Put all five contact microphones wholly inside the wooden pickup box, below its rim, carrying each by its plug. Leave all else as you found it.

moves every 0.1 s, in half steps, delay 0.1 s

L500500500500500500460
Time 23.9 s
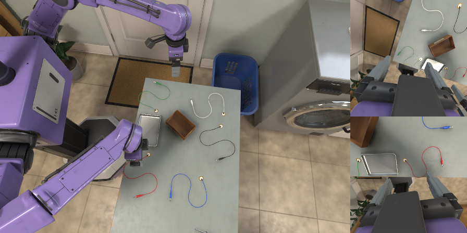C569 R471683284500600500504500400094e413605227 L506663367500600500504500400094e425599389

R503500486504504498500 L504510496500510500460
R509500467510510495500 L513526489500528500460
R517498437521520490500 L526550480500552500500
R523498410533530487500e430586400 L538574471500576500500
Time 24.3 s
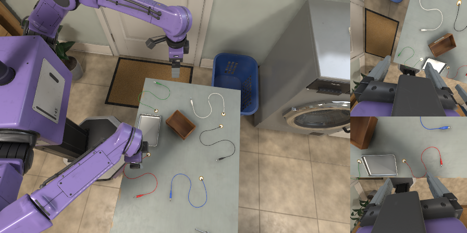C569 R471683281501600503501503400094e411606226 L507665366500600500496500400094e426600389

R529498392543534483500e417638381 L549592464500594500500
R531500386547536484500e415680385 L554604458500606498460
R527502396545532486500e425680414 L558610457500614498476
R521502413537528489500e442648447 L558612459500616498500
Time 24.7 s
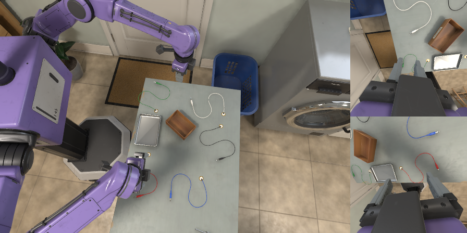C569 R476682265512596524485526405094e400623209 L514679360499600500449500414030e434610388

R515502441525520494500e464600473 L555608460500612496500
R509500467e481552488 L553602464499604492500
L545586470499588488500
L536566475499568486500
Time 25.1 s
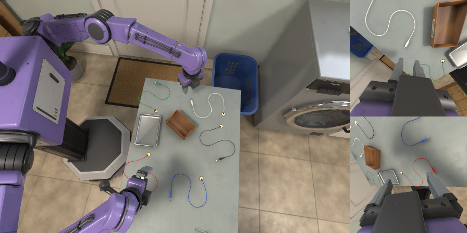C569 R478682256519591536477540411094e392643202 L523695354501600500410501457030e443630383

L524542482499546488500
L513522489
hold
hold
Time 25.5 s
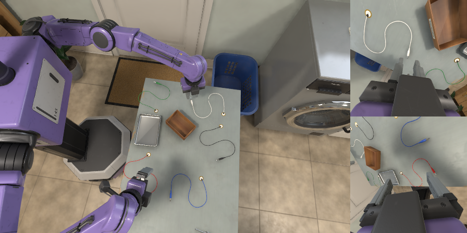C569 R478682255519591536476540411094e392644202 L526702352506600498402506481030e444638381

hold
hold
L502522500500500500490
L502546500
L502566500
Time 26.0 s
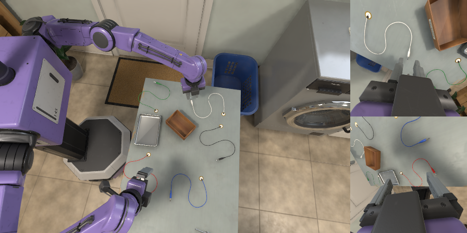C569 R478682255519591536476540411094e392643202 L526703351507600498402506482020e444638381

L502572500500500498500
L502566500
L502556498
L502538500
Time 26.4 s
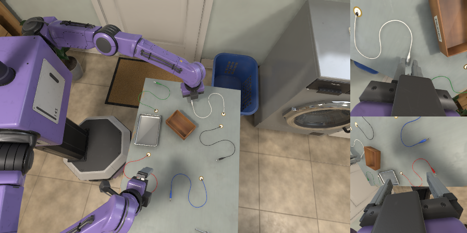C569 R479682255519591536476540411094e392643202 L527713352507600498402506482020e445643380

hold
L500508500
hold
L500500500498500500480
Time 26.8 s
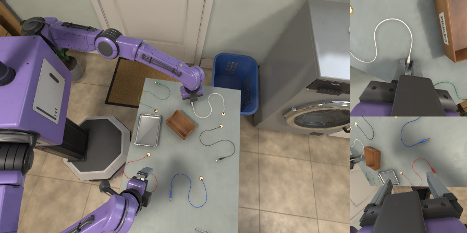C569 R479682255519591536476540411094e392643202 L527718352507600498402507482020e445647380

hold
hold
hold
hold
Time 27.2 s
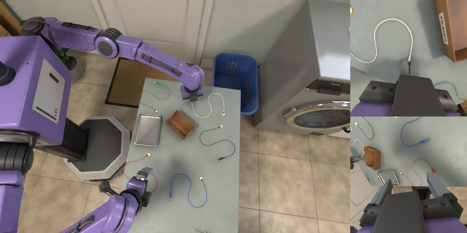C569 R478682255519591536476540411094e392643202 L527718351507600498402507482007e445647380

hold
L500482500
L500460500
L504418500500502498500
L506382500500504496500
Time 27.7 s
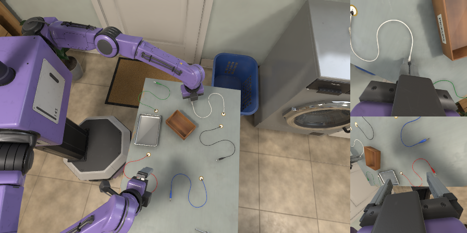C569 R479682255519591536476540411094e392643202 L527715351508600497402507482007e445645380

L512350503501512492500
L516334503499520486500
L522328504498530476500
L526326502499538468500
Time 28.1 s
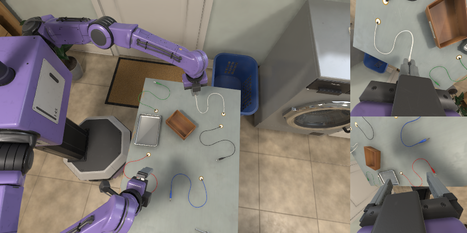C569 R478682255519591536476540411094e392643202 L529692352513599497401512489007e444635381

L528324502499542462500
L528322502501542458500
L528322500504542456500
L524324496505542458500
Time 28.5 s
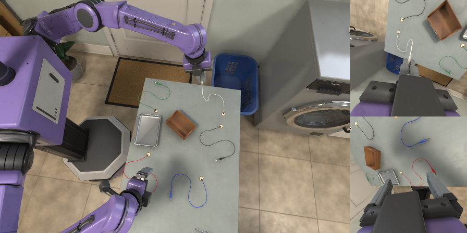C569 R478682255519591536476540411094e392643202 L534665352531595492406532510007e439619385

L504324480507542464500
L479324462506538470500
L454322448504532476500
L442324443500524480500
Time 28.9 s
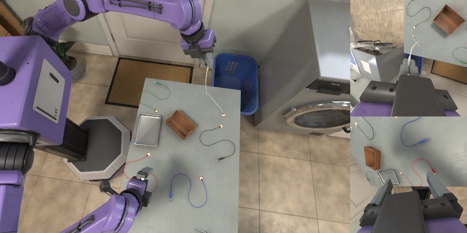C569 R479682255519592536476540411094e392643202 L534637349547587486418548531007e433609386

L452334454496514478500
L466350469492508475500
L481378484490504475500
L489406491490502479500
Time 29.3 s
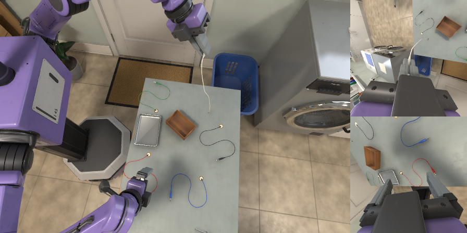C569 R478682255519591536476540411094e392643202 L527612342556581481428559536007e427602383

L492438495
L491464493
L483486487498500502500
L474498478499500508500
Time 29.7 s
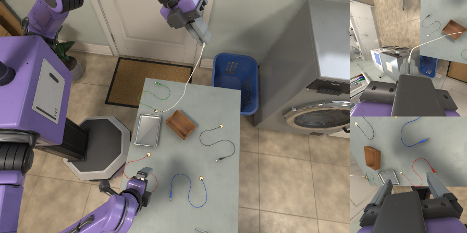C569 R478682255519591536476540411094e392643202 L525602341561576477432565534007e424599383

L460506469501502512500
L449510460501502516500
L443510455501504518500
L443510455501502518500
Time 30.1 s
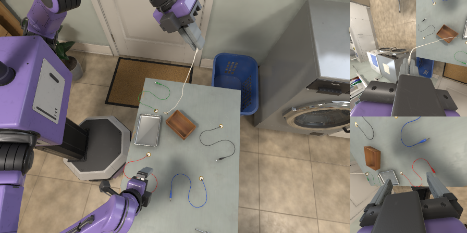C569 R478682255519591536476540411094e392643202 L520602336556579477429561535007e422598382

L458508468501502514500
L475504482
hold
hold
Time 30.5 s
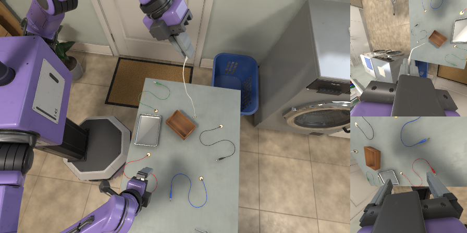C569 R478682255519591536476540411094e392643202 L513603331550583477425555536007e421598380

hold
hold
hold
hold
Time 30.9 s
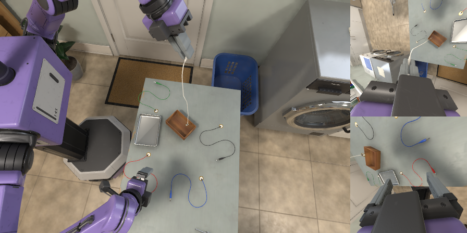C569 R478682255519591536476540411094e392643202 L513604330550583477425555536007e421598379

hold
hold
hold
hold
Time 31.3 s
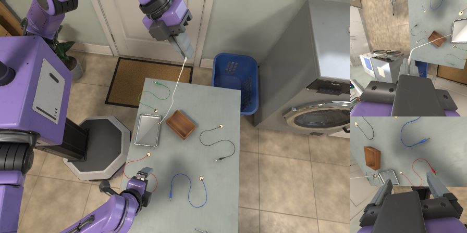C569 R478682255519591536476540411094e392643202 L513604330550583477425555536007e421598379

hold
hold
hold
hold
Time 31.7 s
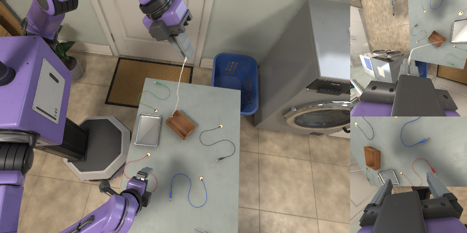C569 R478682255519591536476540411094e392643202 L513604330550583477425555536007e421598379

hold
hold
hold
hold
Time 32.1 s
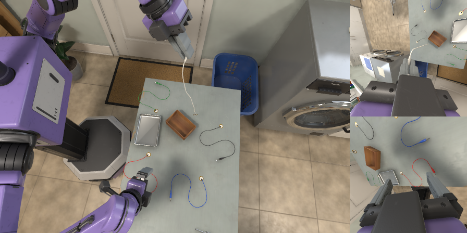C569 R478682255519591536476540411094e392643202 L513604330550583477425555536007e421598379

hold
hold
hold
hold
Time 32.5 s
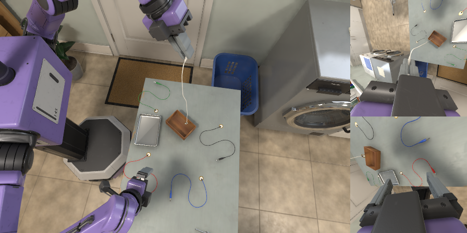C569 R478682255519591536476540411094e392643202 L513604330550583477425555536007e421598379

hold
hold
hold
hold
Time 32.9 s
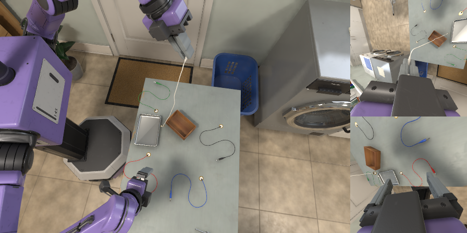C569 R478682255519591536476540411094e392643202 L513604330550583477425555536007e421598379

hold
hold
hold
hold
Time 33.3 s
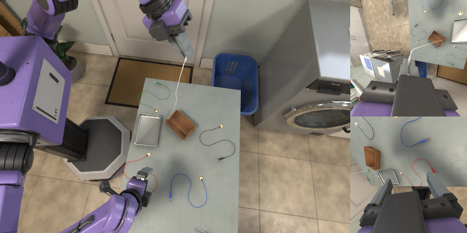C569 R478682255519591536476540411094e392643202 L513604330550583477425555536007e421598379

hold
hold
hold
hold
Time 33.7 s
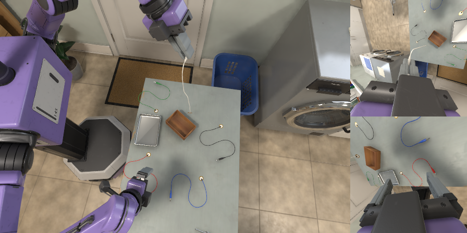C569 R478682255519591536476540411094e392643202 L513604330550583477425555536007e421598379

hold
hold
hold
hold
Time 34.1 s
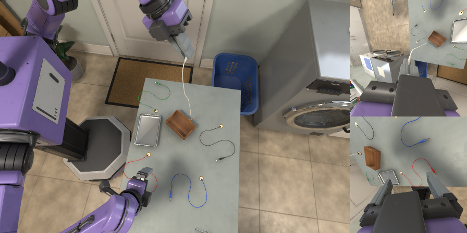C569 R478682255519591536476540411094e392643202 L513604330550583477425555536007e421598379

hold
hold
hold
hold
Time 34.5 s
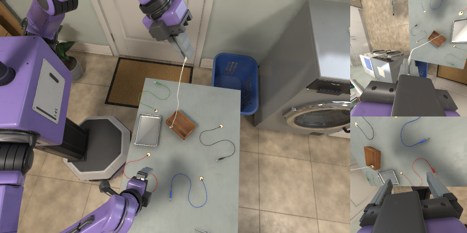C569 R478682255519591536476540411094e392643202 L513604330550583477425555536007e421598379

hold
hold
hold
hold
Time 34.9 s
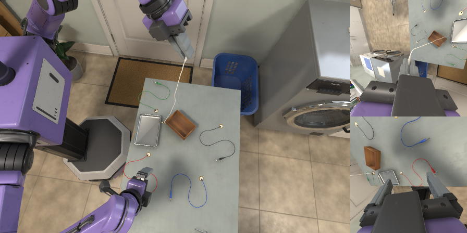C569 R478682255519591536476540411094e392643202 L513604330550583477425555536007e421598379

hold
hold
hold
hold
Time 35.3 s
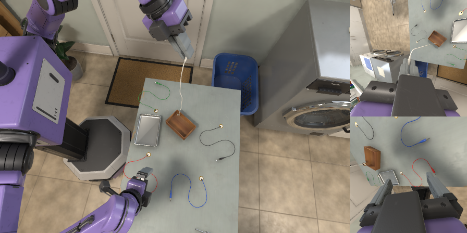C569 R478682255519591536476540411094e392643202 L513604330550583477425555536007e421598379

hold
hold
hold
hold
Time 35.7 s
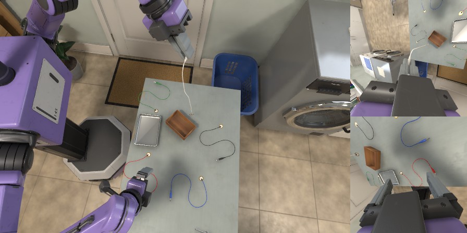C569 R478682255519591536476540411094e392643202 L513604330550583477425555536007e421598379

hold
hold
hold
hold
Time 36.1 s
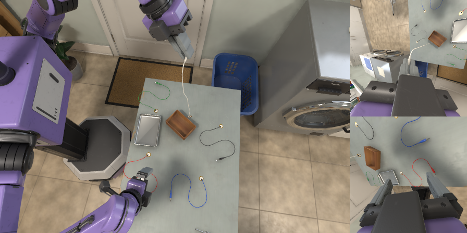C569 R478682255519591536476540411094e392643202 L513604330550583477425555536007e421598379

hold
hold
hold
hold
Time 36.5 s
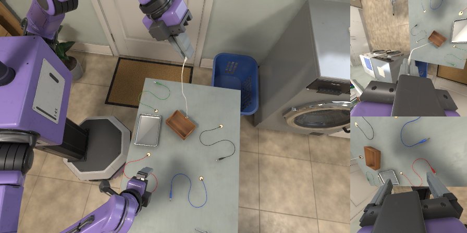C569 R478682255519591536476540411094e392643202 L513604330550583477425555536007e421598379

hold
hold
hold
hold
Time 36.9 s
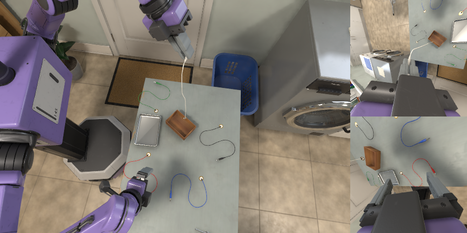C569 R478682255519591536476540411094e392643202 L513604330550583477425555536007e421598379

hold
hold
Le509504513
Le515508517
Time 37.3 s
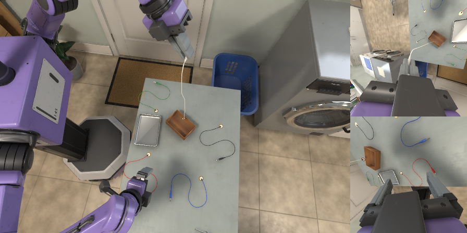C569 R478682255519591536476540411094e392643202 L513604330550583477425555536007e421598379

L500500500e518512522
Le521514518
Le521516516
Le521518514
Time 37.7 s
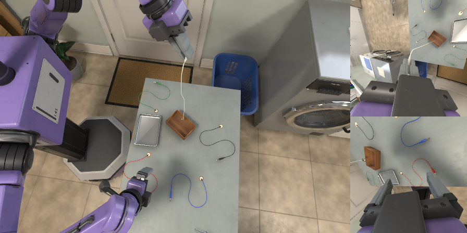C569 R478682255519591536476540411094e392643202 L513604330550584477425555536007e424599382

Le521520512
Le519520510
L500500502498498500500e519520510
L497510510496490506500e517514513
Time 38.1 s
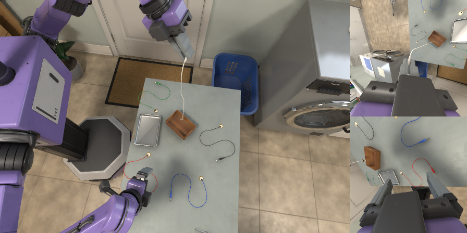C569 R478682255519591536476540411094e392643202 L513604330550583477425555536007e427602384

L495522518493480513500e513510517
L497532516491472517500e511508515
L499540508486466519500e509508509
L505546488483462517500e510512497
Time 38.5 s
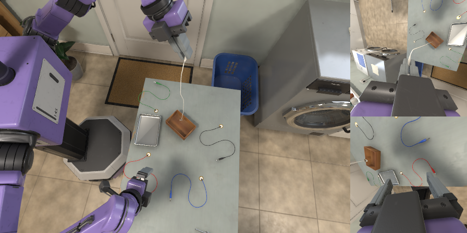C569 R478682255519591536476540411094e392643202 L513607332547586478418551526007e429604386

L513550469479460514500
L518556449475458512500
L521558436473460510500
L520554427473466506500
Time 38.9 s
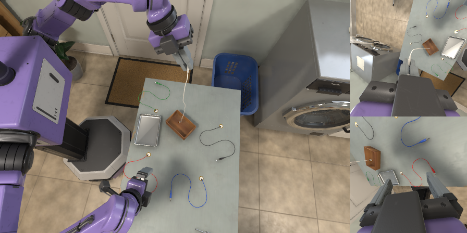C569 R478682255519591536476540411094e392644202 L515615328545587478411546501007e431606385

L514548425478474504500
L504540428482482503500
L493532437488488503500
L480524452491490507500
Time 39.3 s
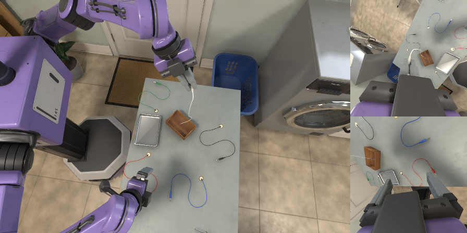C569 R479682255519591536476540411094e392644202 L517623316546585475411543483007e432610379

L464520469493484515500
L445516489485456531500
L425514504476424544500
L414514517473394554500e486474519
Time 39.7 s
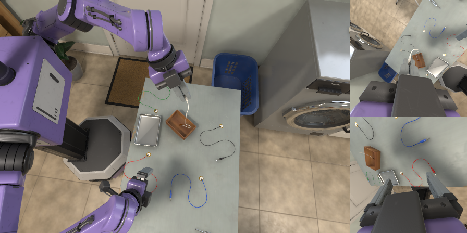C569 R479682255519591536476540411094e392644202 L511626311541588475411532468007e431610377

L408518525475376560500
L412522527479368558500
L419528528483362555500
L434532527486360549500e486484503
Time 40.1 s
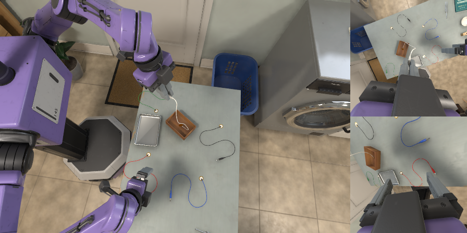C569 R478682255519591536476540411094e392643202 L497629314526595484444501417007e429605379

L452536526489358541500e490490501
L475540530489358533500e498494500
L499544532490360525500
L523550532490368519500
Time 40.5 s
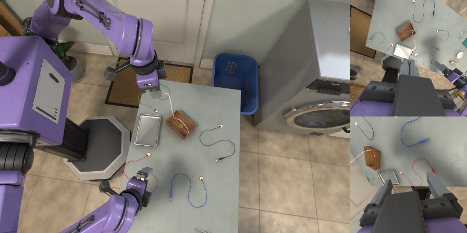C569 R478682255519591536476540411094e392644202 L490634318513599492518490402007e427603380

L544552528487376511500
L559556513484386503500
L567560495480394496500
L571566470477404492500
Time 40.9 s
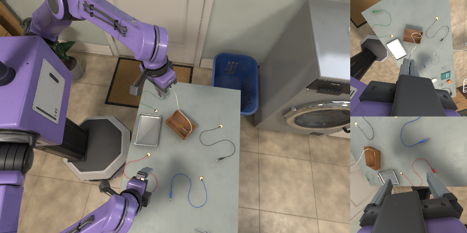C569 R478682255519591536476540411094e392643202 L497643322511599493575487435007e427604379

L572566450473412488500e517538467
L570564433471430482500
L566558429472450480500
L562550435476472476500
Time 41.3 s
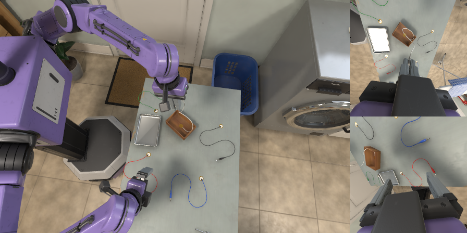C569 R479682255519591536476540411094e392643202 L508653315521597487595477478007e430609374

L557540444480488476500e517538483
L550532454484496479500e517536489
L543528465487500483500e519536493
L532524479e514528495
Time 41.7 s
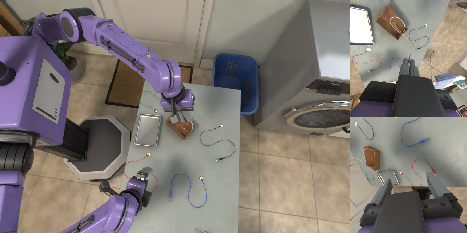C569 R478682255519591536476540411094e392644202 L516660306533592479593465489007e432616370

L517524487497500494500e512520499
L500530496500498502500
L486540501503496510500
L475556508509496517500
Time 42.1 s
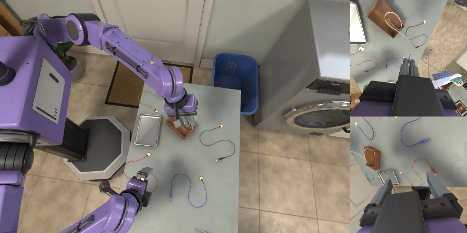C569 R478682255519591536476540411094e392643202 L519664304535591478592462491007e434619369

L469572512512496523500
L465590513516496527500e515550485
L464600517517496532500e518568481
L468606527519496532500e519578484
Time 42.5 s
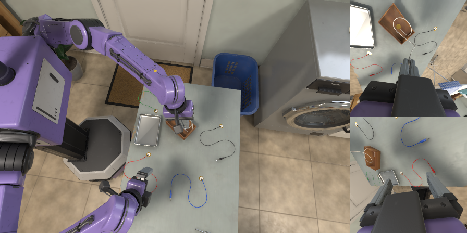C569 R478682255519591536476540411094e392643202 L514675306524596484596474491007e436623368

L473602538520496530500e517574485
L480596545518496526500
L486586545514496519500
L493578542511498515500
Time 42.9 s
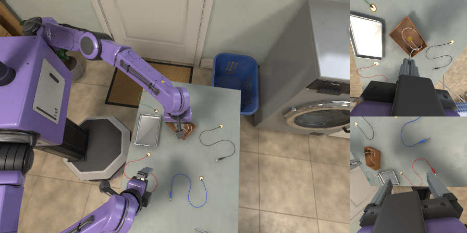C569 R479682255519591536476540411094e392644202 L510691311509599494599490491007e439635366

L501574538
L507572535
L512572531
L516578529
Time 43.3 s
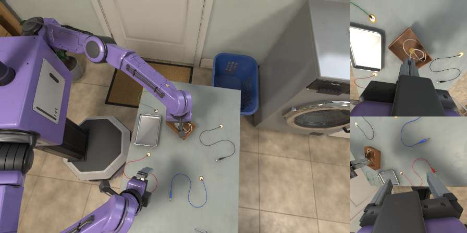C569 R478682255519591536476540411094e392644202 L510703317504600498600496492007e440640367

L516580525
L513562517
L507536509
L504514504500500498500
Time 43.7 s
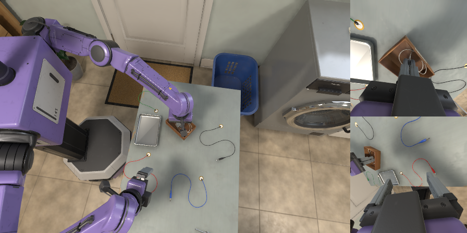C569 R479682255519591536476540411094e392644202 L512714321504600498600496491007e441646368

L500504502
hold
hold
hold
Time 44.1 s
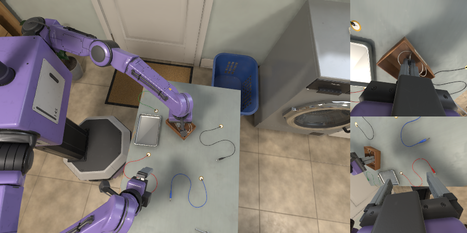C569 R478682255519591536476540411094e392644202 L513715321504600498600495491007e442647369

L500500500500500500510
hold
hold
hold
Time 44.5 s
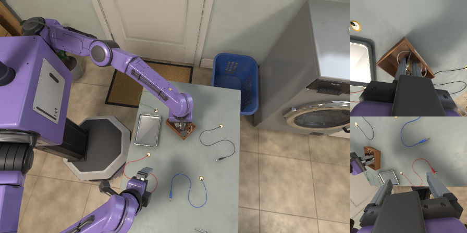C569 R478682255519591536476540411094e392644202 L513715321504600498600495491017e442647369

L500494500
L500474500
L500446500500502500500
L498412506502522500500
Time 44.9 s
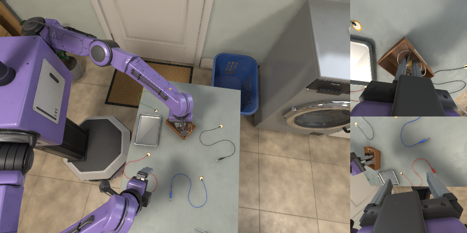C569 R479682255519591536476540411094e392644202 L513714321504600498600495491017e442646369

L493390515504548502500
L478402546505574506500e507424567
L461428579505594508513e513416611
L447464610505608508500e511422653
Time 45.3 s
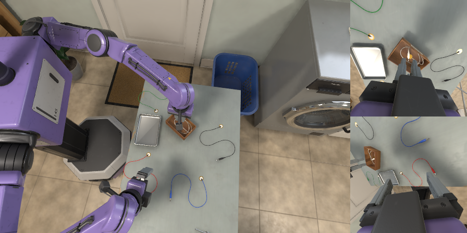C569 R478682255519591536476540411094e392643202 L511699324503600499594497467017e442638372

L439490627504616504500
L433508635502618502500
L431516637500620502500e480478675
L431520637500620502500e472500668
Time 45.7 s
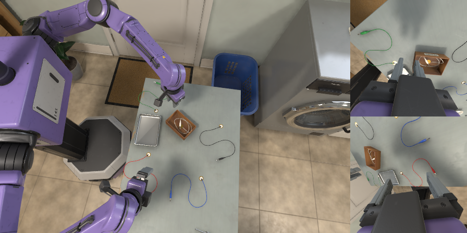C569 R479682255519591536476540411094e392643202 L502697344501600500558500419030e443626397

L430522639500620502500e463516661
L433522637502618502500e454526651
L435522631502612502500e447532638
L445520610502596502500e451536612
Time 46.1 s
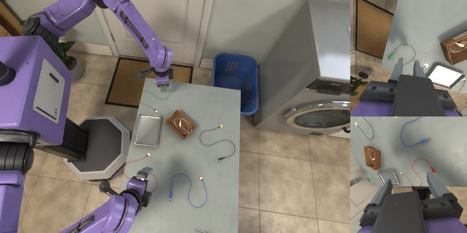C569 R478682255519591536476540411094e392644202 L492700365501600500498500400030e437627423

L457516585502574502500
L473510556502548502500
hold
hold
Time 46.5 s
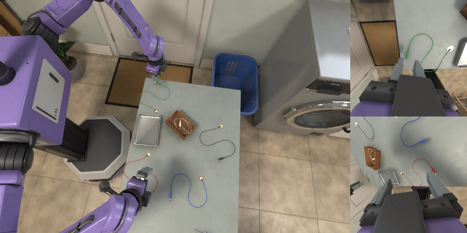C569 R478682255519591536476540411094e392643202 L486702378501600500461500408030e430631438

hold
L498502502
hold
L498504500
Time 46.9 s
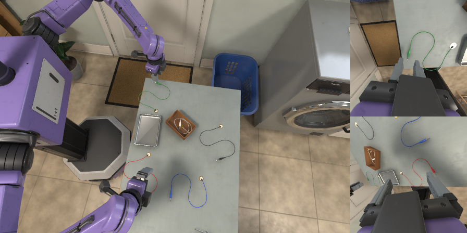C569 R478682255519591536476540411094e392643202 L485702378500600500458500409030e430632439

L500520500500502500500
L500542500
L500564500
L500574500500502500500e512536497
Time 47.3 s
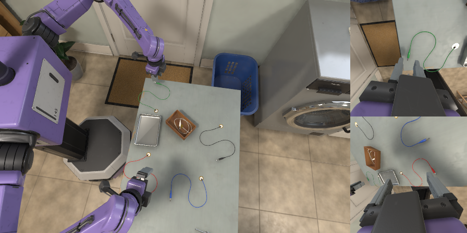C569 R478682255519591536476540411094e392643202 L485706378500600500458500409030e430633439

L498570502
L498560502500502500500
L498540502
hold
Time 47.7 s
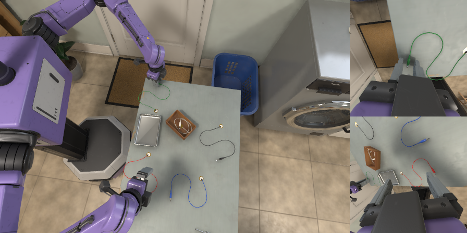C569 R478682255519591536476540411094e392643202 L485717379500600500457500410030e432638439

L500508500
hold
hold
L500502500500500500471
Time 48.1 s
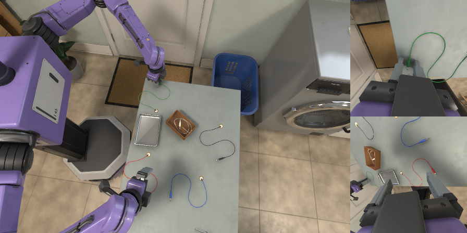C569 R478682255519591536476540411094e392643202 L485718379500600500457500410029e432639439

hold
hold
hold
hold
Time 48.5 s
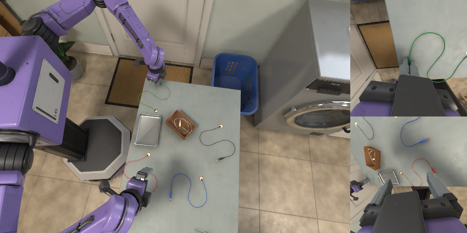C569 R478682255519591536476540411094e392643202 L485718379500600500457500410007e432639439

hold
L500486500
L500464496
L497424488500504500500e492468499
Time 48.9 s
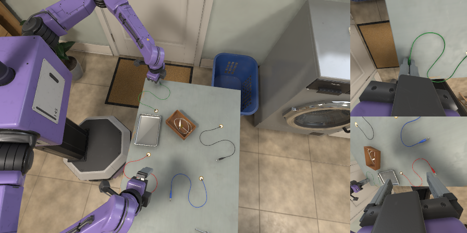C569 R478682255519591536476540411094e392643202 L485718379500600500457500410007e432638439

L494386475500512500500e490454495
L493358463500536500500e493446487
L496344455500564500500e498444476
L500338448502596502500e505450466
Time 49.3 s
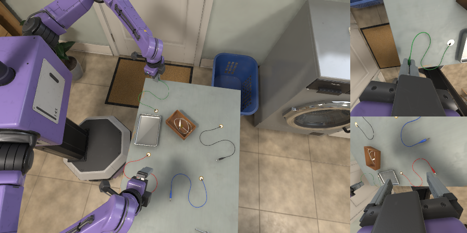C569 R478682255519591536476540411094e392643202 L484701375501600500448500415007e431632438

L505336442502620502500e512456455
L509334435502634502500e519460441
L512332429500642500500e524462428
L515332421500644500500e527462412
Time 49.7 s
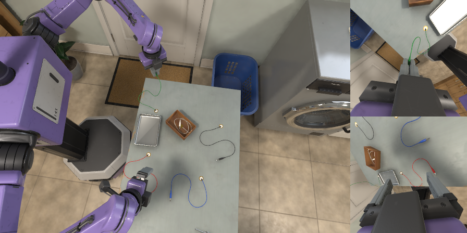C569 R478682255519592536476540411094e392643202 L485675366500600500408500461007e432625432

L519334413500646500500e527460394
L530336406500644500500e527460366
L542340401500640498500e517456339
L548362410499622488500e506462352
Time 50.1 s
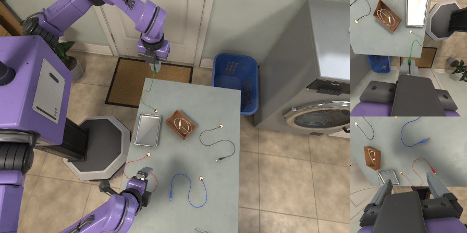C569 R478682255519592536476539411094e392643202 L489649353500600500407500537007e436619417

L549386422498602476500
L547404436495586465500
L549410442491580461500
L553396440494590449500
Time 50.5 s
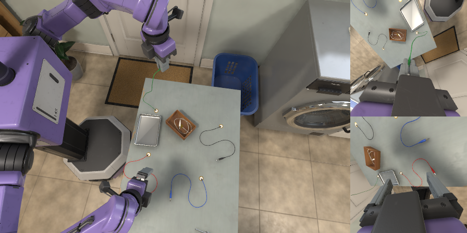C569 R478682255519591536476540411094e392643202 L497630341511599496442509581007e437614396

L556378434497602438500
L551372438501596434500
L542380447501576438500
L535406461498548450500
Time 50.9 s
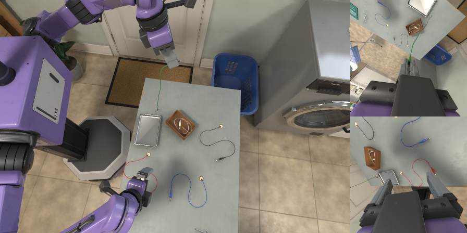C569 R479682255519591536476540411094e392643202 L504613331534592483493521598007e435611386

L533432471495526461500
L532458477492510473500
L532478477493504481500
L536492473491500483500
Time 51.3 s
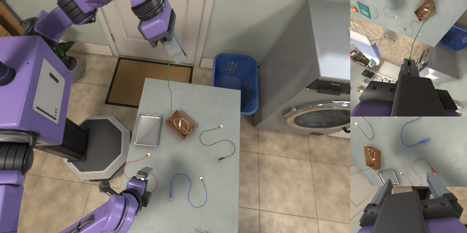C569 R478682255519592536476540411094e392644202 L509602326549584474512522597007e432608382

L545502468490500481500e509516487
L551508462488500479500
L558510459486502477500
L560510457484500475500
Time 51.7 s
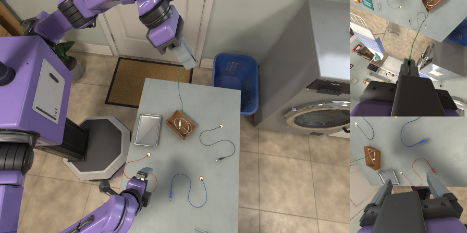C569 R478682255519591536476540411094e392644202 L516602321556577470515526595007e432610379

L558508457486500475500
L543504467490500479500
L526502480
hold
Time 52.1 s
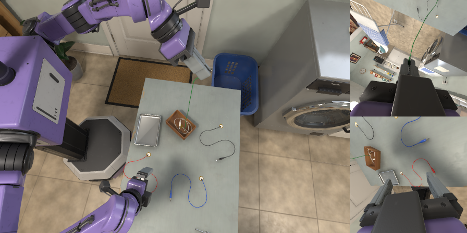C569 R479682255519591536476540411094e392644202 L524604315565568465518530594007e433613377

hold
hold
hold
hold
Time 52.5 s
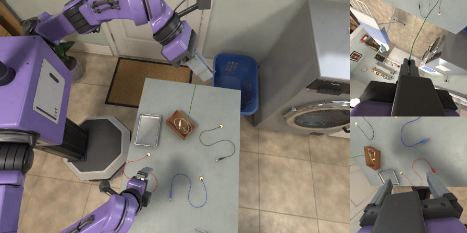C569 R478682255519591536476540411094e392644202 L525604315566566465519531593007e434613378

hold
hold
hold
hold
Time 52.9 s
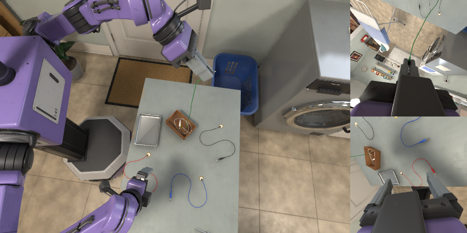C569 R478682255519591536476540411094e392644202 L525604314566566465519531593007e434613378

hold
hold
hold
hold
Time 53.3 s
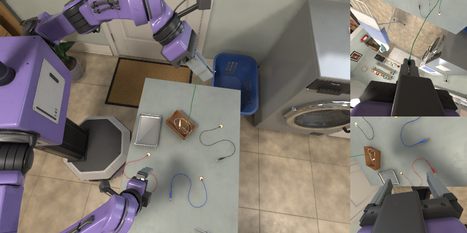C569 R478682255519591536476540411094e392644202 L525604314566566465519531593007e434613378

hold
hold
hold
L506510474492500497500
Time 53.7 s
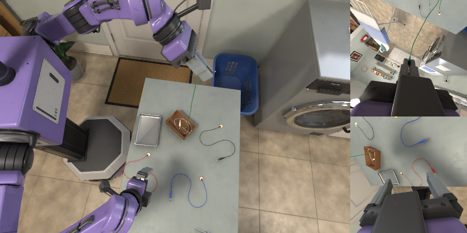C569 R478682255519591536476540411094e392644202 L525604314566566465519531593007e434613378

L512518449485500493500
L515524437481498492500
R500500500 L515522443483498493500
L508518471490498499500
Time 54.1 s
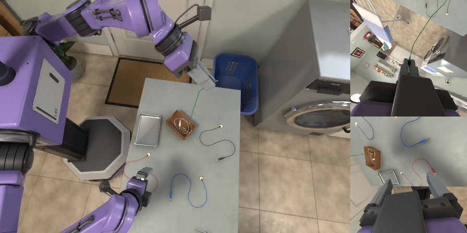C569 R478682255519591536476540411094e392644202 L527606308568562461519537591007e434615376

L500510500498498504500
L489506535507498513500
L483508563514496519500
L477520586522494528500e504496520
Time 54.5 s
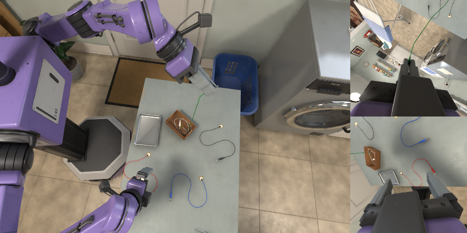C569 R478682255519591536476540411094e392643202 L527608308567563461517538591007e435616376

L478536601525492534500e506500521
L477560606525490540500e514510529
L479578605523486542500
L478594593518482544500
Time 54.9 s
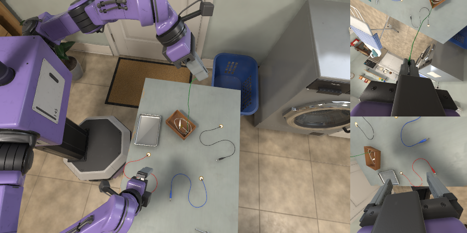C569 R478682255519591536476540411094e392643202 L523614322556578472507529595007e436616380

L478600574511474543500
L470604548500458546500
L462602523490440547500
L450598494484418549500e512530501
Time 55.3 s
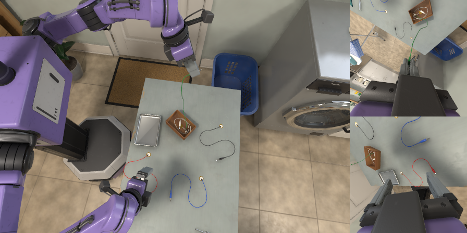C569 R478682255519591536476540411094e392644202 L520629333540590483486525596007e440620387

L438594469480400549500e509526491
L425590442480386547500e504520476
L416588421482376545500e497512464
L415588405483370539500e494508455
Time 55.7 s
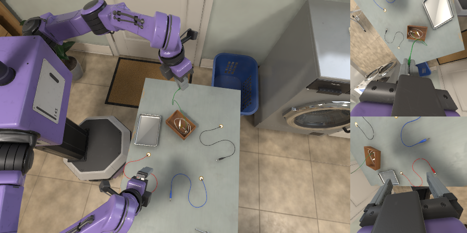C569 R478682255519591536476540411094e392643202 L510644328523597489434524571007e441624387

L424588399481364533500e494510451
L454594406478360522500e496516455
L489598417473358514500e499524458
L533600437469360508500e499534460
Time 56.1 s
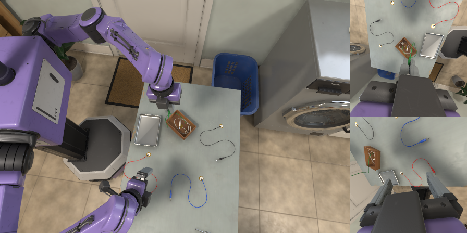C569 R478682255519591536476540411094e392644202 L500658313513599492401514506007e441626380

L568598457466360501500e501540460
L594582480460362497500e503540468
L607564497456362494500
L607534515452362494500
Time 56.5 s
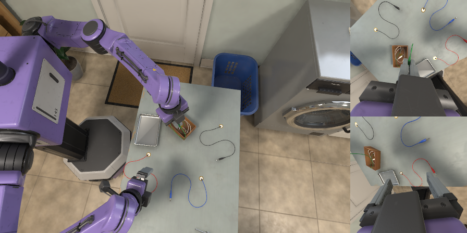C569 R478682255519591536476540411094e392643202 L509673306519597487424506435007e441631373

L600512528450364496500
L579492539452372500500
L557484543457382507500
L525482542467396515500
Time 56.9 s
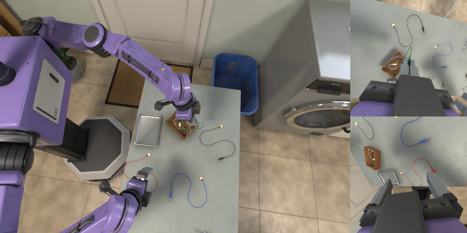C569 R478682255519591536476540411094e392644202 L524675310532593481486485402007e441634372

L491488537476410524500e506488521
L458498527487428531500
L431508512497444536500
L410522495507460537500
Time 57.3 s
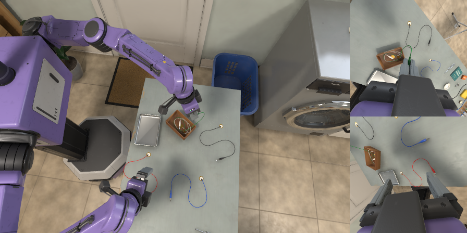C569 R478682255519591536476540411094e392644202 L522674315528595484535475410007e441632375

L397536478513476537500
L390548465517486538500
L391554459519490534500
L401556462516488527500e496518472
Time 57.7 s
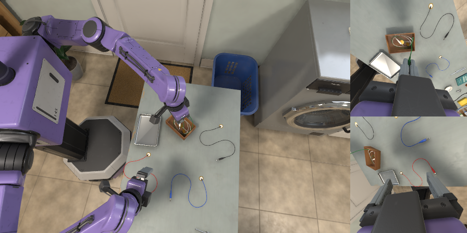C569 R478682255519591536476540411094e392643202 L507679312511599493551488415007e441631375

L414556469512482521500
L431554484507472513500
L450550500503462506500
L472546518500454502500
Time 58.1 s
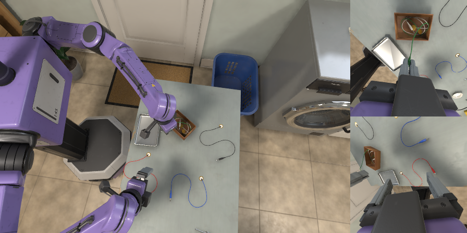C569 R478682255519591536476540411094e392644202 L494688307501600500561499421007e440633372

L493542534500448502500
L515540541498444502500e511504535
L530540547500442502500e510512525
L544544548500450500500e510522519
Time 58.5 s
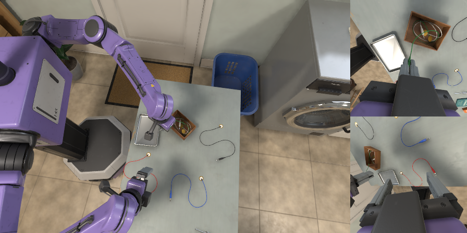C569 R478682255519591536476540411094e392644202 L493695312500600500581500441007e442631377

L556548551500462500500e511534509
L568556550500476498500
L578566547
L570578530
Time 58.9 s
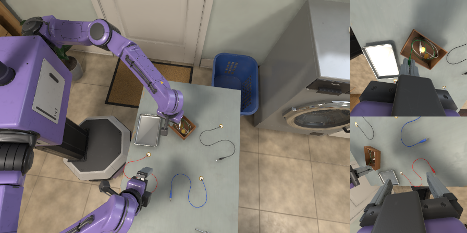C569 R478682255519591536476540411094e392643202 L502702320499600500591501459007e444636379

L555582513498500496500
L534562501
L516536497
hold
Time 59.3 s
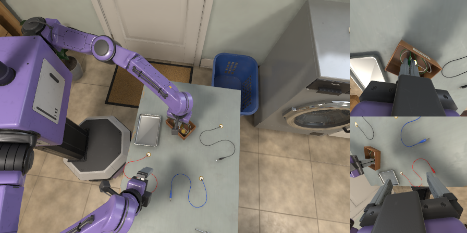C569 R479682255519591536476540411094e392643202 L510714322500600500591499460007e443647372

L502504500
hold
hold
R508508495492480495460 L500500500500500500510
R519518490483458489460 L500496500
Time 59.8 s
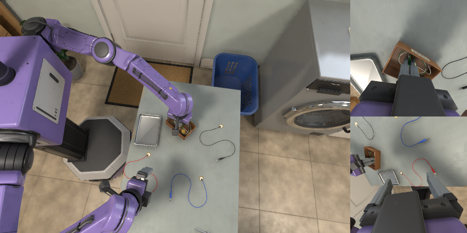C569 R478682255519591536476540411094e392643202 L511715322501600499591499459007e443649371

R534532483471426484460 L500476500
R544542476461402481476 L500452500
R550548472457384480500 L498418502500506500500
R555552470457376482500e577458536 L493394509500512502500
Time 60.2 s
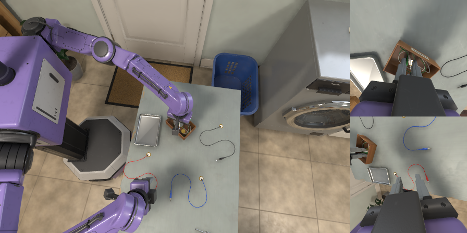C569 R483686253515594530508529405030e397637204 L511712322501600499591498459017e443647371

R554550472461374487500 L478388526500520502500e507424563
R552550472465376491500 L460396543500526502513e508416597
R550548474466378495500 L440414565498530500500e505410637
R550548474468378497500 L423430582496532498500e491414662
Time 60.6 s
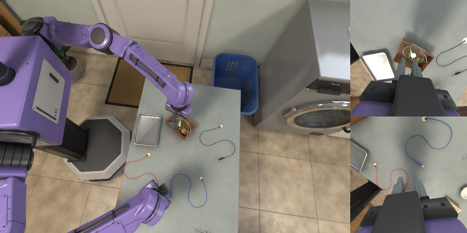C569 R491694248507598516568507427030e409631210 L508696325501600499587499452030e444637379

R544542476474392502500 L410442593494534496500e476424673
R538534481480412502500 L404450598493536493500e464440672
R525524486486440503500 L401452600493536491500e452456665
L401454600493536491500e441470658
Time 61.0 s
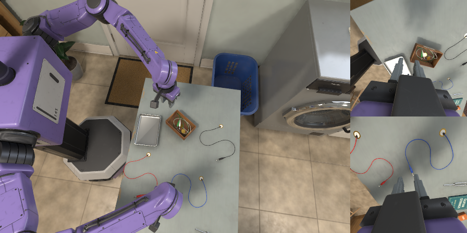C569 R498701245501600503598500478030e420631216 L496686338504600496578495437030e441624405

L401454602495536492500e432482649
L401454600495536492500e422492640
L403456602495536490500e415502633
L403456600495536490500e407512627
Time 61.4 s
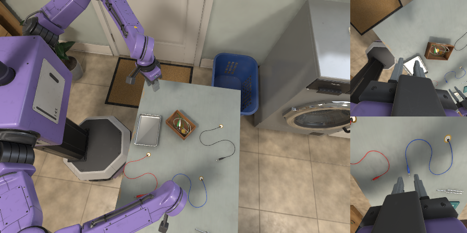C569 R500703244500600500600500492030e422632217 L482679354509599491563488424030e431620429

L406458599497534492500e402520616
L410458595499532492500e403528602
L423466582498528494500e411528583
L438472565500522494500e429526560
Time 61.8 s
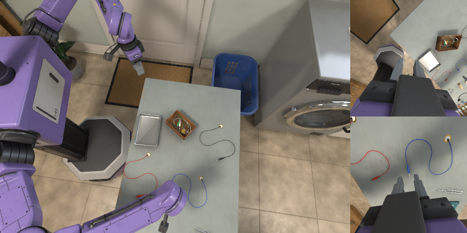C569 R500703244500600500600500492030e422632217 L467672369513598486547482414030e416622448

L458482543500516498500
hold
hold
hold
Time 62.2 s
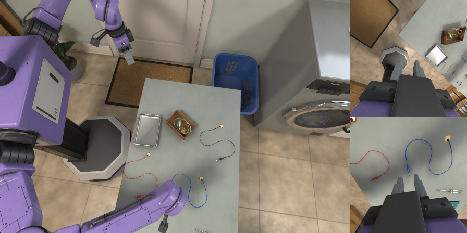C569 R500703244500600500600500492030e422632217 L459668377515598484538480410030e407626456

hold
R500522500
R500544502500502500500
R500566502
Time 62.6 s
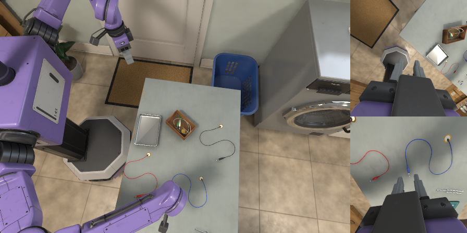C569 R500703244500600500600500492030e422632217 L459668377514598485537480409030e407626456

R500574500
R500568500500502500500
R500556500
R500536500
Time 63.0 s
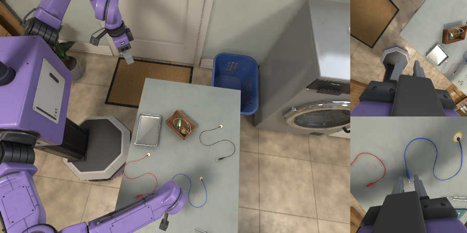C569 R500714244500600500600500491030e424635218 L459668377514598485538481409030e407626456

hold
hold
hold
hold
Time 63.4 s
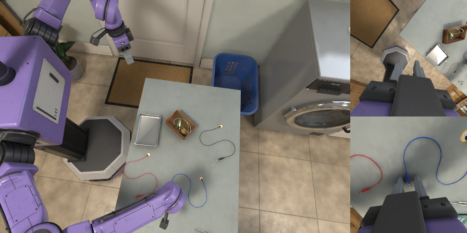C569 R500718244500600500600500491030e425636218 L459668377514598485538481409030e407626456

R500502500500500500470
hold
hold
hold
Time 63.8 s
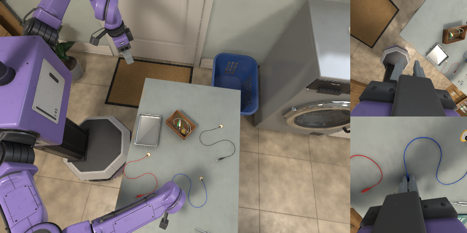C569 R500718244500600500600500491007e425636218 L459668377514598485538481409030e407626456

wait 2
R502484500
R504462500
R512422503500504500500e494478502
R521386508500512500500
R531358515500536500500
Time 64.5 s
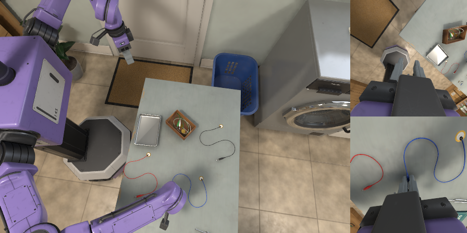C569 R501714244500600500600500490007e424634218 L459668377514598485538481409030e407626456

R536342521500562500500
R542336530500594500500e522426556
R543334536500618500500
R547332544500634500500
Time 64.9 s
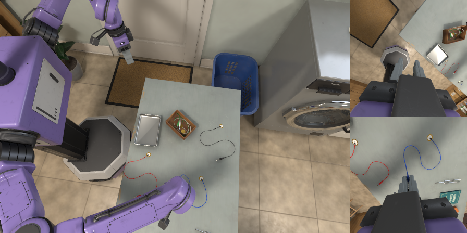C569 R506691246500600500593500463007e426625223 L459668377514598485538481409030e407626456

R552332550500642500500
R560330557502644494500
R563330563503644484500e534446619
R558330575508644475500
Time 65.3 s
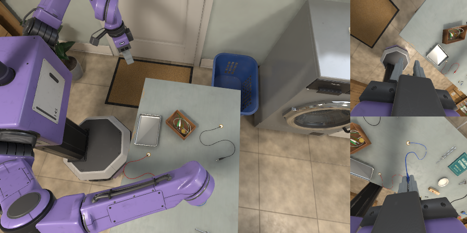C569 R514665253500600500544500410007e431613239 L459668377514598485538481409030e407626456

R549330590513644465500
R531332607523642462500
R518332618531640460500
R506334621539632461500
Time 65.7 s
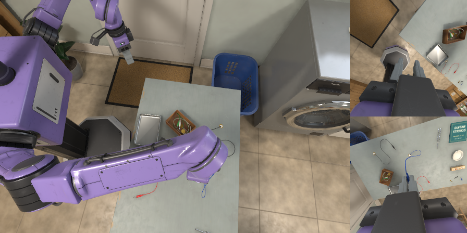C569 R522639266516599500469505405007e433604256 L459668377514598485538481409030e407626456

R498340618545620464500
R489360611541590467500
R481382605534560475500 L500500500
R474414598525532484500
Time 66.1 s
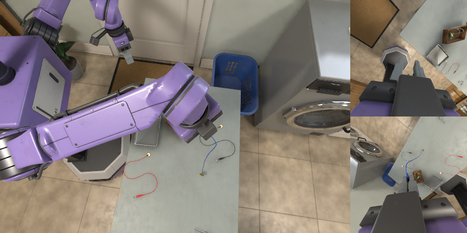C569 R522614285536593503421532447007e427596268 L459668378514598485538481409030e407626456

R470442596519514492500
R468468594512502497500e486490527
R466484594510498501500
R464498595508498505500
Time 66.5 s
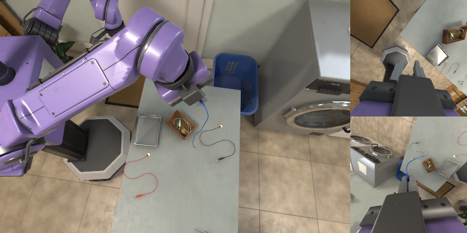C569 R518602300544590508418543463007e423593275 L459668378514598485538481409030e407626456

R462504597507498509500
R459510605507498509500
R459512611509498509500
R456512615509496509500
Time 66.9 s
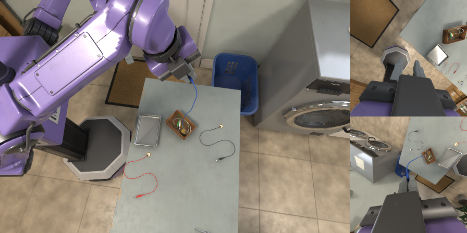C569 R512602315541591512417542464007e422592280 L459668378514598485538481409030e407626456

R459510611509496507500
R469506582
R482504547
hold
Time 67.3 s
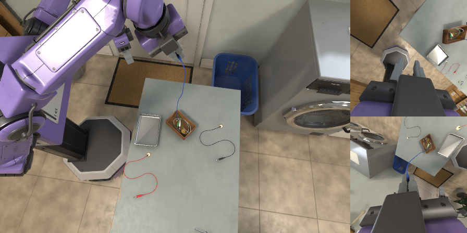C569 R506604332537591517416541464007e421593287 L459668378514598485538481409030e407626456

hold
hold
hold
hold
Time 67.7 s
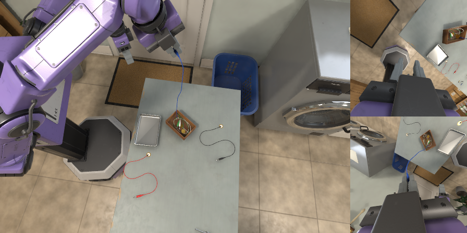C569 R505604334537591518416541464007e420593288 L459668377514598485538481409030e407626456

hold
hold
hold
hold
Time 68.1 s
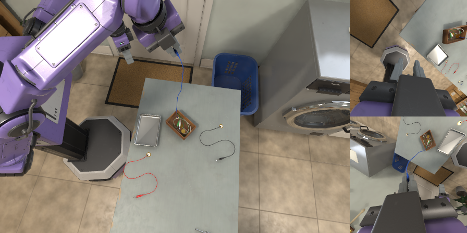C569 R505604335537591518416541464007e420593288 L459668378514598485538481409030e407626456

hold
hold
hold
hold
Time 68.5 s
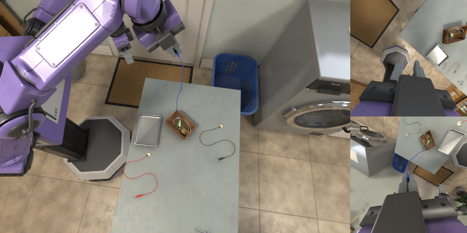C569 R505604335537591518416541464007e420593288 L459668378514598485538481409030e407626456

hold
hold
hold
R480518547502500504500
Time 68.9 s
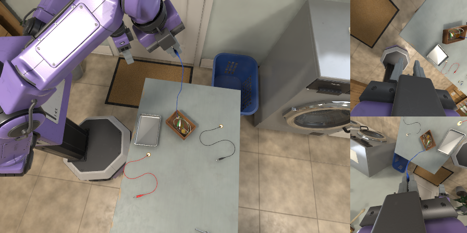C569 R505604334537591518416541464007e420593288 L459668378514598485538481409030e407626456

R463534589505498508500
R453544613505498510500
R457542605505498510500
R474532568
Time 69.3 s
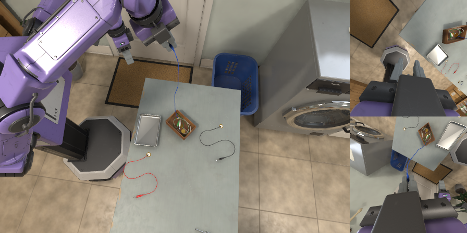C569 R501608344534592519415539464007e419593292 L459668377514598485538481409030e407626456

R494520526
R516508477498500500500
R533504439496500500500
R546508403492502501500
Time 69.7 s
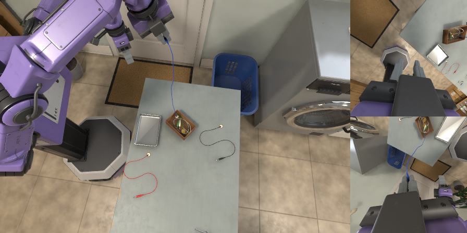C569 R499612351531593520414537464007e419594295 L459668378514598485538481409030e407626456

R554520380488502503500
R557538364483502509500e531510442
R556558360483502513500e535514443
R551574372483500515500e538520447
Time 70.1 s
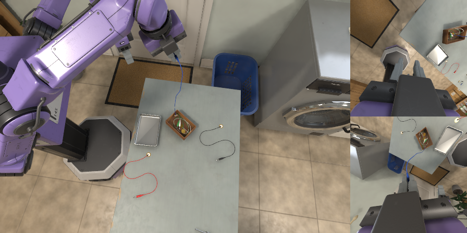C569 R506614335530594515413533463007e423595288 L459668378514598485538480409030e407626456

R545586391483492515500
R530592422481464514500
R516594451477430514500
R505592484473396512500
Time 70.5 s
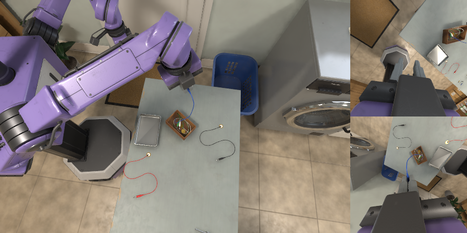C569 R514627317522597508413523456007e429598280 L459668378514598485538481409030e407626456

R501588510473376510500
R503582536478364504500
R505578557480360498500
R502576570484356497500e529538512
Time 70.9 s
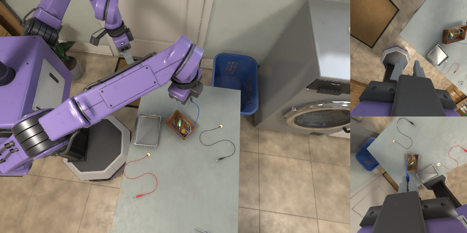C569 R515641317513599504453510412007e434603279 L459668378514598485538481409030e407626456

R494578578484356497500e529540514
R474584572486356505500
R455588561485356515500
R430592540485354517500
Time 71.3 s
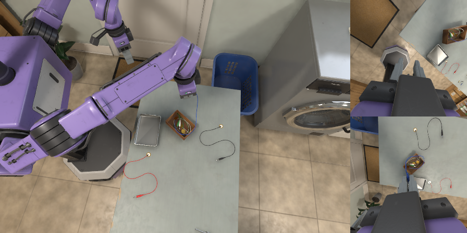C569 R514653328510599504528501404007e438609281 L459668378514598485538481409030e407626456

R414590521487354513500e512510449
R408574498493356507500e505500416
R411554481498356504500e502504402
R429526464500356502500e502512402
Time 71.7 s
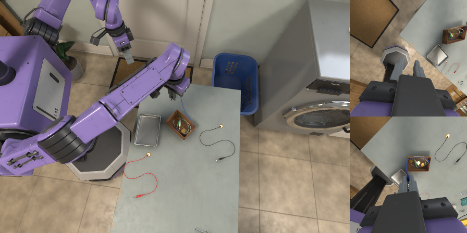C569 R503667333501600500588499452007e440611275 L459668378514598485538480409030e407626456

R452504452500356502500e501520410
R484488445500358500500e508532426
R515480443500358500500e513542445
R548484448498358500500e522552476
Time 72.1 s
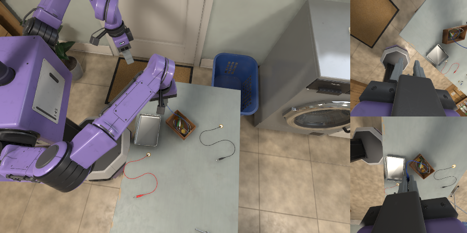C569 R494670326500600500596500527007e441614261 L459668378514598485538480409030e407626456

R578490458498358500500e531562509
R600504474498362500500
R615518491500370498500
R620536506501396490500
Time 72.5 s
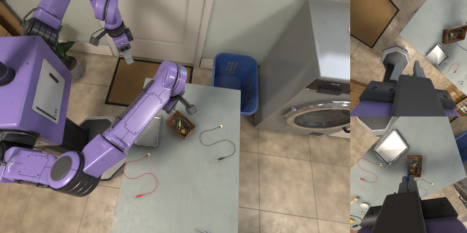C569 R503668319500600500550500586007e445623260 L459668377514598485538481409030e407626456

R619550516501424482500
R614562523504450474500
R608568525505466468500
R595572520506480470500
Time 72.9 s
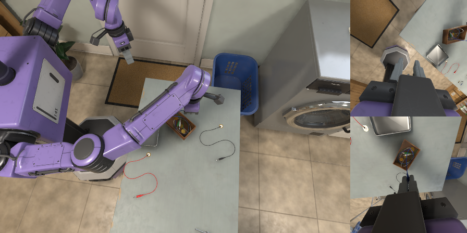C569 R522674321505600502504498600007e450633274 L459668378514598485538481409030e407626456

R577572510504490476500
R554570496
R533566487500498494500
R514560481498500500500
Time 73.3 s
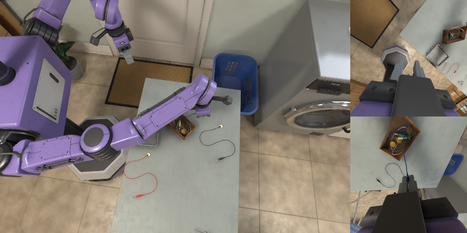C569 R534686323516599506494495600007e450640283 L459668378514598485538481409030e407626456

R498554480498500506500
R481550484495500512500
R465546489495500518500
R447544492494500524500e504524474
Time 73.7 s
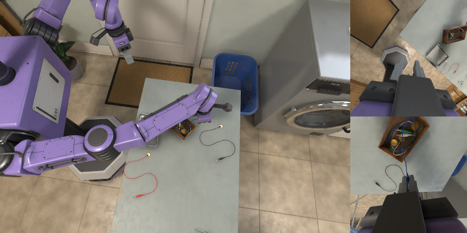C569 R535695320515599504494496600007e451644283 L459668378514598485538481409030e407626456

R431548488492500525500e506524452
R419554487494500522500e503520418
R413560487
R420568495
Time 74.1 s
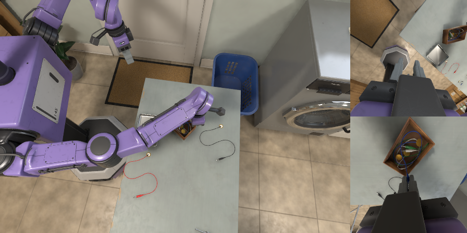C569 R526702319503600501494500600007e452647276 L459668378514598485538480409030e407626456

R433570505
R457554509
hold
hold
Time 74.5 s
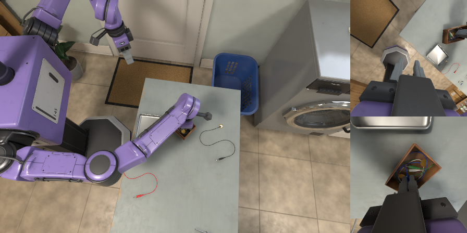C569 R515712318500600500494500600007e451650265 L459668377514598485538481409030e407626456

hold
R498500500
hold
R500500500500500500510
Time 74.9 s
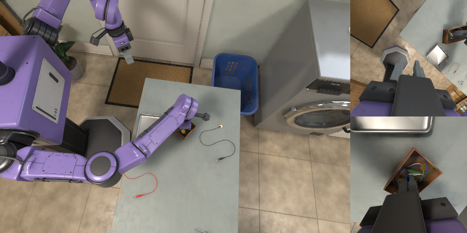C569 R514714319500600500494500600007e451650264 L459668378514598485538481409030e407626456

hold
hold
hold
R500496500
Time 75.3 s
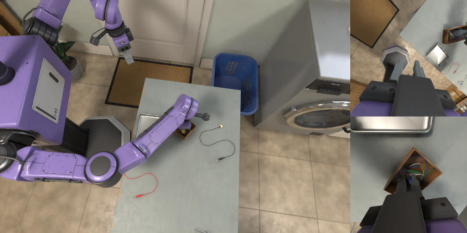C569 R514714319500600500494500600017e451650264 L459668378514598485538481409030e407626456

R500476500
R500448500
R504414494500498500500
R513394485500494500500e498460502
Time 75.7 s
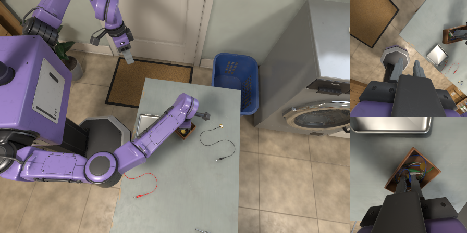C569 R514711319500600500494500600017e451649264 L459668378514598485538481409030e407626456

R537408459500490500500
R564438431500486500513
R586476409500484500500
R597502398500484496500
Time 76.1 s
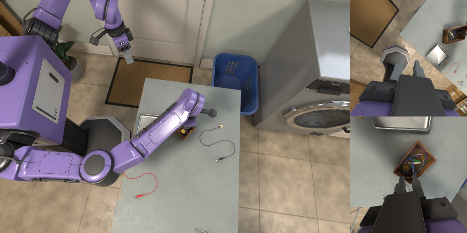C569 R519697314500600500490500600030e451644265 L459668378514598485538480409030e407626456

R599520392501484486500
R601526388500484474500
R601528388499484462500
R599526392498484456500
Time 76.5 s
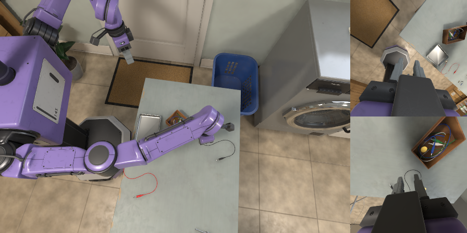C569 R534698298504600502481499598030e452646272 L459668378514598485538481409030e407626456

R586522409497488460500
R568516429497490466500
R544510455
R524504478497496486500
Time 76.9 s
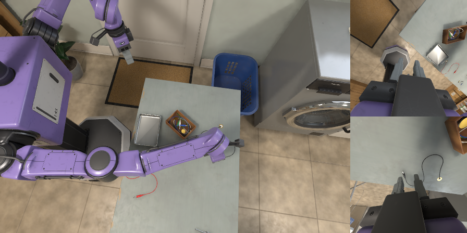C569 R548702283524597502475504597030e452648267 L459668377514598485538481409030e407626456

hold
hold
hold
hold
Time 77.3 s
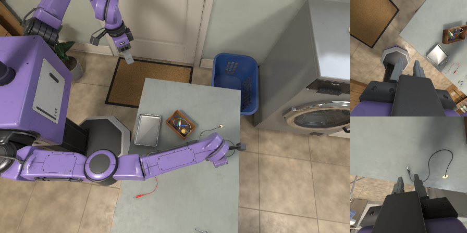C569 R551702280530595501474507596030e451649265 L459668378514598485538481409030e407626456

R508516503500502496490
R514532503501502492500
R522548502501502488500
R526554502501502484500
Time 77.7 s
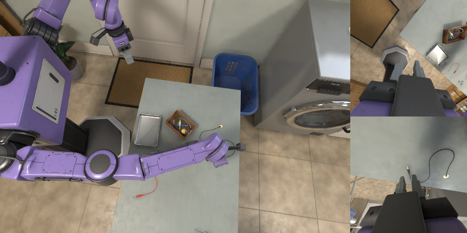C569 R551704281532595501474507596020e451650266 L459668378514598485538481409030e407626456

R526554500501502484500
R524550500501502484500
R522542502501500486500
R518534501501500488500
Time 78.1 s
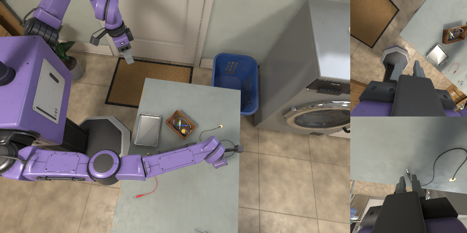C569 R555712281539592502476508597020e451654266 L459668378514598485538481409030e407626456

R512524501
R506512500
hold
R502504500500500498480
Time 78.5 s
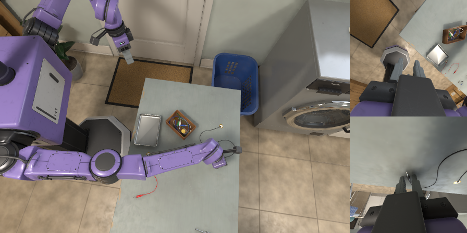C569 R557716281543590502476509597020e451656267 L459668378514598485538481409030e407626456

hold
hold
hold
hold
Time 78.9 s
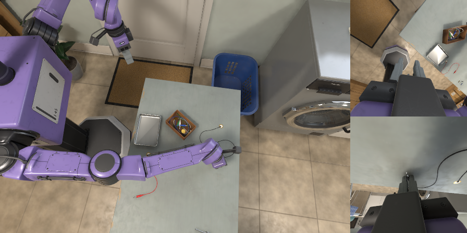C569 R558717281544590502476509597007e451656266 L459668378514598485538481409030e407626456

hold
R500488500500500502500
R498466504
R491426513502502506500e500468496 Le500500500
R482388527505508510500e502450500
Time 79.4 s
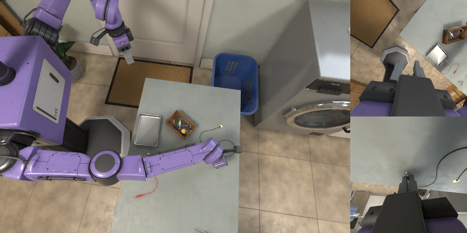C569 R558714281543590502476509597007e451656266 L459668378514598485538481409030e407626456

R468358548513522515500e502438506
R458344567521540518500
R451338584529560516500
R446334596535576513500
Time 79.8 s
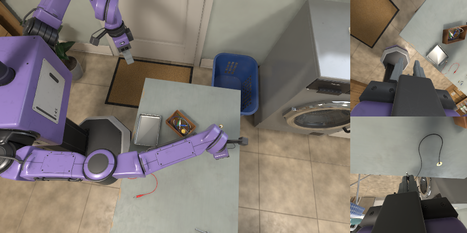C569 R553693289537593504489500599007e451647266 L459668378514598485538481409030e407626456

R445334602540586507500
R447334604544590502500
R451334604546592498500e482422523
R453334603548592498500
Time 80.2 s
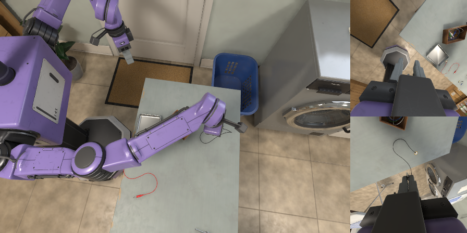C569 R545667304537593507533480592007e450634268 L459668378514598485538481409030e407626456

R450334596550592500500
R442334590550588502500
R430336575546580504500
R423336560542566503500
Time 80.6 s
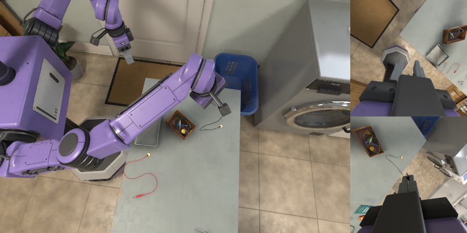C569 R538642319542590512571459558007e446622273 L459668378514598485538481409030e407626456

R426340540532546499500
R436344527523526494500e458442521
R451362516515512487500e466452519
R465382511511504487500e468464517
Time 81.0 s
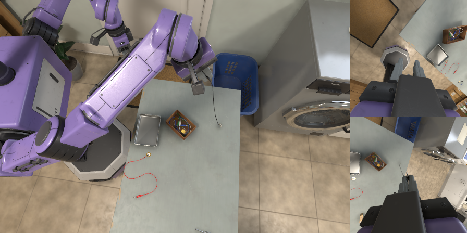C569 R527617326546587516581451531007e439610277 L459668378514598485538481409030e407626456

R473414506507502489500e477472510
R477438506505500492500
R480466504
R475484506502500502500
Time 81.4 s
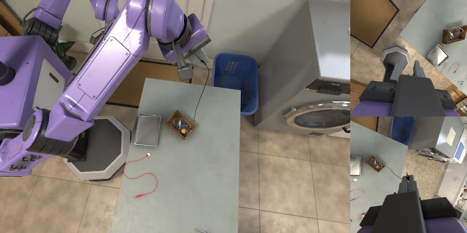C569 R522603327552583519579445528007e435605279 L459668378514598485538481409030e407626456

R455498510499500512500
R433502515496500522500
R414504519494498528500
R408504521494498528500
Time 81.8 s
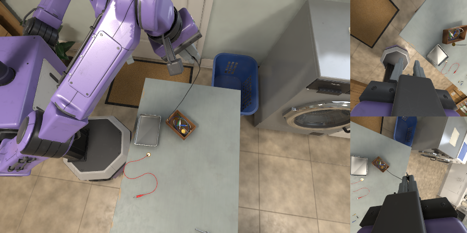C569 R515602328547586519582450528007e434603278 L459668378514598485538481409030e407626456

R430502516494498522500
R459502509
hold
hold
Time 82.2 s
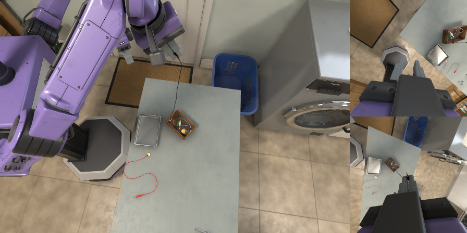C569 R505602331537591517586460530007e432601278 L459668378514598485538481409030e407626456

hold
hold
hold
hold
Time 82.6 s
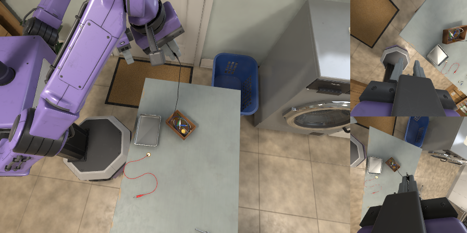C569 R504602331536592517587460530007e432601278 L459668378514598485538481409030e407626456

hold
hold
hold
hold
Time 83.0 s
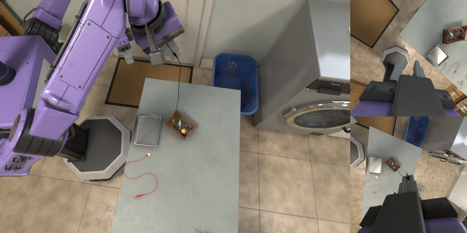C569 R504602331536592517587460530007e432601278 L459668378514598485538481409030e407626456

hold
hold
hold
hold
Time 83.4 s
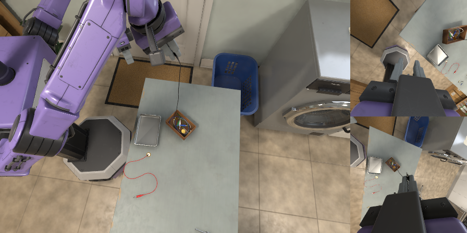C569 R504602331536592517587460530007e432601278 L459668378514598485538481409030e407626456

hold
hold
hold
hold
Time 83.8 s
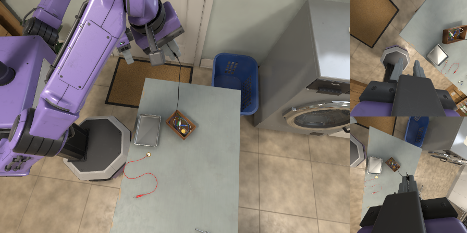C569 R504602331536592517587460530007e432601278 L459668378514598485538481409030e407626456

hold
hold
hold
R492502501502506504500
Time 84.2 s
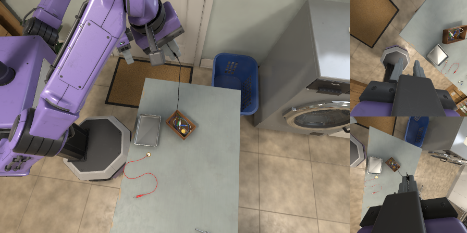C569 R504602331536592517587460530007e432601278 L459668378514598485538481409030e407626456

R457510515508536521500
R417520529515568537500
R399524538515586543500e477480512
R401522536511582543500e477480516
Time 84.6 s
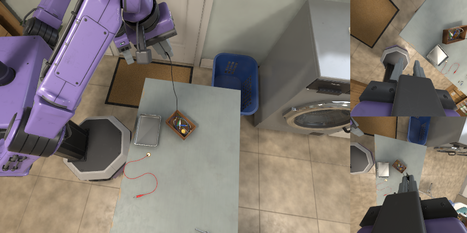C569 R498604333529595515595469510007e430599278 L459668377514598485538481409030e407626456

R436514525508560529500e485488517
R477506510505536514500e493494511
R529502494506518497500e506506502
R572500482509508483500
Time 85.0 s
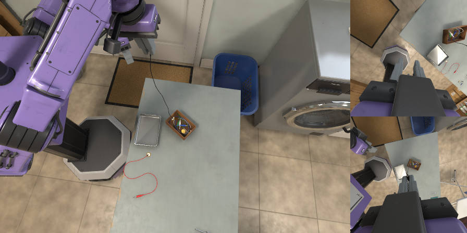C569 R488606337519598511596484478007e427597280 L459668378514598485538481409030e407626456

R607506471510504473500
R628518462511502469500
R636536453506502470500
R635554449502500476500
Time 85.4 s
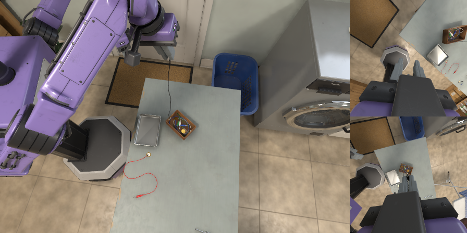C569 R504608333531594515593474474007e430600280 L459668378514598485538481409030e407626456

R619572446497502484500
R599586444495502492500
R567594443492502501500
R537598443489500513500e531542468
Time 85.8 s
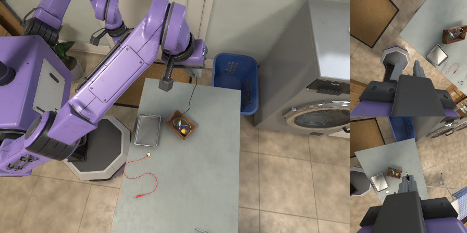C569 R522619325538591514590466474007e436606278 L459668378514598485538481409030e407626456

R498600446488500525500
R466600447487504537500
R436596451488526549500
R411594455491554555500
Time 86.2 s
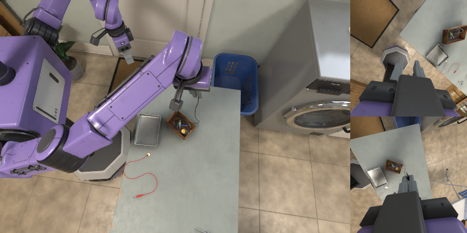C569 R522635317526596508594477474007e440611272 L459668378514598485538481409030e407626456

R398590468498588550500
R393590481501616538500e475476436
R399592506502634524500e468468447
R413592533503642512500e470466473
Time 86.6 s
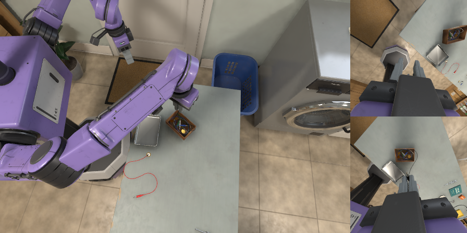C569 R507649312504600501576497435007e439610264 L459668378514598485538480409030e407626456

R437590563502646506500e479468516
R463584585502646504500e489476555
R492570596502644502500e501488588
R520552594500642500500e507504607
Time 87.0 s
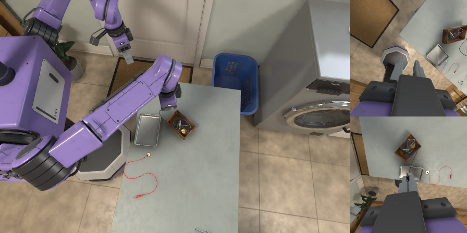C569 R497663321500600500508500400007e435605264 L459668378514598485538481409030e407626456

R543528582500638498500e513520613
R561510565500634498500e517536612
R567496544504632494500e515538590
R564490521505632492500e509532565
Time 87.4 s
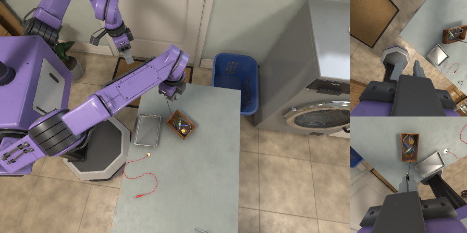C569 R504668333499600499438499422007e437608281 L459668378514598485538481409030e407626456

R551494494505636492500e503518536
R535500469502638498500e499504516
R515512445500636502500e493488491
R500522428500624504500
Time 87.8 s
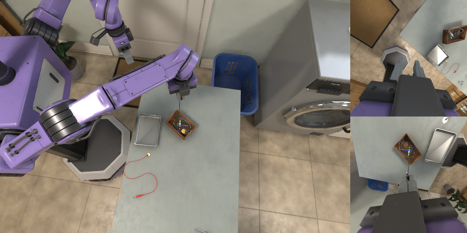C569 R511667333502600501401502483007e438612289 L459668378514598485538481409030e407626456

R487534411500596504500e475456464
R480540398500566502500e465446467
R477546388500542500500e462446469
R479548384498526500500
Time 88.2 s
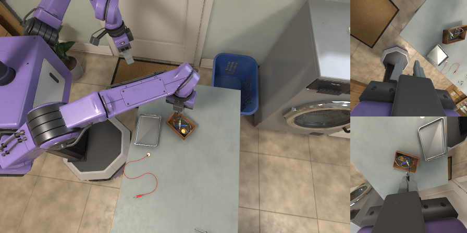C569 R510673319500600500406500533007e435606284 L459668378514598485538481409030e407626456

R489550389498516500500
R498552402
R511554421
R521554440
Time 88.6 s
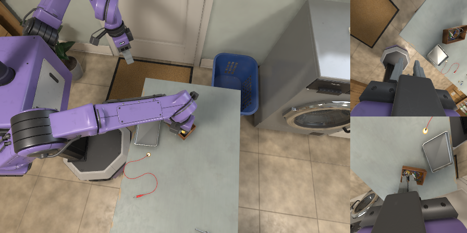C569 R508681302500600500409500542007e432601279 L459668378514598485538481409030e407626456

R525554464500500500500
R523552484
R517556507
R512558527
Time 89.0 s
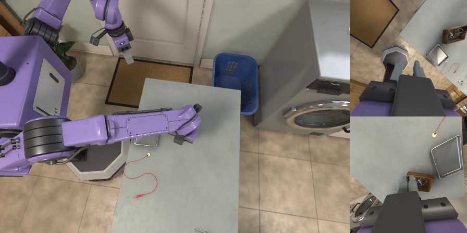C569 R512689297500600500409500542007e435605276 L459668378514598485538481409030e407626456

R512560551
R514564571
R517568588
R512572595
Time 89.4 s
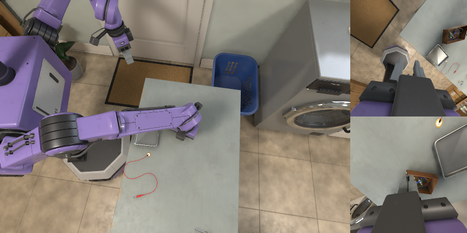C569 R514699304500600500409500542007e439610280 L459668378514598485538481409030e407626456

R503572585e522556544
R491568565
R489548539
R492528519
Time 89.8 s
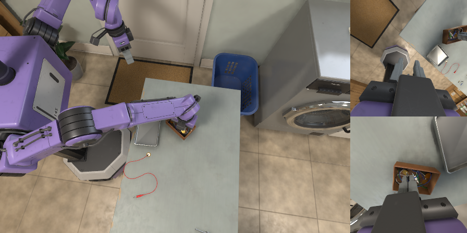C569 R514710317500600500409500542007e443619288 L459668378514598485538481409030e407626456

hold
R498504504
hold
hold
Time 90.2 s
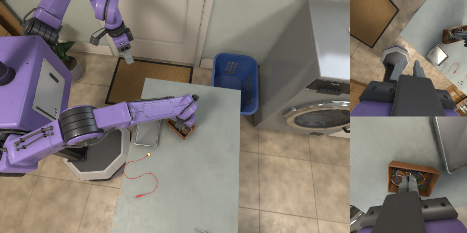C569 R514712318500600500409500542007e443621289 L459668378514598485538481409030e407626456

hold
hold
hold
R500500498500500500511
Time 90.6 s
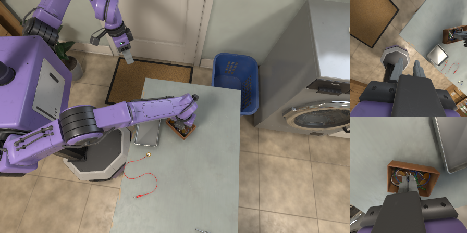C569 R514712319500600500409500542007e443621289 L459668378514598485538481409030e407626456

hold
hold
R500500500
R500496500
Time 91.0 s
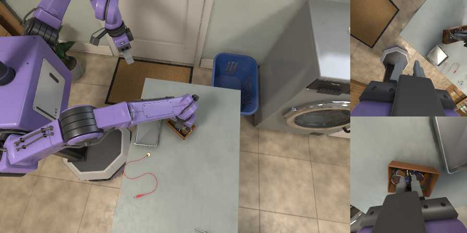C569 R514712318500600500409500542018e443621289 L459668378514598485538481409030e407626456

R500476500
R498450498500498500500
R493418489500480500500
R484400475500460500500
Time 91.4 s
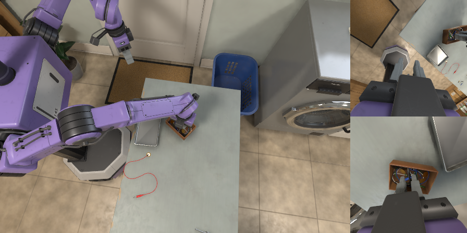C569 R514708318500600500409500541018e443619289 L459668378514598485538481409030e407626456

R464414445500434500500
R445444415500416502513e459424410
R431478392500404502500e457432388
R421498381500398502500e456444376
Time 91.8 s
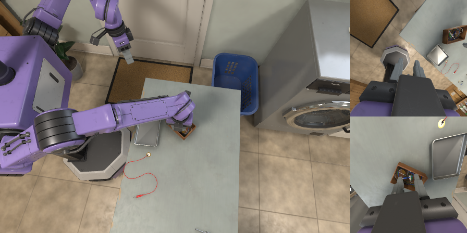C569 R508696309501600500400501509031e438608282 L459668378514598485538480409030e407626456

R418510377500394502500e452458370
R418514377500394502500e449472365
R418516377500394502500e445486363
R418516375500394502500e439498361
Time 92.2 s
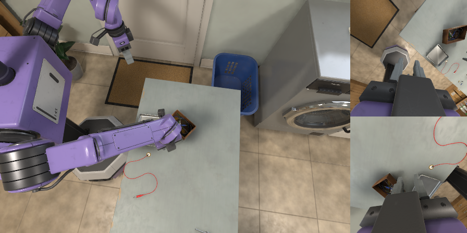C569 R496697290501600500411500455031e431601262 L459668378514598485538480409030e407626456

R418516375500394500500e433510360
R418518375500394500500e425522361
R418518375500394500500e417534363
R418518377498396502500e409548366
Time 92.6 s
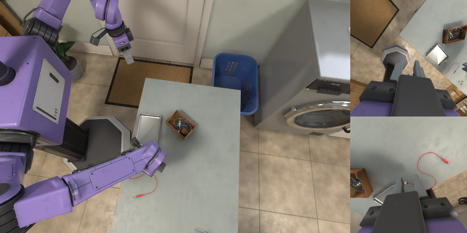C569 R484699270501600501449501414031e420601240 L459668378514598485538480409030e407626456

R420518379498398502500
R425518387498404502500
R437516407498418502500
R452512430498436502500e431556436
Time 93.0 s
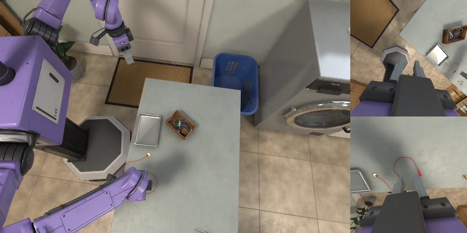C569 R472701252501600501500501400031e405609220 L459668377514598485537480409030e407626456

R469508457498460502500
R484506479
hold
hold
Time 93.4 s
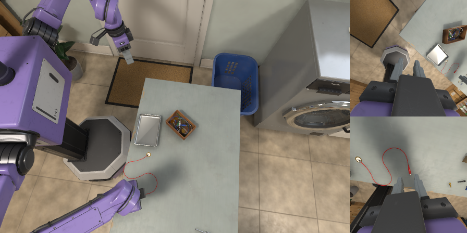C569 R467702245500600500522500402031e397616211 L459668378514598485538481409030e407626456

hold
R498500498
hold
hold
R500522500
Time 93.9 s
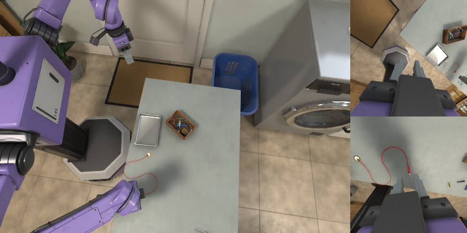C569 R467702244500600500523500403031e396616211 L459668378514598485538481409030e407626456

R502546498
R502566498
R502574498e525530492
R502568498
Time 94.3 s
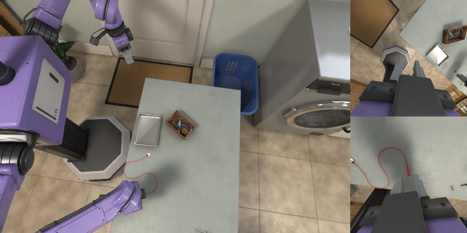C569 R467709244500600500523500403031e399618211 L459668378514598485538481409030e407626456

R500558498
R500538498
R500520500500500498470
hold
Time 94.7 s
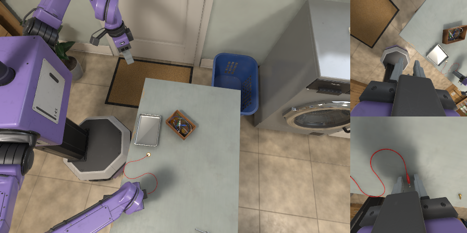C569 R467718244500600500523500403031e402621210 L459668378514598485538481409030e407626456

hold
hold
R500498500
R500486500
R500464504
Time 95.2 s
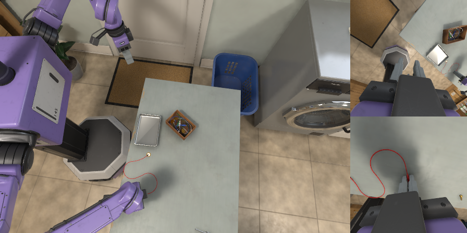C569 R467718244500600500523500403007e402622210 L459668378514598485538481409030e407626456

R499426514500496500500e477472506
R500390528500488502500e473460512
R503362542500464502500e475458516
R508346553500436502500e482460519
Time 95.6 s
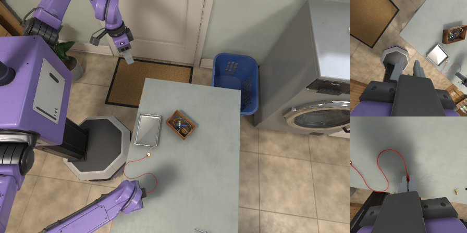C569 R467709246501600500524500403007e399618211 L459668377514598485538481409030e407626456

R515340561500404502500e497478512
R521336566500380502500e520504504
R526336570500364502500e542520501
R532336573500358500500e555506517
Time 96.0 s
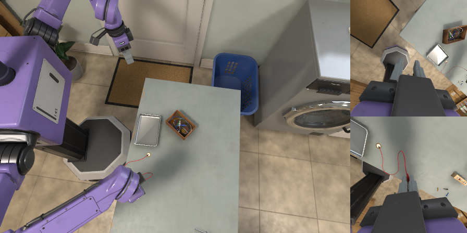C569 R469685254500600500562500422007e398614213 L459668378514598485538481409030e407626456

R538336579502356500500e561478539
R541336590502354500500e565452564
R550334598502352500500e573442586
R562336605500354500500
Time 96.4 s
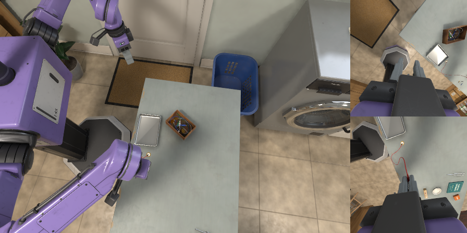C569 R475660266500600500599500486007e407612218 L459668377514598485538481409030e407626456

R578336607500360500500
R590338606502372500500
R591340594502398496500
R584344579503428488500
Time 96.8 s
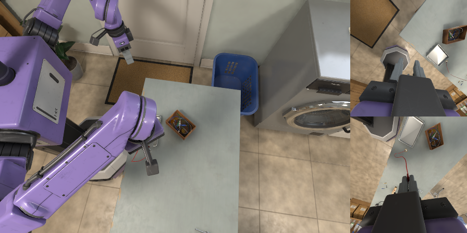C569 R486634281499600499582501557007e419603237 L459668378514598485538481409030e407626456

R571358562502458472500
R560376547505480460500
R553402538508492454500
R552428532507498458500
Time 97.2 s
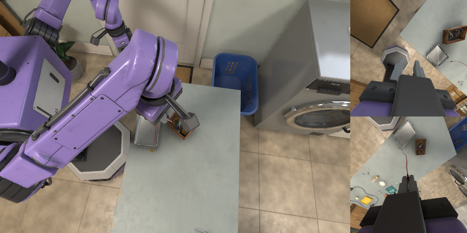C569 R498611292509600501561493579007e427598259 L459668378514598485538481409030e407626456

R554456532507498464500
R555478535506500472500
R559494539506500474500
R563502541506500476500
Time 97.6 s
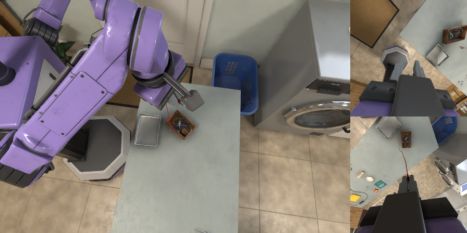C569 R505602297529596505557479579007e428597265 L459668378514598485538481409030e407626456

R569508544508500475500
R574512546508498473500
R580512551510498473500
R578510551510498473500
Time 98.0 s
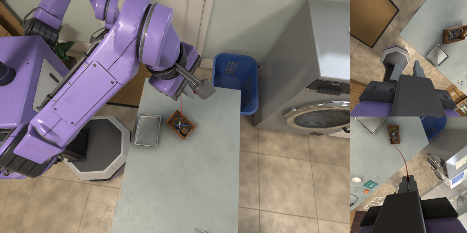C569 R515603304540591509554469578007e430599269 L459668378514598485538481409030e407626456

R559506539508500479500
hold
hold
hold
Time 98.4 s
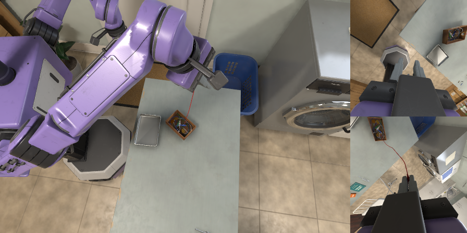C569 R525604311550585513549460577007e433602274 L459668378514598485538481409030e407626456

hold
hold
hold
R500500500
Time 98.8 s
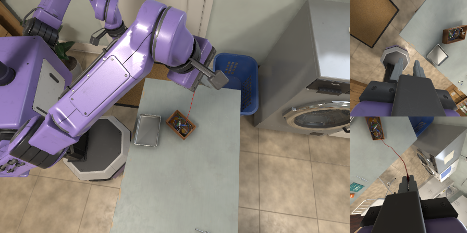C569 R526604311552585513549459577007e433602274 L459668378514598485538481409030e407626456

hold
hold
hold
hold
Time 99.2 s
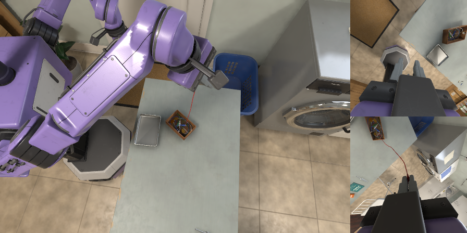C569 R526604311551585513549459577007e433602274 L459668378514598485538481409030e407626456

hold
hold
hold
hold
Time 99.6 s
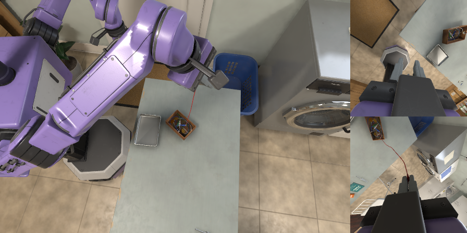C569 R526604311551585513549459577007e433602274 L459668378514598485538481409030e407626456

hold
R540514481499500492500
R575528464499502482500e527528492
R598536454498502476500e529534484
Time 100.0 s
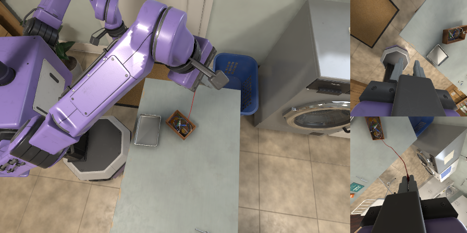C569 R527604310552584513548458577007e433602274 L459668378514598485538481409030e407626456

R592536457498502474500e524528476
R559524471499502484500e514518481
R517514491500502496500e505508490
R467506513501502512500
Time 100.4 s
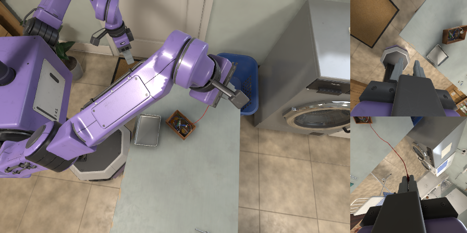C569 R540610304561578512544454577007e437607272 L459668377514598485538481409030e407626456

R427506530500502526500
R394514541499500540500
R374528550498500550500
R365546551493500558500
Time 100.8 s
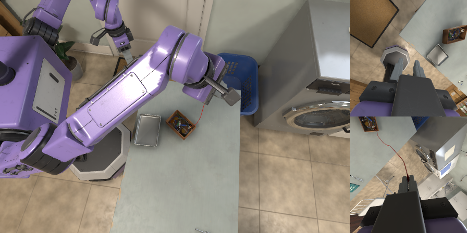C569 R533611307554584511549458576007e436605270 L459668378514598485538481409030e407626456

R367564551491500559500
R384578547489502557500
R406588542490508553500
R435592533494536546500
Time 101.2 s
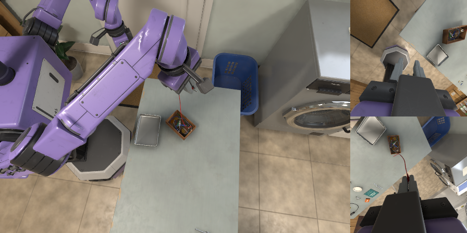C569 R513619315528596508559476577007e434603270 L459668378514598485538481409030e407626456

R464594525499570538500e516518523
R494592522504602526500e516520525
R520588520509624515500e516520525
R546584526514636501500e514520529
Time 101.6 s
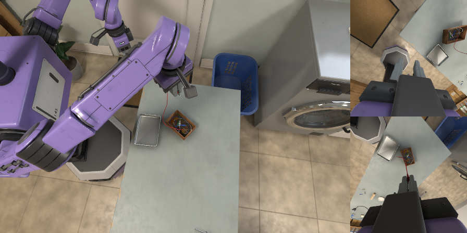C569 R505634320507600502582493556007e436605273 L459668378514598485538481409030e407626456

R568582530519642492500
R582584529523644486500
R589586519525644484500
R583592493525642490500
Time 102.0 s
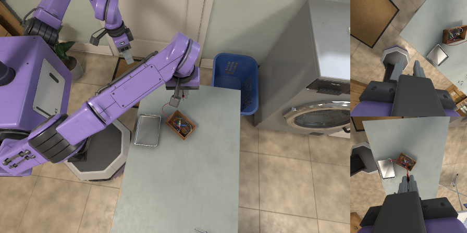C569 R514647324510599504598491485007e438608278 L459668378514598485538481409030e407626456

R569596464522642498500
R546596430517642509500
R522594407512642519500
R494580397506640529500e516524475
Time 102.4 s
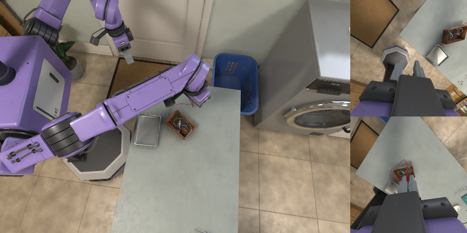C569 R525662321516599505559495420007e441613281 L459668378514598485538481409030e407626456

R470560401501640532500e508510471
R449534418502640526500
R435512440501640516500
R430496472501642508500
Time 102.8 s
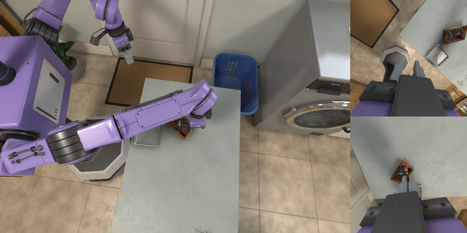C569 R523673306503600501488501401007e442614276 L459668378514598485538481409030e407626456

R433488505500642504500
R451490538500644502500
R471498566500644502500e475478564
R493510586500640500500e496508578
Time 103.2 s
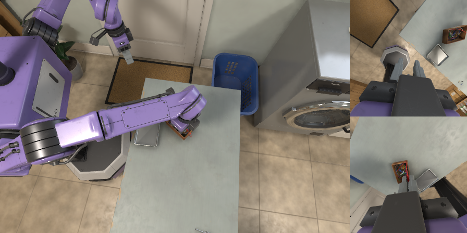C569 R512672304500600500422500437007e434604276 L459668377514598485538481409030e407626456

R510520599500630500500
R519534606500596500500
R523544608500558498500
R525554606502528498500
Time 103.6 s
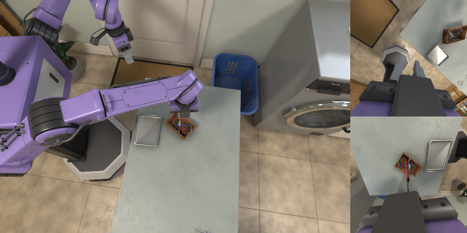C569 R512674318499600500400499502007e435607289 L459668378514598485538481409030e407626456

R528560601502514496500
R525562590504510494500
R518564580505512492500
R508562569504514494500
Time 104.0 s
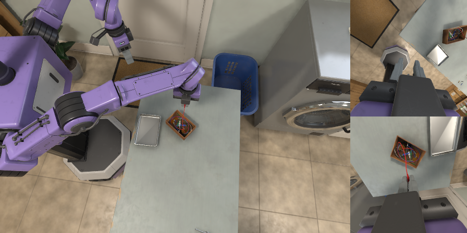C569 R516683334500600500401500516007e440621299 L459668378514598485538481409030e407626456

R500560554502518498500
R485554531500516502500e505526510
R471550506498512504500
R464546479498508504500
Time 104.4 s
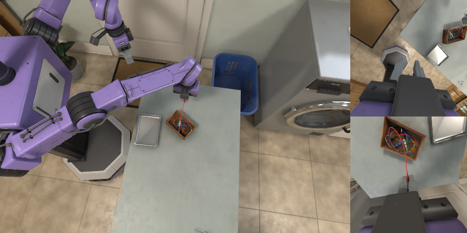C569 R517692343502600501403502524007e442630304 L459668378514598485538481409030e407626456

R463544459
R467544437
R474546424500502502500
R485550416
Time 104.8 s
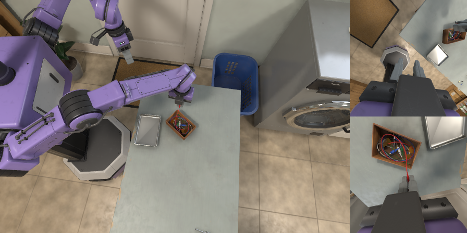C569 R512700339501600500404500527007e440622301 L459668378514598485538481409030e407626456

R493556419
R504558432500502500500
R510556449
R511540469
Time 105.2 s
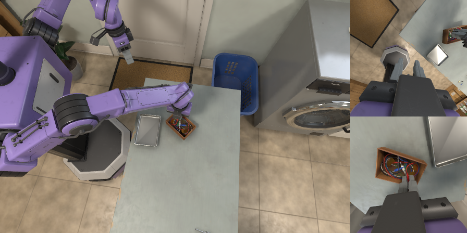C569 R510708326500600500404500528007e440618295 L459668378514598485538481409030e407626456

hold
R504508494
hold
hold
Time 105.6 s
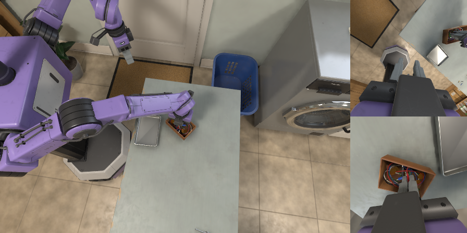C569 R511713323500600500404500529007e442621294 L459668378514598485538481409030e407626456

hold
R500500500500500500510
hold
hold
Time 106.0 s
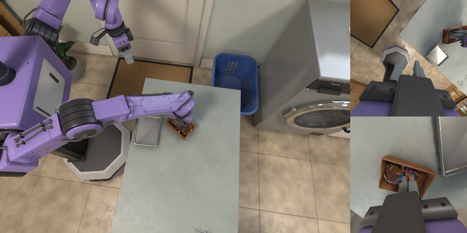C569 R512713322500600500404500529007e442621294 L459668378514598485538481409030e407626456

hold
hold
hold
R500496500
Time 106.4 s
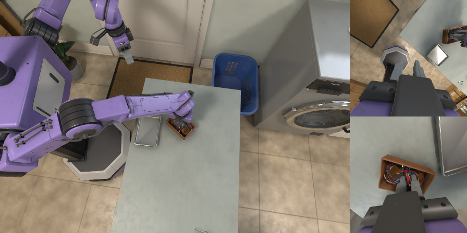C569 R512713322500600500404500529017e442621294 L459668378514598485538481409030e407626456

R500478500
R498452500
R490420495500494500500
R475400490500486500500e466430477
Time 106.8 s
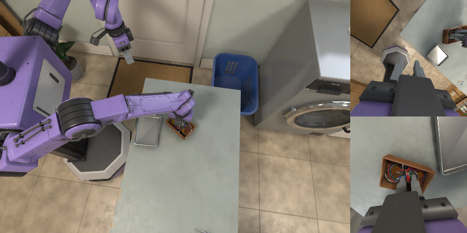C569 R512711323500600500404500529017e441619294 L459668378514598485538481409030e407626456

R444410477500476496500e447404466
R413434465503468492540
R387460455503462484540
R376474450506460478540
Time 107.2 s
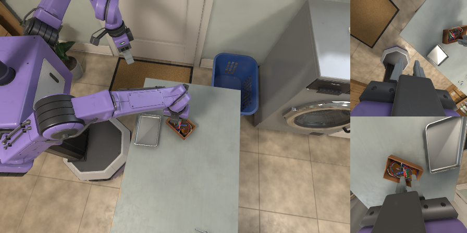C569 R505697320502600501402502519031e434606290 L459668378514598485538481409030e407626456

R370482449504460472537
R370486449505460468500
R372488451505462466500e375426440
R379490454503464468500e381442440
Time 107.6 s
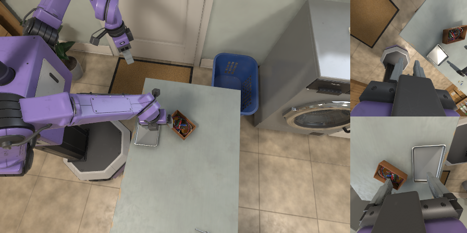C569 R486693312516599505401516498094e416589281 L459668378514598485538481409030e407626456

R399492462502470474500e405462432
R422496470500476480500e441482411
R453498482e472496421
R477500492500492494500e492502447
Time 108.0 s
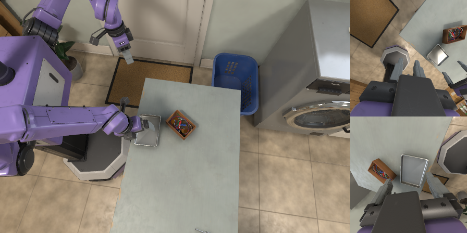C569 R470692305530595510407532482094e400581270 L459668378514598485537480409030e407626456

Re500502476
hold
hold
hold
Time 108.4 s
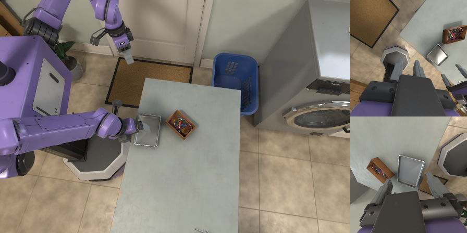C569 R467692304532594512408534479094e399581264 L459668378514598485538481409030e407626456

hold
hold
hold
hold
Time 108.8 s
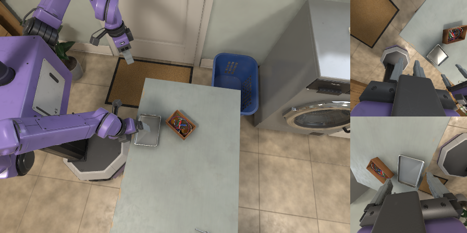C569 R467692304532594512408534479094e399581264 L459668378514598485538481409030e407626456

hold
hold
hold
hold
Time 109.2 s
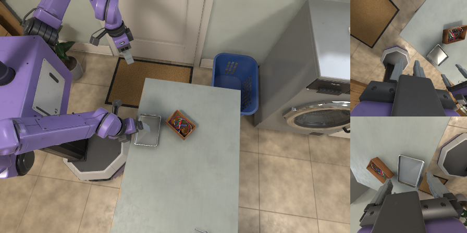C569 R467692304532594512408534479094e399581264 L459668378514598485538481409030e407626456

hold
hold
hold
hold
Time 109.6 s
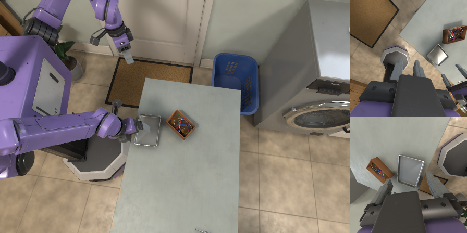C569 R467692304532594512408534479094e399581264 L459668378514598485538481409030e407626456

done
